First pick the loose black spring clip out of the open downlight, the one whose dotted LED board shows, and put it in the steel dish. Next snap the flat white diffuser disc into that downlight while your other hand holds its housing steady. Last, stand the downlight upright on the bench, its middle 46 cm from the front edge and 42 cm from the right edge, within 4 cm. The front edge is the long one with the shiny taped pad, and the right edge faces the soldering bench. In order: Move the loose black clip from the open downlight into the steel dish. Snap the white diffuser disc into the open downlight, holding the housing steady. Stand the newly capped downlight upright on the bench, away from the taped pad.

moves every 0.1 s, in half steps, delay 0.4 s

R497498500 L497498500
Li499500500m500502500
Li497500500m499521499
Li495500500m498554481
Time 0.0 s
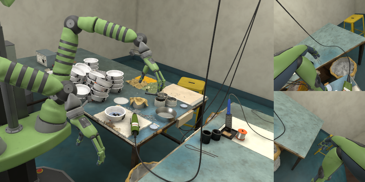C526 R466657422500600500574500433118t515472641i523610644m506610644e355572422 L529633536500600500426500567118t515527641i523390644m506390644e419566570

Li494500500m500567457
Li495500500m502551442
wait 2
Lm500501494
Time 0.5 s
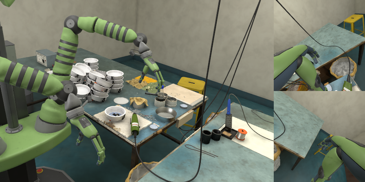C526 R466657422500600500574500433118t515472641i523610644m506610644e355572422 L529633535500600500426500567096t515528641i518390644m504444624e419566570

Lt500499501i500501500
L488504508t500494502i500506500
L478518520t500488502i500512500
L461538541t500488504i500512500
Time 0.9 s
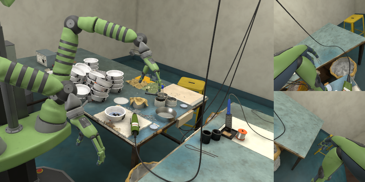C526 R466657422500600500574500433118t515472641i523610644m506610644e355572422 L529633535500600500426500567085t515528641i515390644m507467582e419566570

L443556560t500486501i500512500
L430570575499500499500t500485501i500512500
L423578581t500489499i500512500
L420584584i500512500
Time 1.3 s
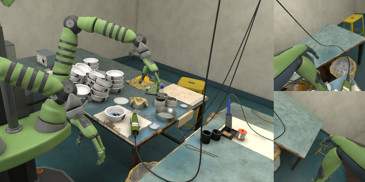C526 R466657422500600500574500433118t515472641i523610644m506610644e355572422 L526635538500600500426500567069t515518643i515401644m506467581e417565571

L419586587t500499500i500512500
L418586588t500498498i500512500
L418584588t500495498i500512500
L417586587499500499500t500495500i500512500
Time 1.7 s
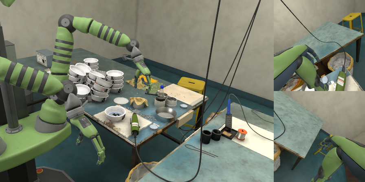C526 R466657422500600500574500433118t515472641i523610644m506610644e355572422 L516647549501600499426501567048t515505647i515416644m506467581e408565574

L417586587t500491501i500505500
L418586585t500488502i500504500
L421586583t500488501i500502500
L432588570t499488501e496508520
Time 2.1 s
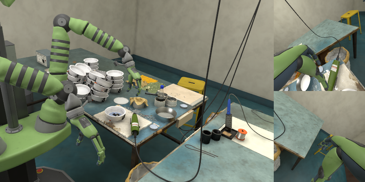C526 R466657422500600500574500433118t515472641i523610644m506610644e356573422 L504660563501600499426501567038t515502645i515431644m506467581e401566578

L446588554t499499500i500502499
L466578534t499498500i500504499m500501497
L479564519t499495500i499500500m500501500
L490544509t499495500i500499501
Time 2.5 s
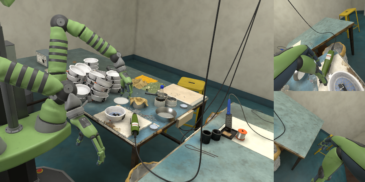C526 R466657422500600500574500433118t515472641i523610644m506610644e356573422 L493674576501600498426502567024t516490646i515435644m506466581e397568582

Lt499495500
Lt499498500i501502499
Lt499497501i500504499m501501498
Lt499499500i500501500m500501501
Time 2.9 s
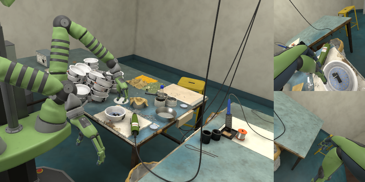C526 R466657422500600500574500433118t515472641i523610644m506610644e355572422 L489685580501600498426502567021t516486646i515436644m506465580e401569584

Lt499496500i500502500m500501499
Lm500501497
Lm501500496
Lt498499500i499497501m500501501
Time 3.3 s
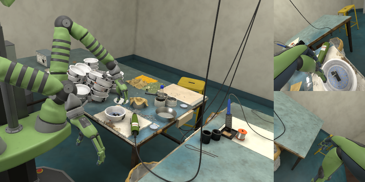C526 R466657422500600500574500433118t515472641i523610644m506610644e356572422 L489686580501600499426502567018t516485647i515438643m506465580e402569584

L496496498
hold
Li500499500
hold
Lt499499500
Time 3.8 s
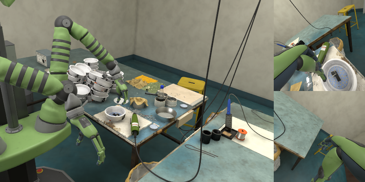C526 R466657422500600500574500433118t515472641i523610644m506610644e356572422 L489686580501600499426502567017t516483647i515437644m506465579e402569584

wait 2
L493516493500502500500
L488536487
L483556481501506499500
L480566481
L484570485
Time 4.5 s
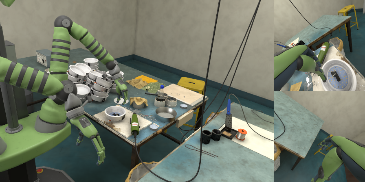C526 R466657422500600500574500433118t515472641i523610644m506610644e356572422 L488686580501600499426502567018t516483647i515436644m506465579e402569584

L489568491e552514518
L493558495500502500500
L496546498
L496530498
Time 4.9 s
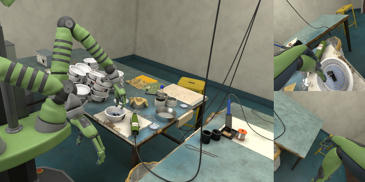C526 R466657422500600500574500433118t515472641i523610644m506610644e356572422 L486696577502600499428502569018t516483647i515436644m506465579e406571587

hold
hold
L497500500
hold
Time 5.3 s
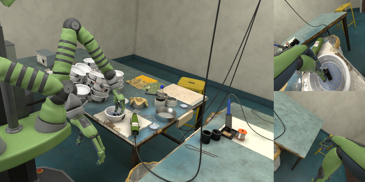C526 R466657422500600500574500433118t515472641i523610644m506610644e355573422 L486704577501600499428502570018t516483647i515436644m506465579e413573590

hold
hold
L497500500
L499502499
L499504499
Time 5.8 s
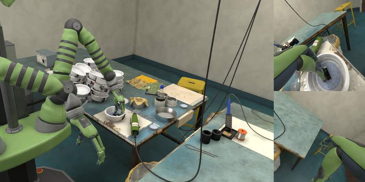C526 R466657422500600500574500433118t515472641i523610644m506610644e355573422 L485705577501600499428502570018t516483647i515436644m506465579e414573590

L499506499
L497506500
L497506500
L497506500
L497506500
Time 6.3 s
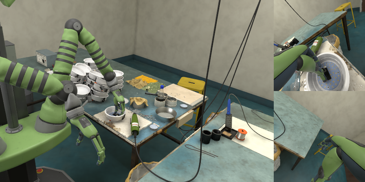C526 R466657422500600500574500433118t515472641i523610644m506610644e355573422 L486705577501600499428502570018t516483647i515436644m506465579e414573591

L497506500
L497498500i500499500
Lt498498500
hold
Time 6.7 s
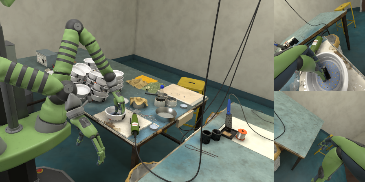C526 R466657422500600500574500433118t515472641i523610644m506610644e355573422 L486707577501600499429502570018t516484647i515436644m506465579e415574592

hold
Li500499500
Lt498498499
hold
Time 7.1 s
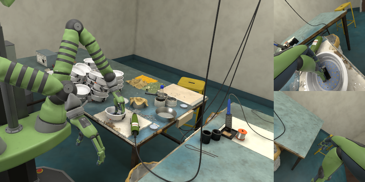C526 R466657422500600500574500433118t515472641i523610644m506610644e355573422 L486707577502600499428502570018t515484647i515436644m506465580e415574592

L497500500i500499500
Lt499495500i500504500m501502501
Lt500495500
Lt500495500i500505500
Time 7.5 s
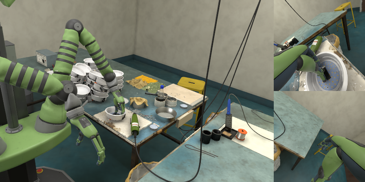C526 R466657422500600500574500433118t515472641i523610644m506610644e355573422 L486707577501600499428502570017t515483647i515436644m506465580e415574591

Lt499495500i500505500
Lt499495500i500505500
Lt499495500i500505500
Li500505500
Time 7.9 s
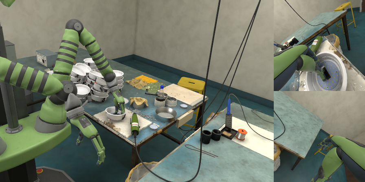C526 R466657422500600500574500433118t515472641i523610644m506610644e355573422 L486707577501600499429502570013t516480647i515438644m506465580e415574592

Lt499500500i500501500
Lt499494500i501505498m500501500
Lt499488500i501510496m500501496
Lt499483500i501513495m500500496
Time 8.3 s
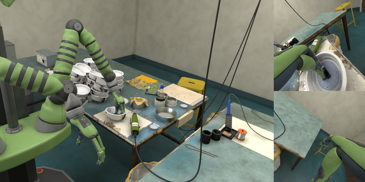C526 R466657422500600500574500433118t515472641i523610644m506610644e355573422 L486707577502600499429502570009t516478647i515443644m507465580e415574592

Li501512495m500500496
Lt500484500i502513495m500500496
hold
Lm501500496
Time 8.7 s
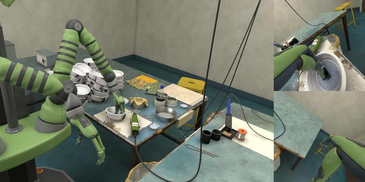C526 R466657422500600500574500433118t515472641i523610644m506610644e355573422 L486707577501600499428502570008t516477647i515445643m506465578e415574592

Lm501500496
hold
hold
L499498499
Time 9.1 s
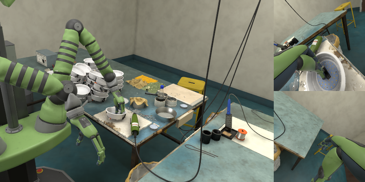C526 R466657422500600500574500433118t515472641i523610644m506610644e355573422 L485707577501600499428502570007t516476647i516445643m506464576e415574591

L499496499
L499492499
L497488500
L497482500
L497476500
L499458499
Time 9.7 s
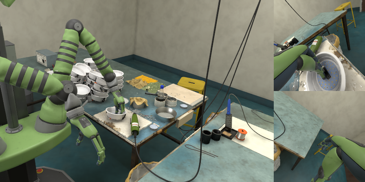C526 R466657422500600500574500433118t515472641i523610644m506610644e355573422 L486706577501600499428502570007t516476647i516445643m506464575e415574591

L500440500
L511426503500494500500
L527422506500486500500
L559440511500474500500
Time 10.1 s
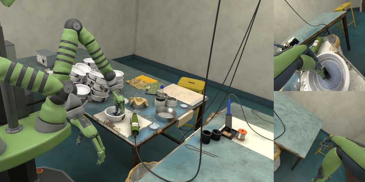C526 R466657422500600500574500433118t515472641i523610644m506610644e355573422 L486703577501600499429502570007t516476647i516445643m506464575e413572589

L589462514500462500500
L611482518500452500500
L621492520499448499500
L626496523500446497500
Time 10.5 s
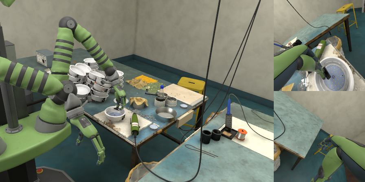C526 R466657422500600500574500433118t515472641i523610644m506610644e356573422 L489693578501600499425502566007t516476647i516445643m506464575e406570585

L626498523500444497500
L629498523501444499500
L626496523501444499500
L628496524501444499500
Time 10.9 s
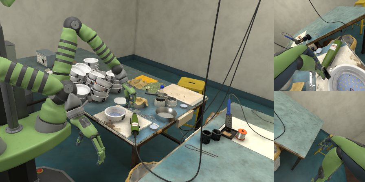C526 R466657422500600500574500433118t515472641i523610644m506610644e355573422 L507691580501600499410502545007t516476647i516445643m506464575e419569580

L626496523501444499500t501485500i501512496m500500496
L629496523501444499500
L628496522501444499500
L629496523501444499500i501513495m500500496
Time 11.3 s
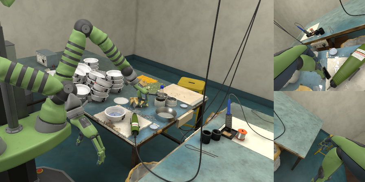C526 R466657422500600500574500433118t515472641i523610644m506610644e355573422 L526691584501600499401501517007t516476647i516445643m506464575e436570569

L628498522500444497500
L626510520502446496500
L618528520503450497500m501500496
L589560514503462497500
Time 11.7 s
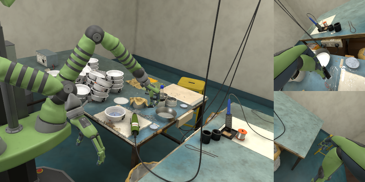C526 R466657422500600500574500433118t515472641i523610644m506610644e355573422 L546691588501600500401501487006t517475647i516444644m506464573e454576553

L556586508501476499500e580590463
L524592503
L507582502
L500564500
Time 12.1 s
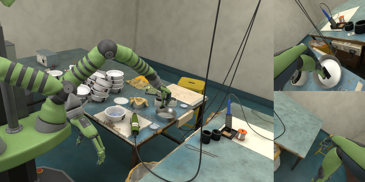C526 R466657422500600500574500433118t515472641i523610644m506610644e355572422 L565695591501600501408501462006t517475647i515444644m507464570e473591534

L497546500
L497528500
hold
hold
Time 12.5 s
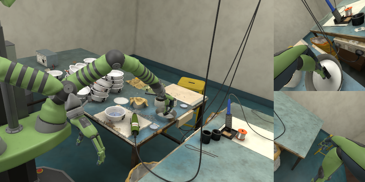C526 R466657422500600500574500433118t515472641i523610644m506610644e355572422 L568708591501600501410502457006t517475647i515444644m507464570e480599535

hold
hold
Lt500490500i501510497
Lt500497500i500503499m500500499
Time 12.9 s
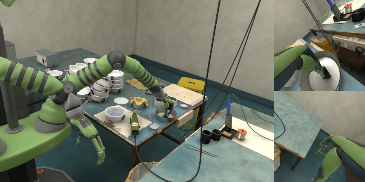C526 R466657422500600500574500433118t515472641i523610644m506610644e355573422 L568712591502600501410502457006t517475647i515444644m507464570e480600538

Lt500501500i500499500m500500499
Lt500501500i500499500m500500499
Lt499502500i500498500m500500499
Lt499502500
Lt499506500i500493499m500501501
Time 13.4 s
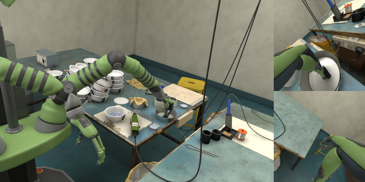C526 R466657422500600500574500433118t515472641i523610644m506610644e355573422 L568712591502600501410502457008t517477647i515443644m507464570e480600538

Lt498507500i500492500m500500502
Lt498505500m500503506
hold
L497496500m500500504
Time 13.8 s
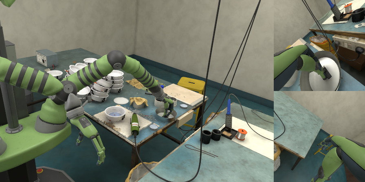C526 R466657422500600500574500433118t515472641i523610644m506610644e355573422 L568712591502600501410502457012t517479647i515440644m506464570e480600538

L497482500m500500503
L497464500
L497440500m500500503
L497420500t498504499i500497500
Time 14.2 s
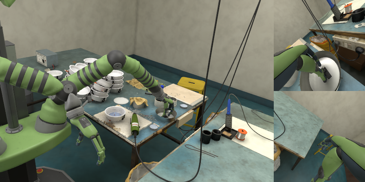C526 R466657422500600500574500433118t515472641i523610644m506610644e355573422 L568712591502600501410502457020t517485647i515434644m506466574e480600538

L493396504500498500500t498509499i500491500e475476455
L483382510500496500500t498514498i500486500m501500503e470470455
L455390528500490500500t499517498i500483500
L424410545500484500500t499518497i500483500m500500503
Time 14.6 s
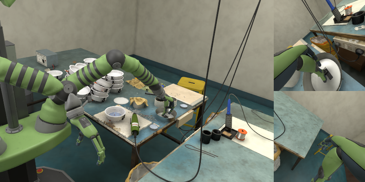C526 R466657422500600500574500433118t515472641i523610644m506610644e355573422 L568705591502600501410502457021t516485647i515433644m506466576e478598535

L397444562500478500500t499516500i500483500
L382468572499474501500t500518499i500483500m500501502
L373488577499472501500t500518497i500483500e452456519
L370496577499472501500t500515495i500487499
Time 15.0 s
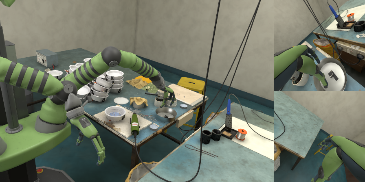C526 R466657422500600500574500433118t515472641i523610644m506610644e355572422 L563689594502600501411502454049t515504645i515414644m507466579e473592530

L369498579500472503500t500509497
L369498579500472503500
L369498579500472503500
L369498579499472501500e457468533
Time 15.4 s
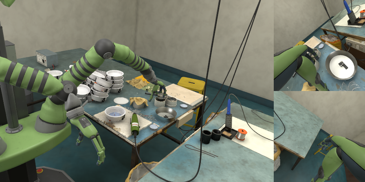C526 R466657422500600500574500433118t515472641i523610644m506610644e355573422 L546686605502600500419502442079t515524642i515393644m507467581e464584533

L369498579499472501500e459470535
L369498579499472501500e460474536
L370498577500472500500e461476538
L370500577501472501500e463478539
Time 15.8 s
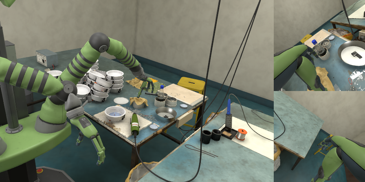C526 R466657422500600500574500433118t515472641i523610644m506610644e355573422 L526686618501600500428501430085t515528641i515390643m507467581e457578539

L372506576500472503500e462480545
L376514572500474503500e462484556
L398534560499478501500e454486580
L424554545500484500500e446488601
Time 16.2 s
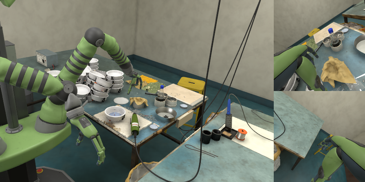C526 R466657422500600500574500433118t515472641i523610644m506610644e355573422 L507685630501600500439501421085t515528641i515390643m507467581e450573545

L453560526
L474552513
L487532504
hold
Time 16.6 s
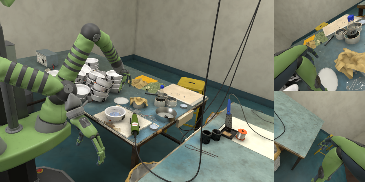C526 R466657422500600500574500433118t515472641i523610644m506610644e355573422 L491690640500600500449500414085t515528641i515390643m507467581e443571556

hold
hold
hold
hold
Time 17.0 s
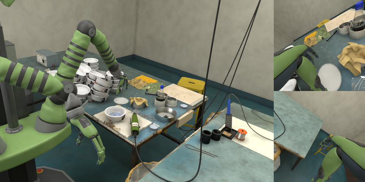C526 R466657422500600500574500433118t515472641i523610644m506610644e355572422 L488697641500600500451500413085t515528641i515390643m507467581e436570569

hold
Li501500500m500500505
Li504500500m499496524
Li507500500m498464553
Li507500500m499437554
Lm501431534
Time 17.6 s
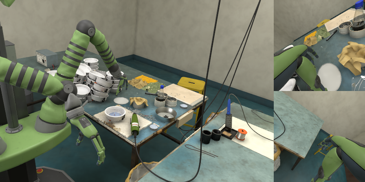C526 R466657422500600500574500433118t515472641i523610644m506610644e355572422 L488697641500600500451500413084t515528641i515390643m507467582e436570569

hold
Lm501480500
hold
hold
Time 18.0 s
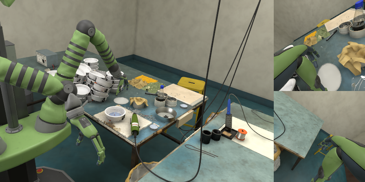C526 R466657422500600500574500433118t515472641i523610644m506610644e355572422 L488697641500600500451500413113t515528641i523390644m505409643e436570569

Lm500499500
hold
L497502500e510504496
L497508500e507506505
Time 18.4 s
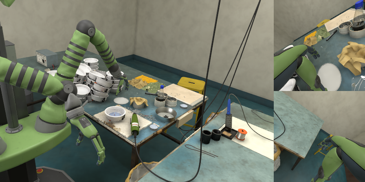C526 R466657422500600500574500433118t515472641i523610644m506610644e355572422 L488697641500600500451500413118t515528641i523390644m506390643e436570569

L497514500e504506513
L496516501e498506521
L497516503e499506523
L499516501e502506520
L499516501e505508517
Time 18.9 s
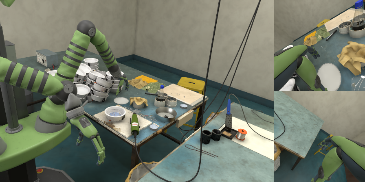C526 R466657422500600500574500433118t515472641i523610644m506610644e355573422 L488698641500600500451500413118t515528641i523390644m506389643e436571570

L499518501
L497524500
L497534503
L497542503
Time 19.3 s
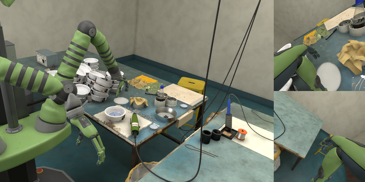C526 R466657422500600500574500433118t515472641i523610644m506610644e355572422 L488701642500600500451500413118t515528641i523390644m506389643e437572573

L497546503
L497544500
L497536500
L499522499
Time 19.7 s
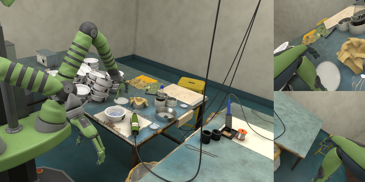C526 R466657422500600500574500433118t515472641i523610644m506610644e355573422 L488706642500600500451500413118t515528641i523390644m506389643e439574575

hold
hold
hold
L497498500
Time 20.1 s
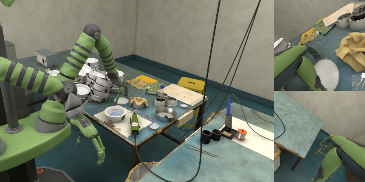C526 R466657422500600500574500433118t515472641i523610644m506610644e355573422 L488712642500600500451500413118t515528641i523390644m506389643e443577578

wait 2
L497500500
L497504500
L497506500
L497506500
L497506500
L497506500
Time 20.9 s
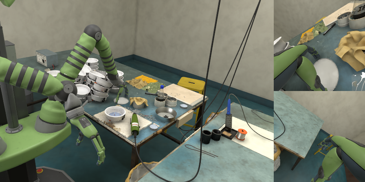C526 R466657422500600500574500433118t515472641i523610644m506610644e355573422 L488713642500600500451500413118t515528641i523390644m506389643e444577579

L499506499
L499506499
L499508499
L497498500m500500501
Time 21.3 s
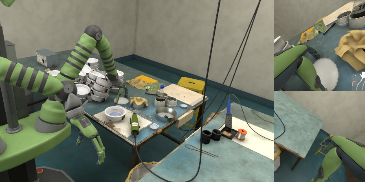C526 R466657422500600500574500433118t515472641i523610644m506610644e355573422 L488714642500600500451500413118t515528641i523390644m506389643e444578579

hold
Lm500499501
Lm500499501
hold
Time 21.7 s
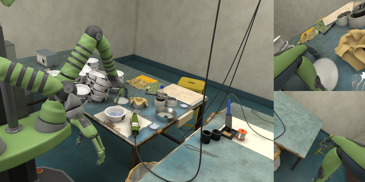C526 R466657422500600500574500433118t515472641i523610644m506610644e355573422 L488714642501600501451501413118t515528641i523390644m506390643e445578580

hold
L499498499
Lt500492502i500504500m500502500
L499496499t500487503i500509501m500508500
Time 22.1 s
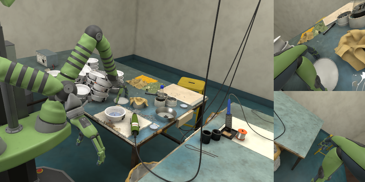C526 R466657422500600500574500433118t515472641i523610644m506610644e355573422 L488714642500600501451501413118t515528641i523390644m506390644e444578579

Lt500487504i500513500m500512499
Lt500488500i500512500m500512500
L497498500t500493503i500501500m500499500
Lt500495501i500502501m500501501
Lt500494501i500504500m500504500
Lt500492502i499506500
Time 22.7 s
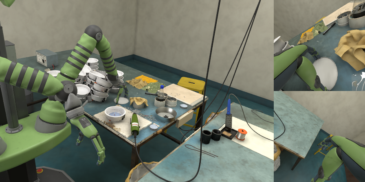C526 R466657422500600500574500433118t515472641i523610644m506610644e355573422 L488714642500600500451500413102t515517644i523401643m506399643e444578579

L499502499500500500500t500491503i499506500
Lt501491503i500505501m500504500
Lt501490502
L496504498t501489502i500506500
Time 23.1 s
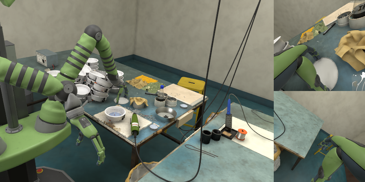C526 R466657422500600500574500433118t515472641i523610644m506610644e356573422 L488713642500600500451500413096t515513645i523404644m506401644e444578579

Lt501488502m500504500
Lt501488502i500507500m500505500
Lt501487502i499508500
Lt501486502
Lt501485502i499509500m500506500
R497498503t500503501i500497500m500497500
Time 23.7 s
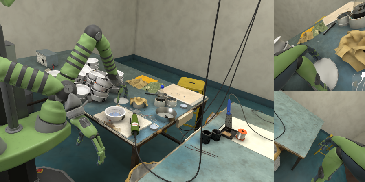C526 R466657422500600500574500433118t515472641i523610644m506610644e356573422 L488713642500600499451499413093t515510646i523404644m506401644e444578579

R501500518507504502500t500508502i500492500m500492500 Lt501483503i499511500m500507500
R505504538514508503500t500510502i500488500m500488500 L497502497
R513510564527514506500t500510503i500488500m500488500 Lt501481503i499512500
R516514586534520507500t500510501i500488500m500488500 L497500497t501480503i499513500m500508500
R519518601541522509500t500510500i500488500m500488500 Lt501479502
R520520609545524511500i500488500m500488500 L499498499t501478502i499514500
R520520611546526509500t500505500i500488500m500488500 L497498500t501477503i499515500m500509500
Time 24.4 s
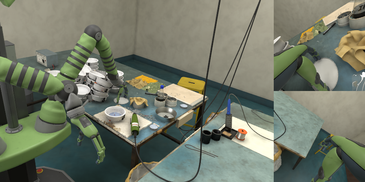C526 R467657425499600504572504431104t515481643i523600644m506601644e358573422 L488713642500600499451499413092t515510646i523404644m506401644e444578579

R520520614546526509500t500505501i500488500m500488500 L497496500t501475503
R519522616546526509500i500488500m500488500 L497494500
R519522616545526511500t500508499i500488500m500488500 L497490500t502474502i499516499m500509499
R519524616546526512500t500506500i500488500m500488500e549528509 L499482496
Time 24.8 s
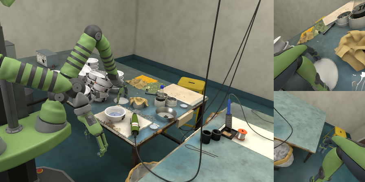C526 R470660441496597525564522426078t515492644i523585644m506585644e365577422 L488713642500600499451499413092t514510646i523404644m506401644e444577579

R519522610545524511500t500509501i500495500m500495500 L500466497t501488501i500509498m500507499
R514518590536520507500t500511501i500496500m500495500 L501456499t501488499i500507499m500507499
R507510561525514504500t500512501m500498500 L500458497t501492499m500506500
R503504533t499512501 Lt500525494i501487501m500497501
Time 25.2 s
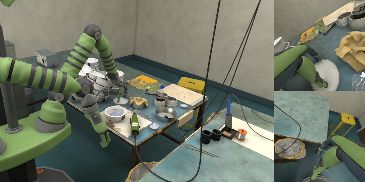C526 R473663460496588548551542425057t515498645i523569644m506570644e373581423 L488712642499600499451499413061t515490649i522419644m506410643e443577578

Rt500506501i500495499m500497499
Rt500501500i500499500m500499500 Li501488501
Rt500503500i500501500m500501500
Rt500515501i499493498m500497499
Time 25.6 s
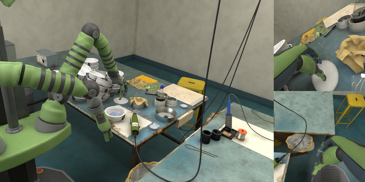C526 R476665474499578563542558430038t515511646i523564644m506564644e377583424 L488706642500600500451500413043t516479649i522426642m506417643e440574575

R497498500t500501500i500501500m500501500 Li500499500m500499500
Rt500499499 Lt500506500i500494500m500493500
Rt500495499 Lt500510501i500488500m500488500
Lt500518498i500484500m500484500
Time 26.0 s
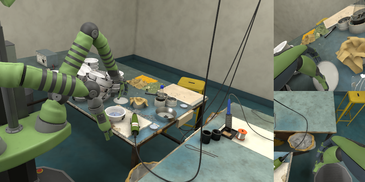C526 R476666475499576564541559431032t515516647i523562644m506563644e377584424 L488706642500600500451500413080t515506644i523412644m506412643e439574575

Lt500518496i500484500m500484500
Lt500512496
hold
hold
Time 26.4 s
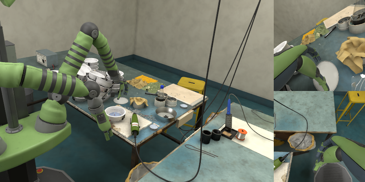C526 R476666475499576564541559431029t515519647i523563644m506563643e377584424 L488706642500600500451500413095t515513645i523403644m506403644e439574575

hold
hold
hold
hold
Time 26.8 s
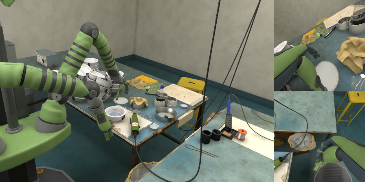C526 R476666475499576564541559431029t515519647i523563644m506563643e377584424 L488706642500600500451500413118t515528641i523390644m506390644e439574575

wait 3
L496514504
L493532507
L491542508
L491540505
L496526501
L497514500
hold
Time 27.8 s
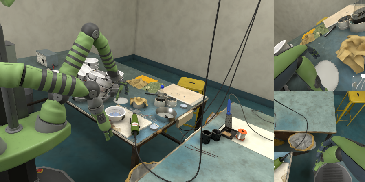C526 R476666475499576564541559431029t515519647i523563644m506563643e377584424 L488709643500600500451500413118t515528641i523390644m506390644e442576577

hold
hold
hold
hold
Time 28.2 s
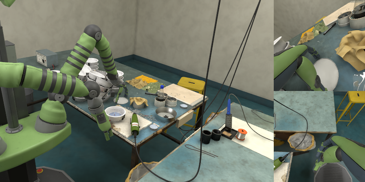C526 R476666475499576564541559431029t515519647i523563644m506563643e377584424 L487713643500600500451500413118t515528641i523390644m506390644e443577579

L497502500
L497504500
L497506500
L497506500
L497506500
L497506500
L497498500
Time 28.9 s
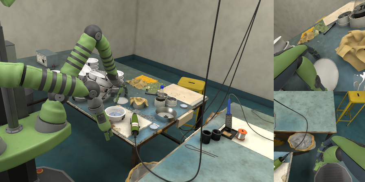C526 R476666475499576564541559431029t515519647i523563644m506563643e377584424 L487714643500600500451500413118t515528641i523390644m506390644e444578580

hold
hold
hold
hold
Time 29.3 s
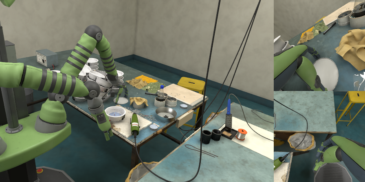C526 R476666475499576564541559431029t515519647i523563644m506563643e377584424 L487714643500600500451500413118t515528641i523390644m506390643e444578580

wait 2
L499496499m500499501
Lt500492502i500503500m500503501
Lt500487503i500508500m500509500
Lt500487504i500511500m500512500
Lt500488501i500511500m500511500
Lt500492503i500501500m499500500
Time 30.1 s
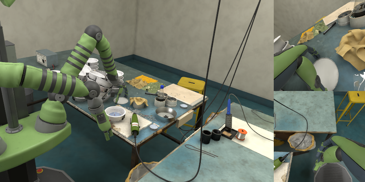C526 R476666475499576564541559431029t515519647i523563644m506563643e377584424 L487714643500600500451500413118t515526641i523390644m506389644e444578580

Lt500494501i500502501m500501500
Lt500494501i500502501m500502500
Lt500492500i500506500m500504500
Lt500491500m500504500
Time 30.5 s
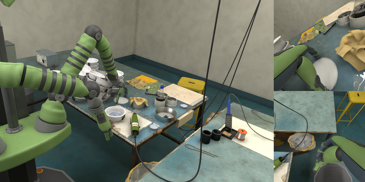C526 R476665475499576564541559431029t515519647i523563644m506563643e377584424 L487713643500600500451500413100t515514644i523400644m506399644e444578580

Lt500492500i499506500m500504500
Lt500492501
Lt500491501i499505500m500504500
Lt501490501i500506500
Lt501489501i500507500m500505500
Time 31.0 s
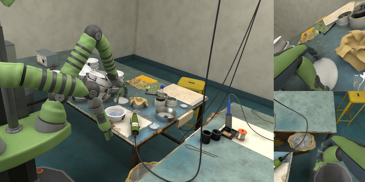C526 R476666475499576564541559431029t515519647i523563644m506563643e377584424 L487713643500600500451500413094t515510644i523403644m506400644e444578580

hold
Lt501487502i499508501
Lt501485502i499509501m500506500
R497498503
R501502518507504502500e510512493 L496500498t501484502i499510500
R504508540515508502500e522524483 Lt501483502i499511500m500507500
R510516567527514506500e537544469 L497498500t501482502i499512500
R513520591536520507500e549560461 Lt501481502m500508500
R516524607542524510500e557570462 L497496500t501479502i499513500
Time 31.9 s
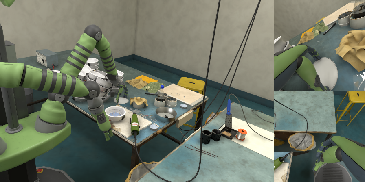C526 R476666476499576565541559431029t515519647i523563644m506563643e378584424 L487713643500600500451500413094t515510643i523403644m506400644e444578580

R517524617546526509500e561576466
R517524620548526511500e561580472 Lt501477502i499515500m500509500
R517524623548526511500e559578482 L497494500
R517526623548526511500e560582489 L497492500t502475502i499516500m500510500
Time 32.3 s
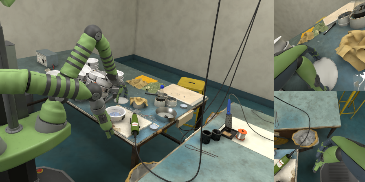C526 R479668488503565576533571438029t515519647i523563644m506563643e384591419 L487713643500600500451500413094t514510644i523403644m506400644e444578579

R515526624548526511500e558576499 L499488499
R515528624548526511500e555572510 L499476499
R514526620548526511500e555574513 L500460497
R511520598538522509500e545564513 L499454499
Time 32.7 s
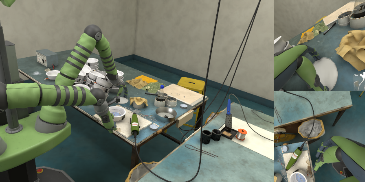C526 R482671507511545588521586453029t515519647i523563644m506563643e393603416 L487713643500600500451500413094t514510644i523403644m506400644e443577579

R507514570528516507500e532546511 L500454497
R502508547520510504500 L500458497
R501506537515508502500 L500462497
R501506534513506502500 L500462500e477486486
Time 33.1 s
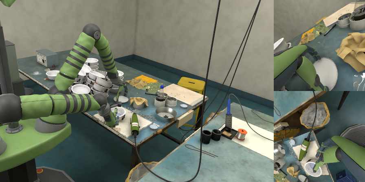C526 R486674526521524595511596473029t515519647i523563644m506564643e401614417 L487709643500600500451500413094t514510644i523403644m506400644e441575577

R503506533513508502500 L500462500
R501506531510506502500 L500460500
R501506534513508502500 L500460497
R501508545514508503500 L502452493500502500500
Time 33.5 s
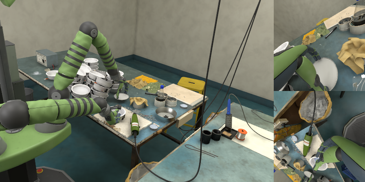C526 R487675533526515595508598482029t515519647i523563644m506563643e404618419 L488703642500600500451500413094t514510644i523403644m506400644e437572574

R501510558517510504500 L501442489499506501500
R502512571520510504500 L501432486499508501500
R500516581520512504500 L499428482499512501500e379496545
R497516603520512504500e532526568 L501434469499524501500e385502540
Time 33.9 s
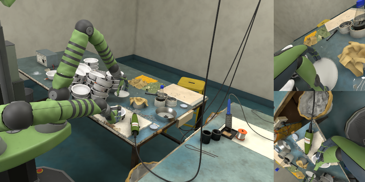C526 R488676538529510595506599488029t515519647i523563644m506563643e406620421 L489697643500600500451501413094t514510644i523403644m506400644e429570575

R493518623520512504500e531518591 L503444456499536501500
R487516628e528510602 L505460446500546500500
R484514620510506502500e519498604 L506474444500552500500
R486510594e510492585 L507484442500554500500
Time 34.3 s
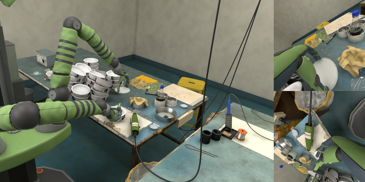C526 R489678550534501594503600498029t515519647i523563644m506564643e410623428 L489687640500600500446500416094t514510644i523403644m506400644e410569583

R487508569e507494567 L507488442500554500500
R491504541e504496543 L508490441499554499500
Re502498523 L507490439499554499500
L507490439497552500500
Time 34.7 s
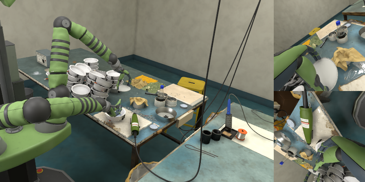C526 R488680568538495592502600504029t515519647i523563644m506564643e414624442 L490682632499600500427500432094t514510644i523403644m506400644e396572589

L506490441500552500500
L506490441500554500500
L507490439500554500500
L508490441500554500500
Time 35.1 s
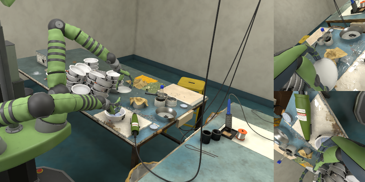C526 R487681573538495592502600505029t515519647i523563644m506564643e414624447 L492680623500600500411500455094t514510644i523403644m506400644e385578598

L508490441500554500500e475596585
L508490441499554501500e483618597
L507490442499554501500e492634602
L507492445499550501500e507636597
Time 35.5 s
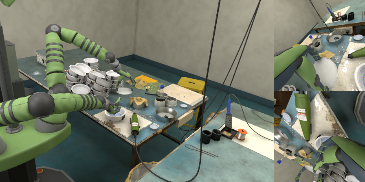C526 R487681573538495592502600505029t515519647i523563644m506564643e414624448 L493679614500600501402500481094t514510644i523403644m506400644e378589610

L505492449500546500500e519660599
L505492455499540499500e539696602
L506492459499536499500e563732599
L503494465500532500500e591758585
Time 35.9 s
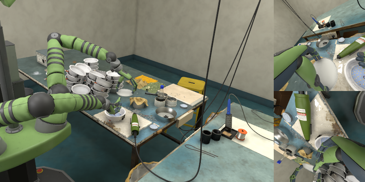C526 R487681573538495592502600505029t515519647i523563644m506564643e414624448 L494678606499600500400499509094t514510644i523403644m506400644e376607624

L503494470500526500500e612748558
L501498477501520501500e615718531
L501500486e589650511
hold
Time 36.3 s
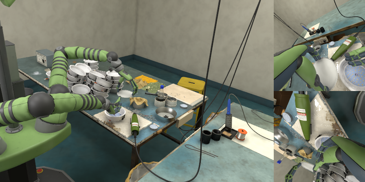C526 R487681573538495592502600504029t515519647i523563644m506564643e414624448 L495677599500600500405500530094t514510644i523403644m506400644e383639639

hold
hold
hold
hold
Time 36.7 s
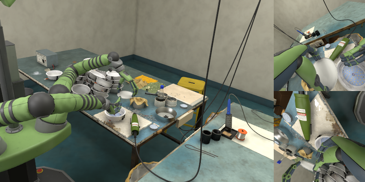C526 R487681573538495592502600505029t515519647i523563644m506564643e414624447 L496677596500600500407500538094t514510644i523403644m506400644e398666643

hold
hold
R497496500
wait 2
R502498514
R510498529
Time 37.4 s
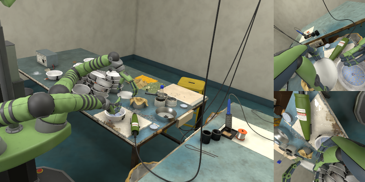C526 R487681573538495592502600505029t515519647i523563644m506564643e414624447 L496677596499600501407499538094t514510644i523403644m506400644e399667643

R515498543e511520544
R517498549e512524549
R518498546e510524547
R515498540501498499500e508522541
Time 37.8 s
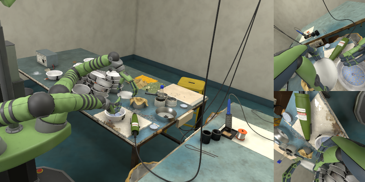C526 R487681575538495592502600505029t515519647i523563644m506564643e414624449 L496677596499600501407499538094t514510644i523403644m506400644e399667643

R510498526e506516530
Re502508517
R501498504500500500500
Rt500503500i500498500m500498500
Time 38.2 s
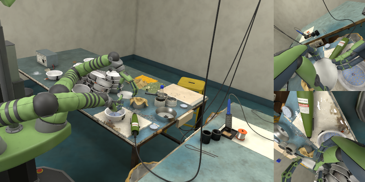C526 R490680582538495592502600505029t515519647i523563644m506563643e416627455 L496677596499600501407499538094t514510644i523403644m506400644e399667643

Rt500505500i500495500m500495500
Rt500505500
Rt500505500i500495500m500495500
Rt500505500i500495500m500495500
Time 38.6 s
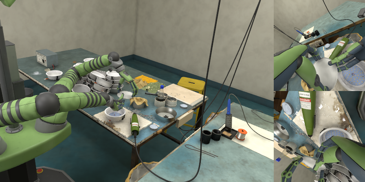C526 R491681584537495593502600505029t515519647i523563644m506563644e416628457 L496677596499600501407499538094t514510644i523403644m506400644e399667643

Rt500505500i500495500m500495500
Rt500504500i500495500m500495500
Rt500499500i500495500m500495500
Ri500495500m500495500
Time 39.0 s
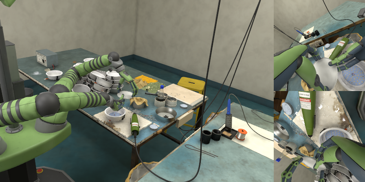C526 R491681584538495593502600505016t515526647i523556644m506557644e416628458 L496677596499600501407499538094t514510644i523403644m506400644e399667643

Ri500495500m500495500
Ri500500499m500495500
Rt500504500i499497499m500499499
Rt501514500i498493497m500498498
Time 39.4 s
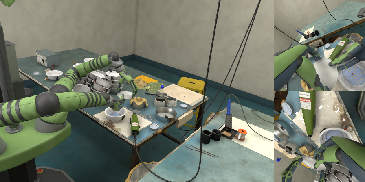C526 R491681584538495593502600505009t515526647i523550644m506550644e416628458 L496677596499600501407499538094t514510644i523403644m506400644e399667643

Rt501524498i497487494m500495496 L499498499
Rt501525498i497486493m500493496
Rt502524498i497484493m499491496
R497496500i496483492
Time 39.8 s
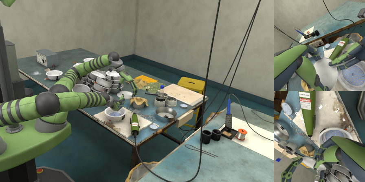C526 R491681584538495593502600505006t515527647i523548644m506549644e416628457 L496677596499600501407499538094t514510644i523403644m506400644e399667643

Rm499490495
Rt501520497
hold
hold
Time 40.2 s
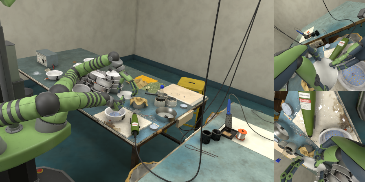C526 R491681584538495593502600504002t515533647i524549644m506549644e416628458 L496676596499600501408499538086t513507644i522416644m506397644e399667643

L499498499500500500500
hold
hold
hold
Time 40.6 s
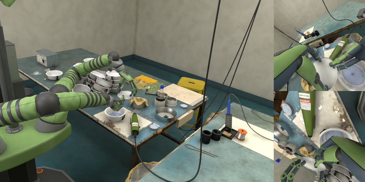C526 R491681584538495592502600504002t515532647i523549644m506549644e416628458 L495676596499600501408499538085t513507644i522417644m507397644e399667643

hold
Lt502481501i500501500m499514499
Lt502496502i500493501m499509500
Lt502511501i501481501m499500500
Lt502520496i501473500m500493500
Lt501523493i501476498
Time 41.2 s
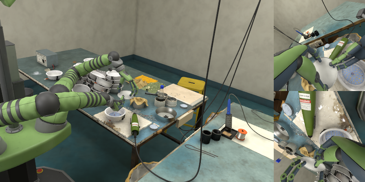C526 R491681584538495592502600504002t515532647i523549644m506549644e416628458 L495676596499600501408499539084t513505644i522417644m507395644e399666643

Lt501520492i500484497m500494499
Ri497487493 Lt500513495i500496499
Lt500502499i500502500
Lt500496502
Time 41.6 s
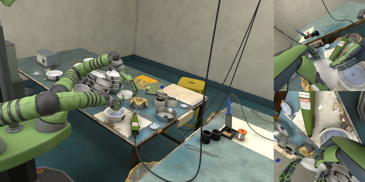C526 R491681584538495593502600504000t513532647i522546643m506550644e416628458 L496676596499600501408499539116t515522643i523392645m506391644e399666643

hold
hold
hold
hold
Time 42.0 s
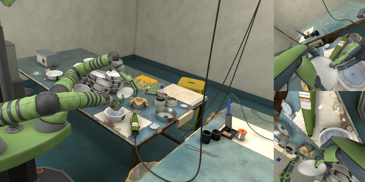C526 R491680584538495593502600505001t513532647i522546643m506549644e416628458 L495676596499600501408499538118t516530640i523389643m506390643e399667643

hold
Rt504521498
L497496500
L497492503500496497500
L495484507502492496500e482480501
L497476511502488493500e470464500
Re500500503 L497468514503486492500e459448499
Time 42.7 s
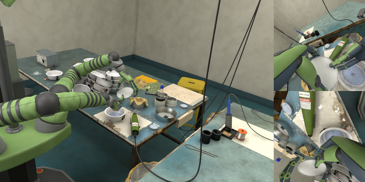C526 R491681584538495593502600505001t514532647i522546643m506549644e416628458 L495676596499600501408499538118t516528641i523389643m506390643e399667643

L494462517502482490500e448434496
L493456520502478487500e441424492
L493450520502476485500e430410485
L493446520504474483500e425402479
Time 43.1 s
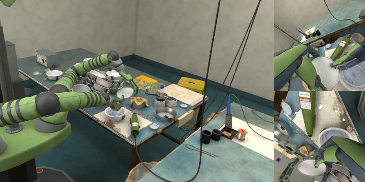C526 R491680584538495593502600505001t514532647i522547643m506549644e416628458 L495674597501600501406501535118t516528641i523389643m506390643e395662643

L494444517504472483500e425390471
L494444514504472483500e425384462
L494446511504472483500e426376451
L495450507504474483500e428372441
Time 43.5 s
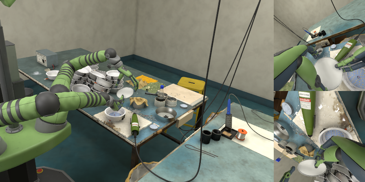C526 R491681584537495593502600505001t514532647i522547643m506549644e416628458 L495668601507600503403506524118t516528641i523389643m506390643e385650641

L497454503502476485500e432368432
L500460500501478486500e441368424
L502470496499478487500e454372417
L503478494499480487500e463376412
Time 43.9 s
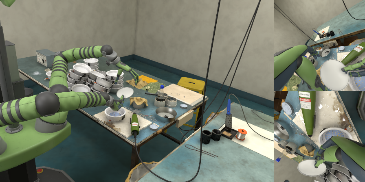C526 R491681584537495593502600505001t514532647i522547643m506549644e416628458 L495660603515599507402515510118t516528641i523389643m506390643e374631635

L503488492498482489500e475384410
L505494490498484491500e485390409
L505504490495486494500e497398411
L505510490493486495500e506406414
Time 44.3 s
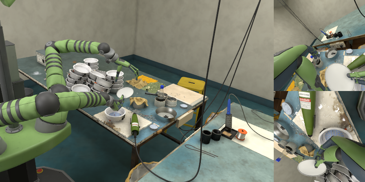C526 R491680584537495593502600505001t514532647i522547643m506549644e416628458 L495654603522597509402522498118t516528641i523389643m506390643e366611623

Rt505521497 L505514493492488497500e512418421
L502518493493490498500e516428429
L502518493493492498500e520440436
L500518494494492500500e521448446
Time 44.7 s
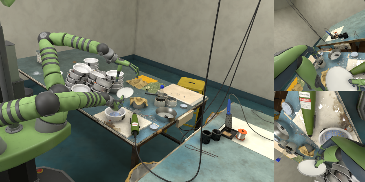C526 R491681584537495593502600505001t514532647i522547643m506549644e416628458 L497653602525596510404526489118t516528641i523389643m506390643e364595609

L500516497494492500500e520460457
L499514499e519468467
L499510499497496500500e514478477
L497506497497498500500e509486486
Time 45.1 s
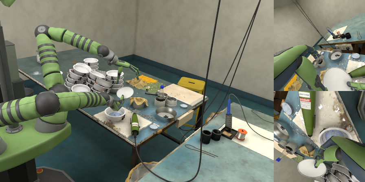C526 R491681584538495593502600505001t515532646i522547644m506548644e416628458 L497656601525596508405526483118t516528641i523389643m506390643e366585598

hold
hold
hold
hold
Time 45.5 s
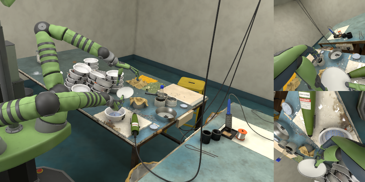C526 R491680584538495593502600505001t515532646i522547644m506548644e416628458 L498658601525597506406526479118t516528641i523389643m506390643e368581594

L501496501501500499500
L507490505502500496500
L515482508503502492500
L526474511505504487500
L536466513508508482500
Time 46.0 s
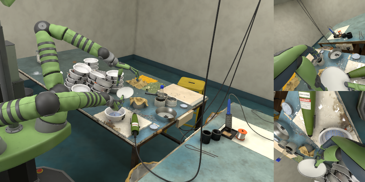C526 R491681584538495593502600505001t515532646i522547644m506548644e416628458 L497659601525597506406526479118t516528641i523389643m506390643e368580594

L545458513511510479500e524482481
L548452511512514478500e528478477
L549450507511520479500e534476475
L548452499509526481500e538474473
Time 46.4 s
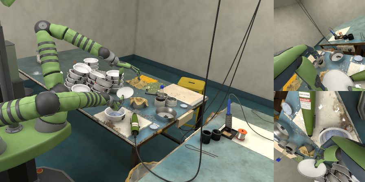C526 R491681584538495593502600505001t515532646i522547644m506548644e416628458 L501656602530595507407531481118t516528641i523389643m506390643e370579593

L544458492508530485500e541474474
Rt503521498 L538468485508534490500e544474474
L524482478507538499500e548476475
L513498475505540509500e549478477
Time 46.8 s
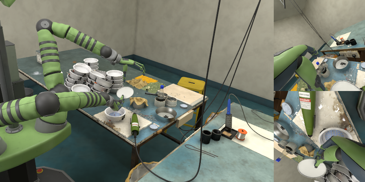C526 R491681584538495593502600505001t515532646i522547644m506548644e416628458 L510648604541591509410542491118t516528641i523389643m506390643e374575589

L497516476503540519500e551480478
L483530481503538527500e552480480
L469540487504534534500e552482480
L458544495504530540500e550484481
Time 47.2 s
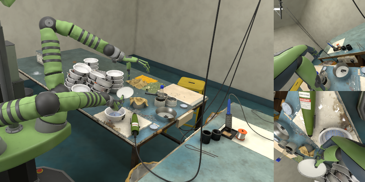C526 R491680584538495593502600505001t514532646i522547644m506549644e416628458 L515645601545589505411545510118t516528641i523389643m506390643e381571584

L450546502504524543500e548486481
L446544509502518544500e545490484
L444540513502514541500e539492486
L448532515504510537500e534494490
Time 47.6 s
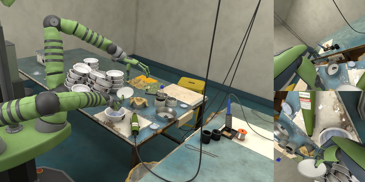C526 R491680584538495593502600505001t514532646i522547644m506549644e416628458 L511650598532595499409531528118t516528641i523389643m506390643e388569581

L457524515503506530500e527494491
L468516510503504521500e522496494
L480510508502502514500e516498497
L489504502
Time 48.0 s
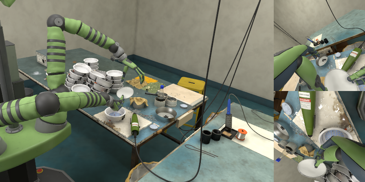C526 R491681584538495593502600505001t514532646i522547644m506549644e416628458 L502657600510599499407510536118t516528641i523389643m506390643e394567579

hold
hold
hold
hold
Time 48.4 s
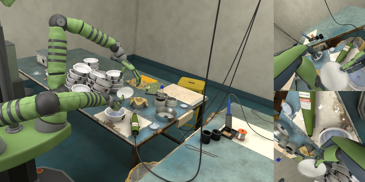C526 R491681584538495593502600505001t514532646i522547644m506549644e416628458 L498660601500600500408500538118t516528641i523389643m506390643e396567578

Rt503521498i498487494m500490495e505514493
Re508524488
Re512536484
Re512542481
Re512548478
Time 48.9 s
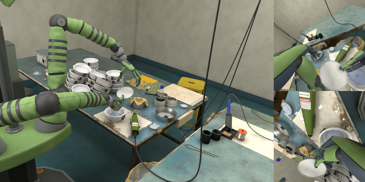C526 R491680584538495593502600505001t514532646i522547644m506549644e416628458 L498660601500600500408500538118t516528641i523389643m506390643e396567578

Rm499489494e514554479
Re514560479
Re514564482
Re512572481
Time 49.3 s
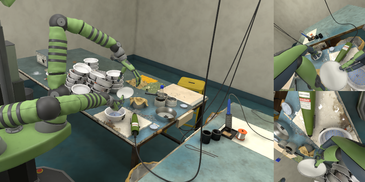C526 R491681584537495593502600505000t515532646i523547644m507549644e418633455 L498660601500600500408500538118t516528641i523389643m506390643e396567578

Re511580482
Re509580486
R499496496
R496494493
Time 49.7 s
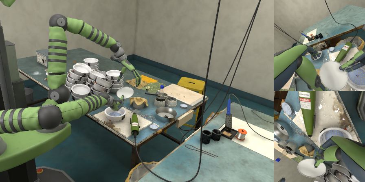C526 R491681584537495593502600505000t515532646i523547644m507549644e420642451 L498660601500600500408500538118t516528641i523389643m506390643e396567578

R493494490
R492492488
R491492487499500493500
R491490484495502486500
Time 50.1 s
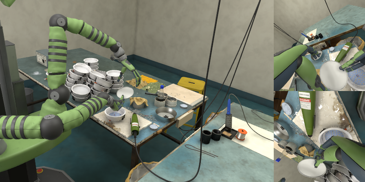C526 R491680584537495593502600505000t515532646i523547644m507549644e421652449 L498660601500600500408500538118t516528641i523389643m506390643e396566578

R491490481487504468500e495464486
R490490480480504454500e494456487
R488490481476506441500e494464487
R487490480475506434500e496482487
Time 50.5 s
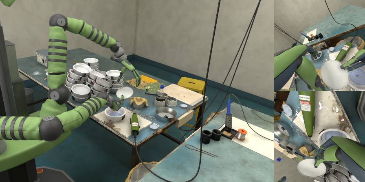C526 R490679582538494592505600504000t515532646i523547644m507549644e421650447 L498660601500600500408500538118t516528641i523389643m506390643e396566578

R487488480472506428500e499502487
R485486478471506424500e502522487
R485484478470508419500
R485484478470508416500
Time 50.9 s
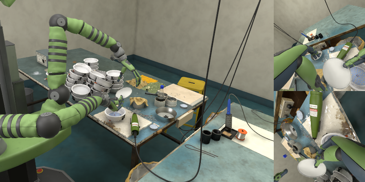C526 R489679579539495592530595492000t515532646i523547644m507549644e420645445 L498660601500600500408500538118t516528641i523389643m506390643e396567578

R485486481470508416500
R485488481470508416500
R485490481469508418500
R483492481467508416500
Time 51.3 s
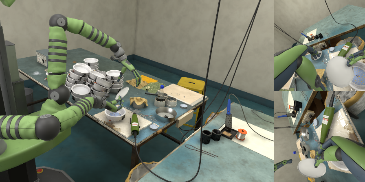C526 R487677575540495592564573476000t515532646i523547644m507549644e420648442 L498660601500600500408500538118t516528641i523389643m506390643e396567578

R484492482467508416500e503522506
R482496484467506416500e502518509
R484496482470506416500
R484498482470506416500
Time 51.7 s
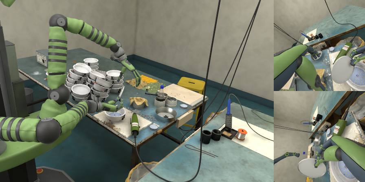C526 R486676572541493591587534464000t515532646i523547644m507548644e420651443 L498660601500600500408500538118t516528641i523389643m506390643e396567578

R482500484470506416500
R482502486469508418500
R482502486469508418500
R485502487469508418500
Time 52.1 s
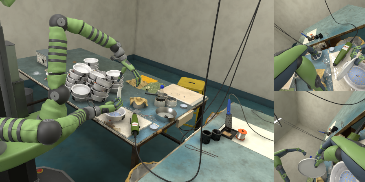C526 R484676569541492591590488458000t515532646i523547644m507548644e420653444 L498660601500600500408500538118t516528641i523389643m506390643e396567578

R485504487469506418500
R485504487469506418500
R485506487467506419500
R484506488468506421500
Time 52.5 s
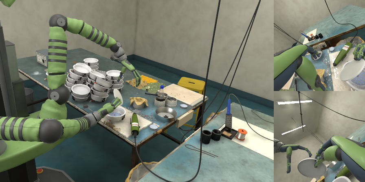C526 R481676567541490591574445461000t515532646i523547644m507548644e421653447 L498660601500600500408500538118t516528641i523389643m506390643e396567578

R485506489470506425500
R486506491472506428500 L496498498
R486506491476506435500 L485502484
R488506492477506442500 L472508463
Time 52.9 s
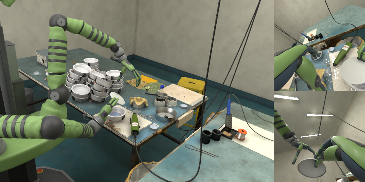C526 R479677565539489591542414472000t515532646i523547644m507548644e421652451 L498660601500600500408500538118t516528641i523389643m506390643e396567578

R489504494484504458500 L454514434
R490504495490502474500 L439520412
R490504495t504521498 L434522403
L435522408
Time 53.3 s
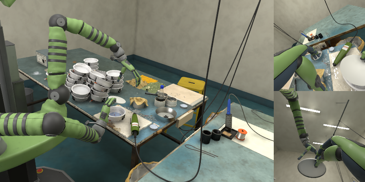C526 R477678564538488592507402484000t515532646i523547644m507548644e421650455 L497660600500600500408500538118t516528641i523389643m506390643e395567578

L446518425
L459514443
L473508465
hold
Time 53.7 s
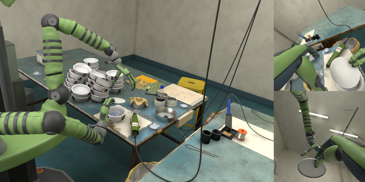C526 R476679563538488592496401489000t516532647i523547644m507548644e421649456 L488664587500600500407500538118t516528641i523389643m506390643e383567574

L492500491
hold
hold
hold
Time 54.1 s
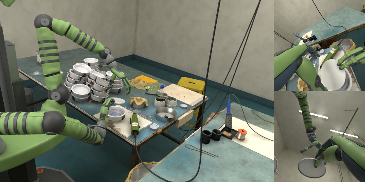C526 R476679563538488592496401489000t516532647i523547644m507548644e421649456 L483666580500600500407500538118t516528641i523389643m506390643e378567572

L497512497493500501500
L499526496486500505500
R497498500 L499544493477500507500
L499554490474500510500e553504546
L498558489476500509500e553506544
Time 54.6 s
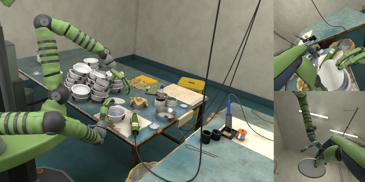C526 R476679563538488592496401489000t516532647i523547644m507548644e421649456 L483666579500600500407500538118t516528641i523389643m506390643e378568572

L496556490481500506500
L496548490
L496540493
L495526494497500500500
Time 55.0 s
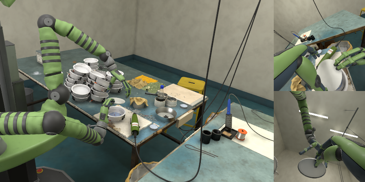C526 R476679563538488592496401489000t516532647i523547644m507548644e421649456 L482672578496599489408500538118t516528641i523389643m506390643e384568579

hold
hold
L499500499
hold
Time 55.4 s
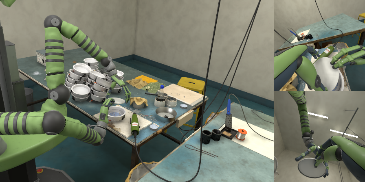C526 R476679563538488592496401489000t516532647i523547644m507548644e421649456 L482680576494598482407501538118t516528641i523389643m506390643e389569583

Lt499497501i500504500m500503500
Rt502521498 Lt499492502i500509500m500509500
L497498500t500488502i500513500m500512500
Lt500497501i500513500m500512500
Lt500497501i500502501m500500501
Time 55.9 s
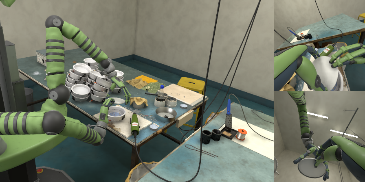C526 R476679563538488592496401489000t516532647i523547644m507548644e421649456 L482681575494598482408501538118t516528641i523389643m506390643e389570583

Lt500491503i499504501m500500501
Lt500483504i499505501
Lt500485504i499509501m500503499
Lm500504499
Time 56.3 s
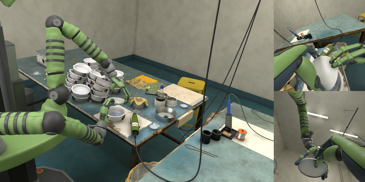C526 R476679563538488592496401489000t515532647i523547644m507548644e421649456 L482681576494598482407501538110t515524642i523399643m506400643e389570583

Lt500488503i500511501
hold
Lt501488503
hold
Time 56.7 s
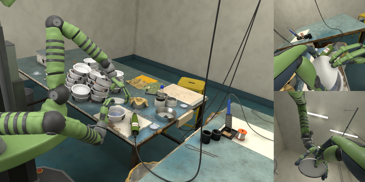C526 R476679563538488592496401489000t515532647i523547644m507548644e421649456 L482681576494598482407501538109t515520643i523396643m506397644e389570583

hold
Rt501511499i499493497m499495497
Rt499500500i500499500m500499500
Rt500499500i500501500m500501500
Rt500499501i499502500m500502500
Rt500499500i499502499m500502499
Rt500498500i500503499m500503499
Rt500490500i500511500m500510500
Rt500487500i500513500m500513500
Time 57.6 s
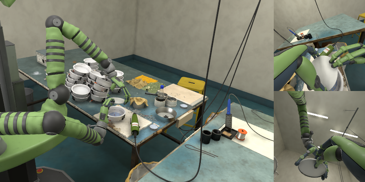C526 R476679563538488592496401489005t515530647i523549644m507550644e421649456 L482681576494598482407501538108t514521643i524397643m506398643e389570583

hold
Rt500496499i500505500
Rt500501499
Rt500502500m499500500
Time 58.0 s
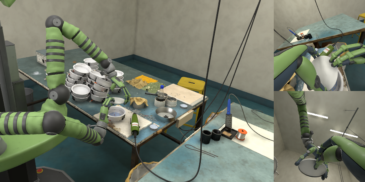C526 R476679563538488592496401489023t515522647i523559644m507559644e421649456 L482681576494598482408501538108t514521643i524397643m506398643e389570583

hold
hold
R494500487
R485502468
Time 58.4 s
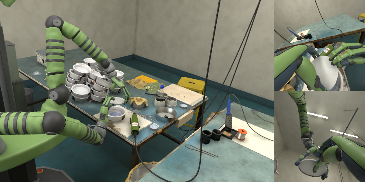C526 R476679563538488592496401489030t515519647i523563644m506564644e421649456 L482681576494598482407501538108t514521643i524397643m506398643e389570583

R477506448497500500500
R473510438491500502500
R476512444481500506500t500499500i500501500m500501500 Lt502488503i498510501
R483514461470500511500
R490516480460500515500 L497502500503502500500
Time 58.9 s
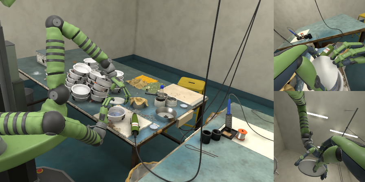C526 R475680560538488592496401489030t515519647i523563644m506564644e421648453 L482681576494598482407501538108t514521643i524397643m506398643e389570583

R493518490454500518500 L496510498507508496500
R496518496450500519500 L494522497513516494500
R497518497450500519500 L493534495519524491500
R499518499450500519500 L493540495523528490500
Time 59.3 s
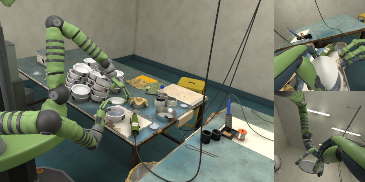C526 R472683553538502592501400501032t515518647i523564644m506565644e419640446 L482681576494598482408501538108t515521643i523397643m506398643e389570583

R497518500451498520500e465406521 L492542497523528490500
R499518501451500520500 L493542498519522491500
R499518501448500520500 L493540498513514494500
R499518501451500517500 L496532498507508496500t500489503m501503501
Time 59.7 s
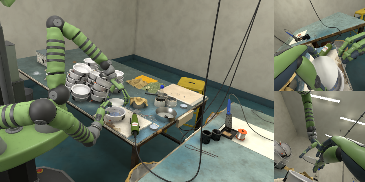C526 R472687552537529588511404527032t515518647i523564644m506565644e415626445 L481686576496599491412501547108t516521643i523397643m506398643e390570585

R499516501455500516500 L496520498
R497514500464500514500
R499510501473500511500
R499506501480500508500
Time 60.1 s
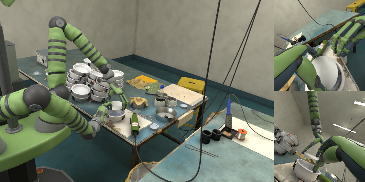C526 R472692552532554578520416551032t515518647i523564644m506565644e409613450 L481692576499600499417500556108t516521643i523397643m506398643e393572589

hold
L499498499
hold
hold
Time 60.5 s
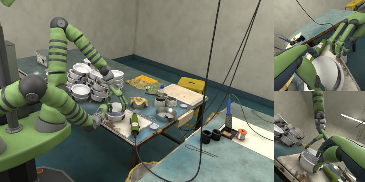C526 R471695552527569567526427564032t515518647i523564644m506565644e406606453 L481694576500600500417500556108t515521643i523397643m506398644e393572590

hold
L497508500
L497518500
L497524500
L499524499
hold
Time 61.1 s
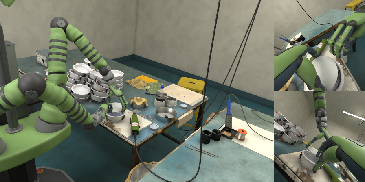C526 R471695552527571565526429566032t515518647i523564644m506565644e405605454 L481694576500600500417500556108t515521643i523397643m506398644e393572590

Lt500491502i500508501m500502500
Lt500497501i500503501m500501500
Lt500501500i500499500m500499500
Lt500501500i499499500m500498500
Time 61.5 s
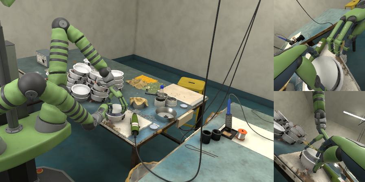C526 R471695552527571565526429566032t515518647i523564644m506565644e405605454 L481697576500600500417500556108t515521643i523397643m506398644e396574593

Lt500501500i499498500m500498500
Lt500501500i500498500m500497500
Lt501504499i500494500m500494500
Lt501504499m500494500
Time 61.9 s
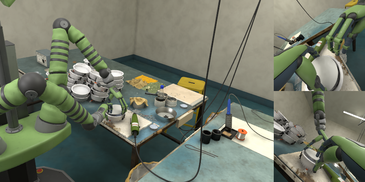C526 R471695552527571565526429566032t515518647i523564644m506565644e405605454 L481698576500600500417500556112t515523642i523396644m506397644e396574594

Li500497500
hold
hold
hold
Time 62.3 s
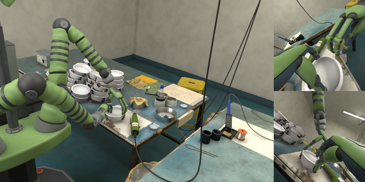C526 R471695552527571565526429566032t515518647i523564644m506565644e405605454 L481698576500600500417500556118t515526642i523391644m506392644e396574594

R501508510 L499484499
R506520522 L499472499t500494502i500504500m500502499
R510530532 L499470499t500489502i500509500m500508499
R513534535500502500500 L499478499t499488504i500513500m500512500
R513534532 Lt500487501i501513500m500513500
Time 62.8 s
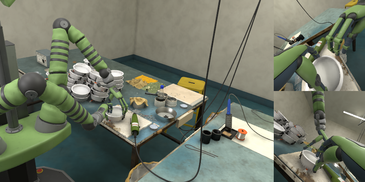C526 R471695552527571565526429566032t515518647i523564644m506565644e405606454 L481698576500600500417500556118t515528641i523390644m506390644e396574593

R510530529t500502500i500497500m500497500 L499496499t500485501i501513500m500512500
R508522520t500504500i500495500m500495500 L499500499t500486500i500513500m500512500
Ri500495500 L499504499i500513500m500512500
Rt500504500i500495500m500495500 L497510500t500499498i500512500m500512500
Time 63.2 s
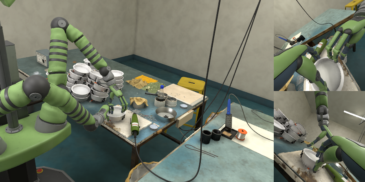C526 R473700557527571565527429566032t515518647i523564644m506565644e408610458 L481694576500600500417500556098t515515644i523403644m506402644e394573591

Rt500504500i500495500m500495500 L497514500t500499497i500512500m500512500
R497498500t500504500i500495500m500495500 L497516500t500496498i500512500m500512500
Rt500504500i500495500m500495500 L499518499t500495500i500512500m500512500
Rt500504500i500495500m500495500 L499518499t500490501i500510500m500512500
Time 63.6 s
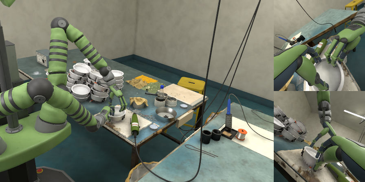C526 R475703560527571565527429566023t515522647i523559644m506560644e410613460 L481695576500600500417500556072t515505646i523419644m506417644e394573591

Ri500495500m500495500 L499518499t500488501i500505500m500505500
Rt500503500i500495500m500495500 L497516500t500488501i500502500m500504500
Rt500503500i500495500m500495500 L497512500t500497500m500501500
Rt500499499i500499499m500499499 Lt500497500i499504499m500503499
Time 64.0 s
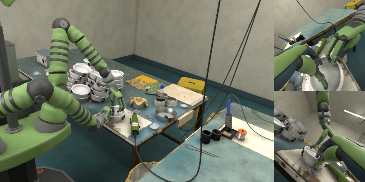C526 R474703560527571565527429565012t515526647i523553644m506553644e410613460 L481698576500600500417500556049t515498645i523434644m506432644e396574593

Rt500506500i499496498m500498498 Lt500498500i500501500m500501500
Rt501514499i498493496m500497497 L499500499t500495500
Rt501519499i498490495m500495497 Lt500494501i500502500m500501500
Lt500498500i500499500m500500501
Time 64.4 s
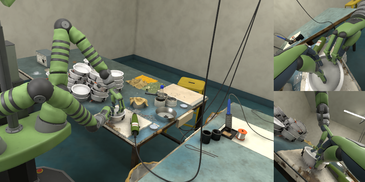C526 R474703560527571565527429565007t515527647i523549644m506550644e410613460 L481700576500600500417500556036t515487646i523437643m506436643e397575596

Rt502517499i498488495m500492497 Lt500499500
Lm500499500
L497502500
L497506500
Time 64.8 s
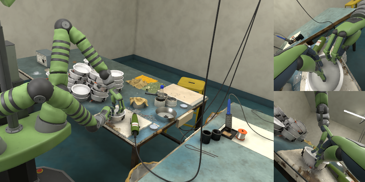C526 R475703560527571565527429565003t515531647i523548643m506550643e410613460 L481701575500600500417500556028t515481647i523439643m506437644e397575596

L497508500
L497510500
L499510499
L499512499
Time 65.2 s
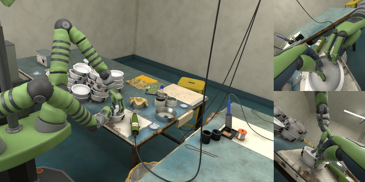C526 R474703560527571565527429565003t515531647i524548644m507549644e410613460 L481701576500600500417500556030t515482647i523437643m506436644e398576596

L497512500
L497516500t500499500
L497518500i500499501
L497520500
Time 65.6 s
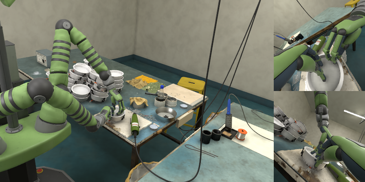C526 R474703560527571565527429565003t515531647i524548644m507549644e410613460 L481702575500600500417500556031t515482647i523437643m506436644e399576597

L496520501501500499500
Lt500498500
Li500498502
hold
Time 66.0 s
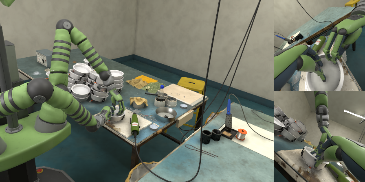C526 R474703560527571565527429565003t515531647i524548644m507549644e410613460 L481703575499600500417500556031t515483646i523438643m506437643e399576598

Lt500497500i500497502
hold
L497514503t500498500i500496502m500499500
L497496503i500495502e495496494
Rt502513499i497492496m499494497 L499474501e487484471
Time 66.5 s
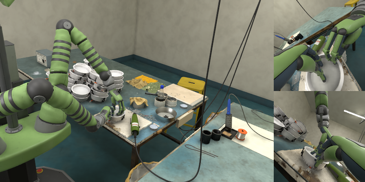C526 R474703560527571565527429565003t515531647i524548644m507549644e410614460 L481703575499600500417500556031t515483646i523438643m506437643e400576597

Rt501504500i499497499m500498499 L506450497503496503500i500495502e487468444
Rt500499500i500501500m500501500 L519428491504492507500i500498501
Rt500499500i501501500m500501500 L536436480509486516500t500501500i500502499
Rt500498500i500502500m500502500 L554460476514478525500
Rt500498500i500502499m500502499 L564486469516476529500t500502500
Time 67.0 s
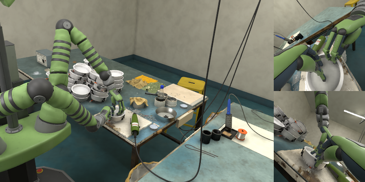C526 R475703560527571565527429566003t515531647i523548644m506550644e410613460 L481701576499600500417499556032t515481647i523434645m506436643e398575594

R497496497t500494500i500507499m500507499 L564500469516476529500t500501500
R492482485t500488500i500514500m500512500 L555508471512478525500
R485464465t500488500m500511500 L542516478509482519500
R476444438t500493500 L526526484506488513500
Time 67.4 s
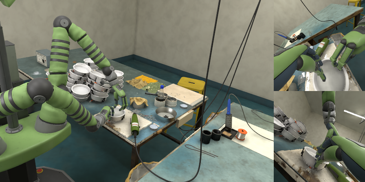C526 R474703560527571565527429565008t515528647i524550644m506552644e410613460 L487692574491599505414490549032t515482647i523435644m506436643e406567578

R469432412t500499500e456432440 L513536491
R463434391e450428427 L504540496
R459440378e447432421 L500538500
R462450381e448442423 L497528500
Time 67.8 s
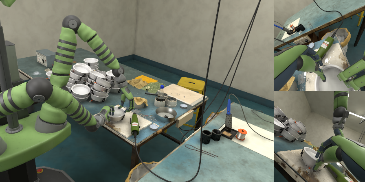C526 R474700557527571565527429565032t515517647i524563644m507563644e407609457 L494694570477597510411475539032t515483647i523435644m506436643e420566572

R467460392e452454433
R473468414e461466449
R480476437
R485484462
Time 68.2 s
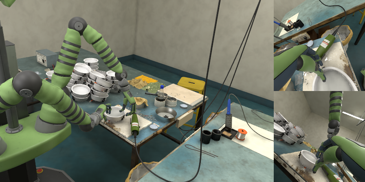C526 R468691541528571565527429565033t515517647i524564644m507565644e399598445 L496700569474596511411472537032t515483647i523435644m506436643e426568571

R492492480
hold
hold
hold
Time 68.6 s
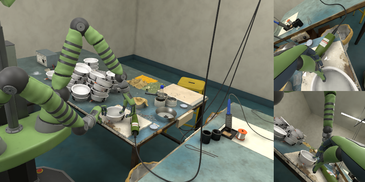C526 R465686528527571565527429565033t515517647i524564644m507565644e394594438 L495701569475596511411472537032t515483647i523435644m506436643e427568571

L497500500t500497500i500503500m500502500
L499502499t500495500i500505500m500504500
Lt500495500i500505500m500504500
Lt500495500i500506500m500504500
Lt500495500i500506500m500504501
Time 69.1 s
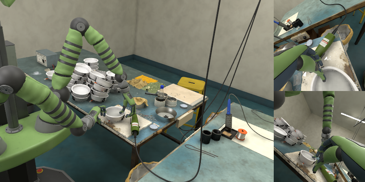C526 R464686526527571565527429565033t515517647i524564644m507565644e394593438 L495701569475596511411472537031t515482647i523436644m506436643e427568571

Lt500495500i500506500m500504501
Lt500495500i500506500m500505500
Lt500496500i500500499m500506500
Lt500501500m500506500
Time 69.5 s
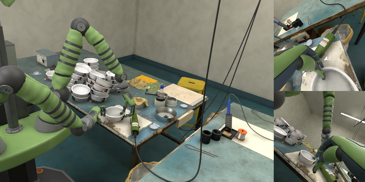C526 R464686526527571565527429565033t515517647i524564644m507565644e394593438 L496702569475596511411472537019t515476647i523443644m506441644e428568571

Lm500505500
Lm500506499
Li500499500m500503499
Lt500489500i499505498m500503498
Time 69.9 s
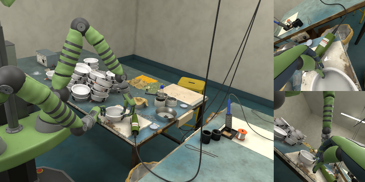C526 R464686526527571565527429565033t515517647i524564644m507565644e394593438 L496702569475596511411472537011t515473647i523445644m506448644e428568571

Lt501477498i498512495m500505496
Lt502469496i497516493m499508495
Lm499509495
Lt503472496i497518492m499512494
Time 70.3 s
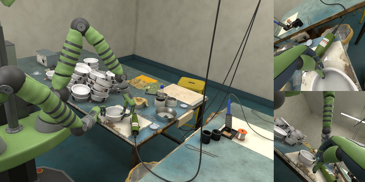C526 R464686526527571565527429565033t515517647i524564644m507565644e394593438 L496702569475596511411472537010t515473647i523445643m506452644e428568571

hold
hold
L497486500
L497470500
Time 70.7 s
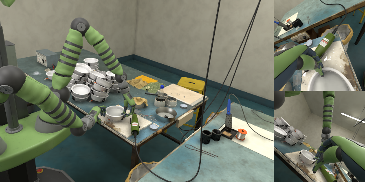C526 R464686526527571565527429565033t515517647i524564644m507565644e394593438 L496702569475596511411473537004t514467646i522446643m506451644e428568571

L499442501
L498418504
L504392513
L511380530
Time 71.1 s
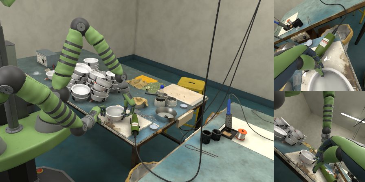C526 R464686526527571565527429565033t515517647i524564644m507565644e394593438 L496701569475596511411473537004t514468646i523446643m506452644e426568571

L525398564
L538428598
L549460623
L556480636
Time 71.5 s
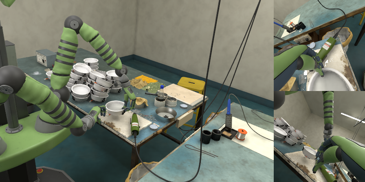C526 R464686526527571565527429565033t515517647i524564644m507565644e394593438 L496687571475596511411473537004t514468646i523446643m506452644e416565571

L557492640
L556496641t505473496
L554500643
L553502644503500500500
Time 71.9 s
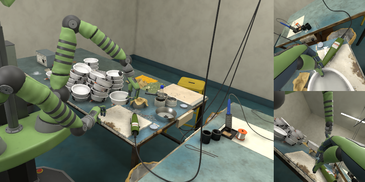C526 R464686526527571565527429565033t515517647i524564644m507565644e394593438 L503678587475596510411473537004t514468646i523446643m506452644e419566572

L551506645
L550508647503500503500
L548512645503500503500
L547514647503500506500e608588548
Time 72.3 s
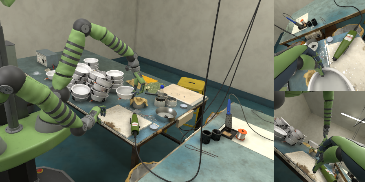C526 R464686526527571565527429565033t515517647i524564644m507565644e394593438 L512678608474596510411472537004t514468646i523446643m506452644e434571573

L544516647504500504500
L541518646504500504500
L539524638504500504500
L536532626504500504500
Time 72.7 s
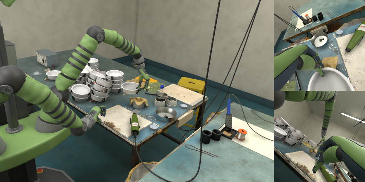C526 R464686526527571565527429565033t515517647i524564644m507565644e394593438 L521680630473596511412471536004t514468646i523446643m506452644e452581577

L531546602
L523560579503500503500
L517572552
L511578533
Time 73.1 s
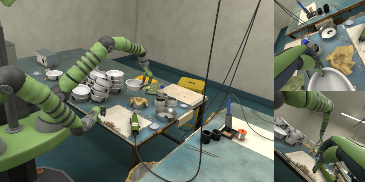C526 R464686526527571565527429565033t515517647i524564644m507565644e394593438 L527684652470595512412468536004t514468646i523446643m506452644e465597587

L509570519
L504558510
L500536506
hold
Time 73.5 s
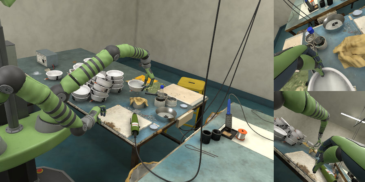C526 R464686526527571565527429565033t515517647i524564644m507565644e394593438 L531694662469594513413466536004t514468646i523446643m506452644e470611595

hold
hold
hold
hold
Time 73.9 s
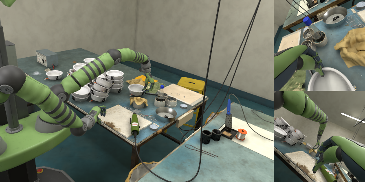C526 R464686526527571565527429565033t515517647i524564644m507565644e394593438 L532702664469594513413466535004t514468646i523446643m506452644e472615597

L499502499
L499506499
L499508499
L497508500
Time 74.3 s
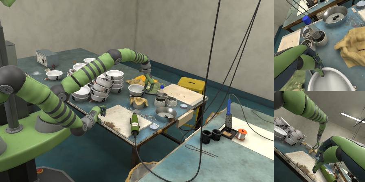C526 R464686526527571565527429565033t515517647i524564644m507565644e394593438 L532702664469594513413466535004t514468646i523446643m506452644e472615597

L497506500
L497504500
L497502500
hold
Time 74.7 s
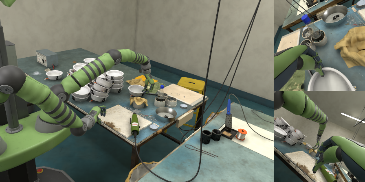C526 R464686526527571565527429565033t515517647i524564644m507565644e394593438 L532703663469594513413466536004t514468646i523446643m506452644e472616597

hold
hold
Lt504479498i498514495m500508496
Lt501493500i499505499m500503499
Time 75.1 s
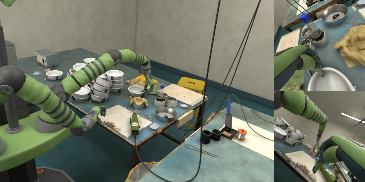C526 R464686526527571565527429565033t515517647i524564644m507565644e394593438 L532704664469594513413466535004t514468646i523446643m506452644e472616597

Lt500501500i500499500m500499500
Lt500501500
Lt500501500i500498499m500498499
Lt500501500i500498499m500498499
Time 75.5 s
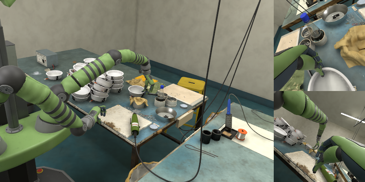C526 R464686526527571565527429565033t515517647i524564644m507565644e394593438 L532704664469594513413466535005t515469646i523446643m506452644e472616597

Lt500506500i500494500m500493499
Lt501513500i500488501m500484499
Lt501514500i500490501m500487500
Lt501507500i500496501m500493501
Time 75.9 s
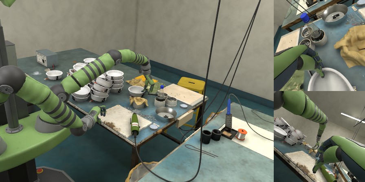C526 R464686526527571565527429565033t515517647i524564644m507565644e394593438 L532704664469594513413466535010t514471646i523444642m506449644e472616597

L497494500t500501500i500501501
L497478500i500503500
L497458500
L496438498
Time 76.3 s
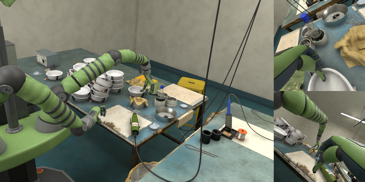C526 R464686526527571565527429565033t515517647i524564644m507565644e394593438 L532704664469594513413466535035t515484646i523433643m506435643e472616597

L492424497499498499500
L479412489497494494500
L464404481496488490500
L446396473495482486500
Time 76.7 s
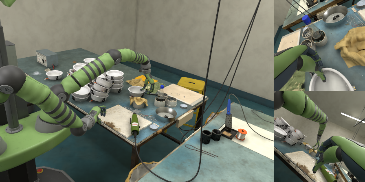C526 R464686526527571565527429565033t515517647i524564644m507565644e394593438 L532700664469594513413466535033t515483647i523436644m506435644e472615597

L435390467495478483500e433390453
L430388464494474481500
L430390464494474481500
L435400467495476483500
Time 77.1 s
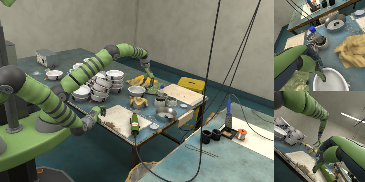C526 R464686526527571565527429565033t515517647i524564644m507565644e394593438 L528687661472595510410470532033t515483647i523436644m506435644e466604594

L442414472495480486500
L454432477496484490500
L465450483498490491500
L479468489497494494500
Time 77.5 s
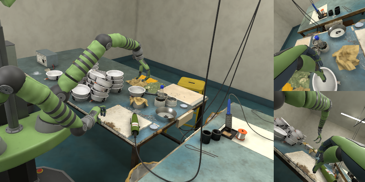C526 R464686526527571565527429565033t515517647i524564644m507565644e394593438 L519670656481598505404480520033t515483647i523436644m506435644e454587586

L487482495
L493492498499498499500
hold
hold
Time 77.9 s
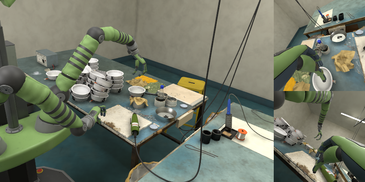C526 R464686526527571565527429565033t515517647i524564644m507565644e394594438 L513662653486599502402485514033t515483647i523436644m506435644e445580582

hold
L476486500501494499500
L453474502502486496500
L419456503502474493500
L394444505501466489500
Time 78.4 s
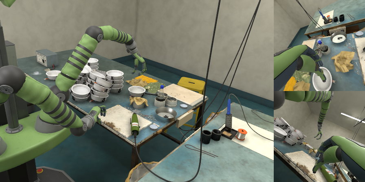C526 R464686526527571565527429565033t515517647i524564644m507565644e394593438 L513661653486599501402486513033t515483647i523436644m506435644e445579582

L375434505501460489500
L364432508502456487500
L359436509503454489500
L355442510503454492500
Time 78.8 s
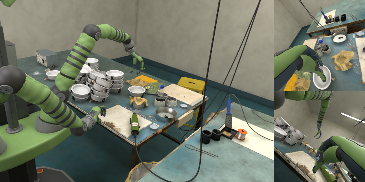C526 R464686526527571565527429565033t515517647i524564644m507565644e394593438 L506657653488599501401488505033t515483647i523436644m506435644e436574579

L354454511503454494500
L351464514504454499500
L349478515506454503500
L349488518505454506500
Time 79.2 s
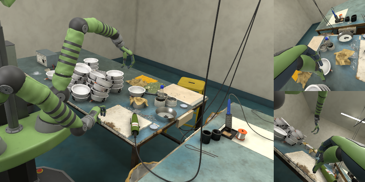C526 R464686526527571565527429565033t515517647i524564644m507565644e394594438 L486648654494600500402495482033t515483647i523436644m506435644e417566572

L350500520505456509500e467488452
L352508521505456512500
L352514521505456514500
L353516523506456516500
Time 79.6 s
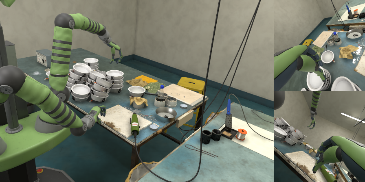C526 R464686526527571565527429566033t515517647i524564644m507565644e394594438 L464643657495600501409496459033t515483647i523436644m506435644e404563564

L352516524506456516500
L352518524506458516500
L353522526508460515500
L359530526506462513500
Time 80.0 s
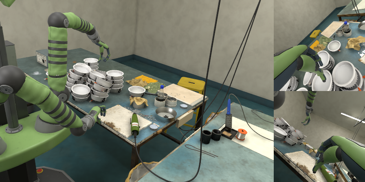C526 R464686526527571565527429566033t515517647i524564644m507565644e394593438 L441644660489599502421493439033t515483647i523436644m506435644e401561557

L377538525504470510500
L397546523504478507500e523506531
L423544519
L446538514
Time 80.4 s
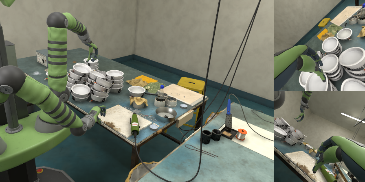C526 R464686526527571565527429566033t515517647i524564644m507565644e394594438 L419647665481598502437490423033t515483647i523436644m506435644e403561556

L467524508
hold
hold
hold
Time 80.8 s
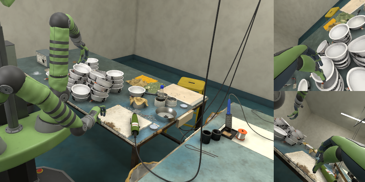C526 R464686526527571565527429566033t515517647i524564644m507565644e394594438 L404654668477597502447489416033t515483647i523436644m506435644e405562560

hold
L494514497495500507500
L490528495489498515500
R499498499501500501500 L486542491485498522500
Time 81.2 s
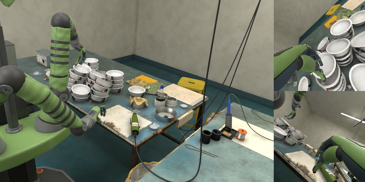C526 R464686526527571565527429566033t515517647i524564644m507565644e394594438 L401656669477597502448489415033t515483647i523436644m506435644e405562561

L485548489485498525500
L486544491486498521500
L486540494491498517500
L489534497
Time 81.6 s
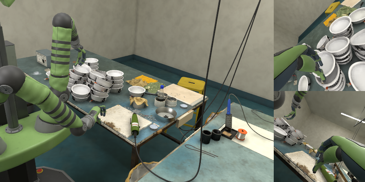C526 R464686526527571565527429565033t515517647i524564644m507565644e394594438 L399659669471596498449483416033t515483647i523436644m506435644e409563564

L489528497
L490520498
hold
hold
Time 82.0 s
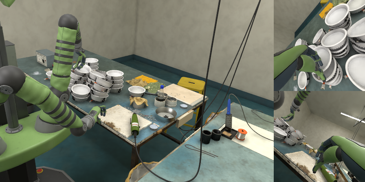C526 R464686526527571566527429565033t515517647i524564644m507565644e394594437 L397666667462592492452473417033t515483647i523436644m506435644e414564568

hold
hold
L499498499
L496496496
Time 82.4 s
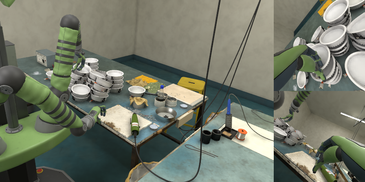C526 R464685526527571566527429565033t515517647i524564644m507565644e394594437 L396668667461592492452473417033t515483647i523436644m506435644e415565569

L495494491
L492494488
L491494487
L489494485
L489492485
L489492485
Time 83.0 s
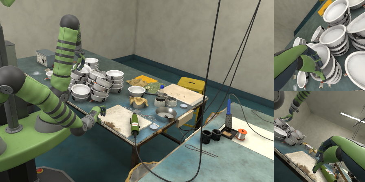C526 R464686526527571566527429565033t515517647i524564644m507565644e394594437 L396668666462592492452473417033t515483647i523436644m506435644e414564568

L491492487
L493494490
hold
Lm500501499
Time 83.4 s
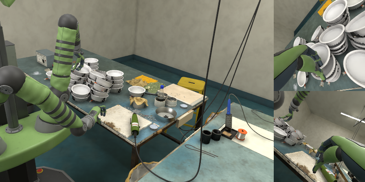C526 R464686526527571566527429565033t515517647i524564644m507565644e394594437 L395667664462592492452473417033t515483647i523436644m506435644e412564566

hold
hold
hold
Lm500501500
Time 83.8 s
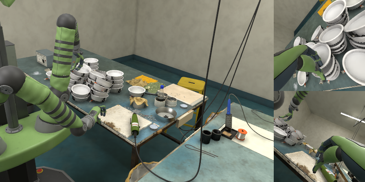C526 R464686526527571566527429565033t515517647i524564644m507565644e394594437 L394667663461592492452473417033t515483647i523436644m506435644e411563565

L496498496
L493496493
L491494490
L491492487
L491492487
L489492485
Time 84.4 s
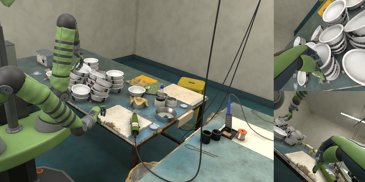C526 R464686526527571566527429565033t515517647i524564644m507565644e394594437 L394667663461592492452473417033t515483647i523436644m506435644e411563565

L492494488m500501500
hold
Lm500501500
hold
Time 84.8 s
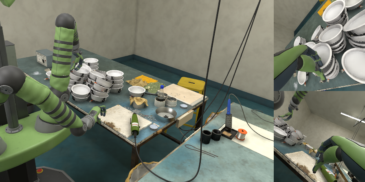C526 R464686526527571566527429565033t515517647i524564644m507565644e394594437 L393666661461592492452473417033t515483647i523436644m506435644e410563563

hold
hold
L500500503
L500502506m500499500
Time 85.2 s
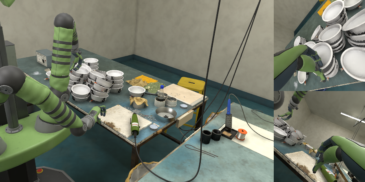C526 R464686526527571566527429565033t515517647i524564644m507565644e394594437 L392665660461592492452473417032t515483647i523436644m506436644e409562562

L502502509
L502504509
L504504510
L504504507
L504502507m500501500
L503502506
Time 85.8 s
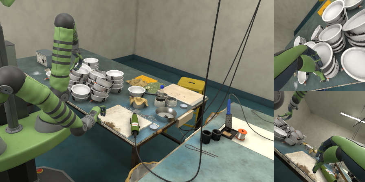C526 R464686526527571566527429565033t515517647i524564644m507565644e394594437 L393666661461592492452473417033t515483647i523436644m506435644e410563563

hold
hold
hold
hold
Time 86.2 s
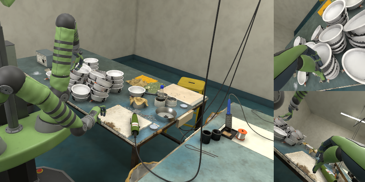C526 R464686526527571566527429565033t515517647i524564644m507565644e394594437 L393666662461592492452473417033t515483647i523436644m506435644e411563564

hold
L500500503
L501502504
L501502507
L503502506
hold
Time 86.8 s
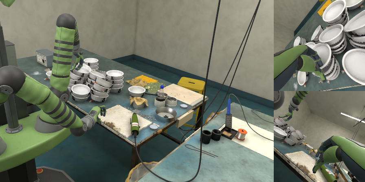C526 R464686526527571566527429565033t515517647i524564644m507565644e394594437 L394667663461592492452473417032t515483647i523436644m506435644e411563565

hold
hold
L497498500
hold
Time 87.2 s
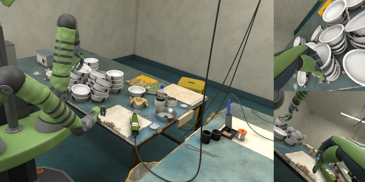C526 R464686526527571566527429565033t515517647i524564644m507565644e394594437 L394667664462592492452473417032t515483647i523436644m506436644e412564566

hold
L504480502
L510464505
L515446505499502499500
L517436498499502496500
L520428477501508489500
L518422448502512479500
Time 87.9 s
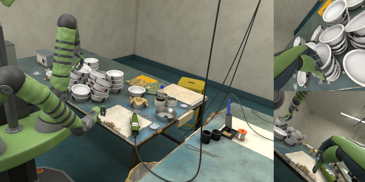C526 R464686526527571566527429565033t515517647i524564644m507565644e394594437 L395666664461592492452473417032t515483647i523436644m506436644e412563565

L519416420503518470500e412484394
L520410403503522465500
L521408395503524462500
L519408393502526460500
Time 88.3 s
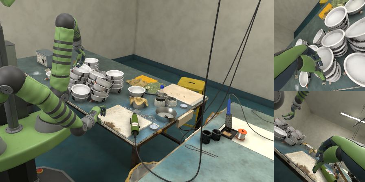C526 R464686526527571566527429565033t515517647i524564644m507565644e394594437 L398657663464593492450474418032t515483647i523436644m506436644e407562559

L517418400502524463500
L515428413500522467500
L512444433501516475500
L508458449499512482500
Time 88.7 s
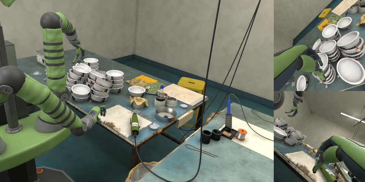C526 R464686526527571566527429565033t515517647i524564644m507565644e394594437 L402644650480598498437485423032t515483647i523436644m506436644e390561540

L504474469
hold
hold
hold
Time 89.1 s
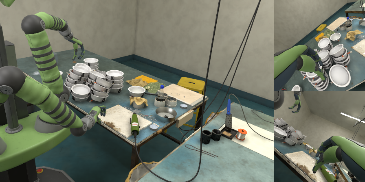C526 R464686526527571566527429565033t515517647i524564644m507565644e394594438 L405633637496600500428497431032t515483647i523436644m506436644e378564528

hold
L497498500
hold
L497498500501500499500
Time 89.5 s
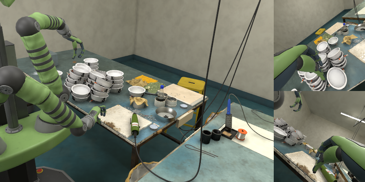C526 R464686526527571566527429565033t515517647i524564644m507565644e394594438 L406631634500600499426499432032t515483647i523436644m506436644e376565526

hold
hold
hold
hold
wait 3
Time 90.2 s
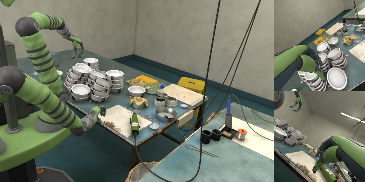C526 R464685526527571566527429565033t515517647i524564644m507565644e394594438 L406631634500600500426500432032t515483647i523436644m506436644e376565526

hold
hold
hold
hold
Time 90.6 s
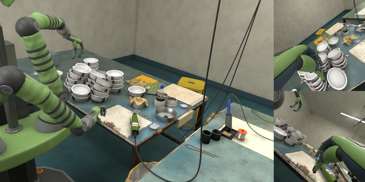C526 R464685526527571566527429565033t515517647i524564644m507565644e394594438 L406631634500600500426500432032t515483647i523436644m506436644e375565526

hold
hold
hold
hold
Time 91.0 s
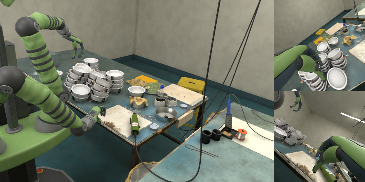C526 R464686526527571566527429565033t515517647i524564644m507565644e394594438 L406631634500600500426500432032t515483647i523436644m506436644e375565526

done
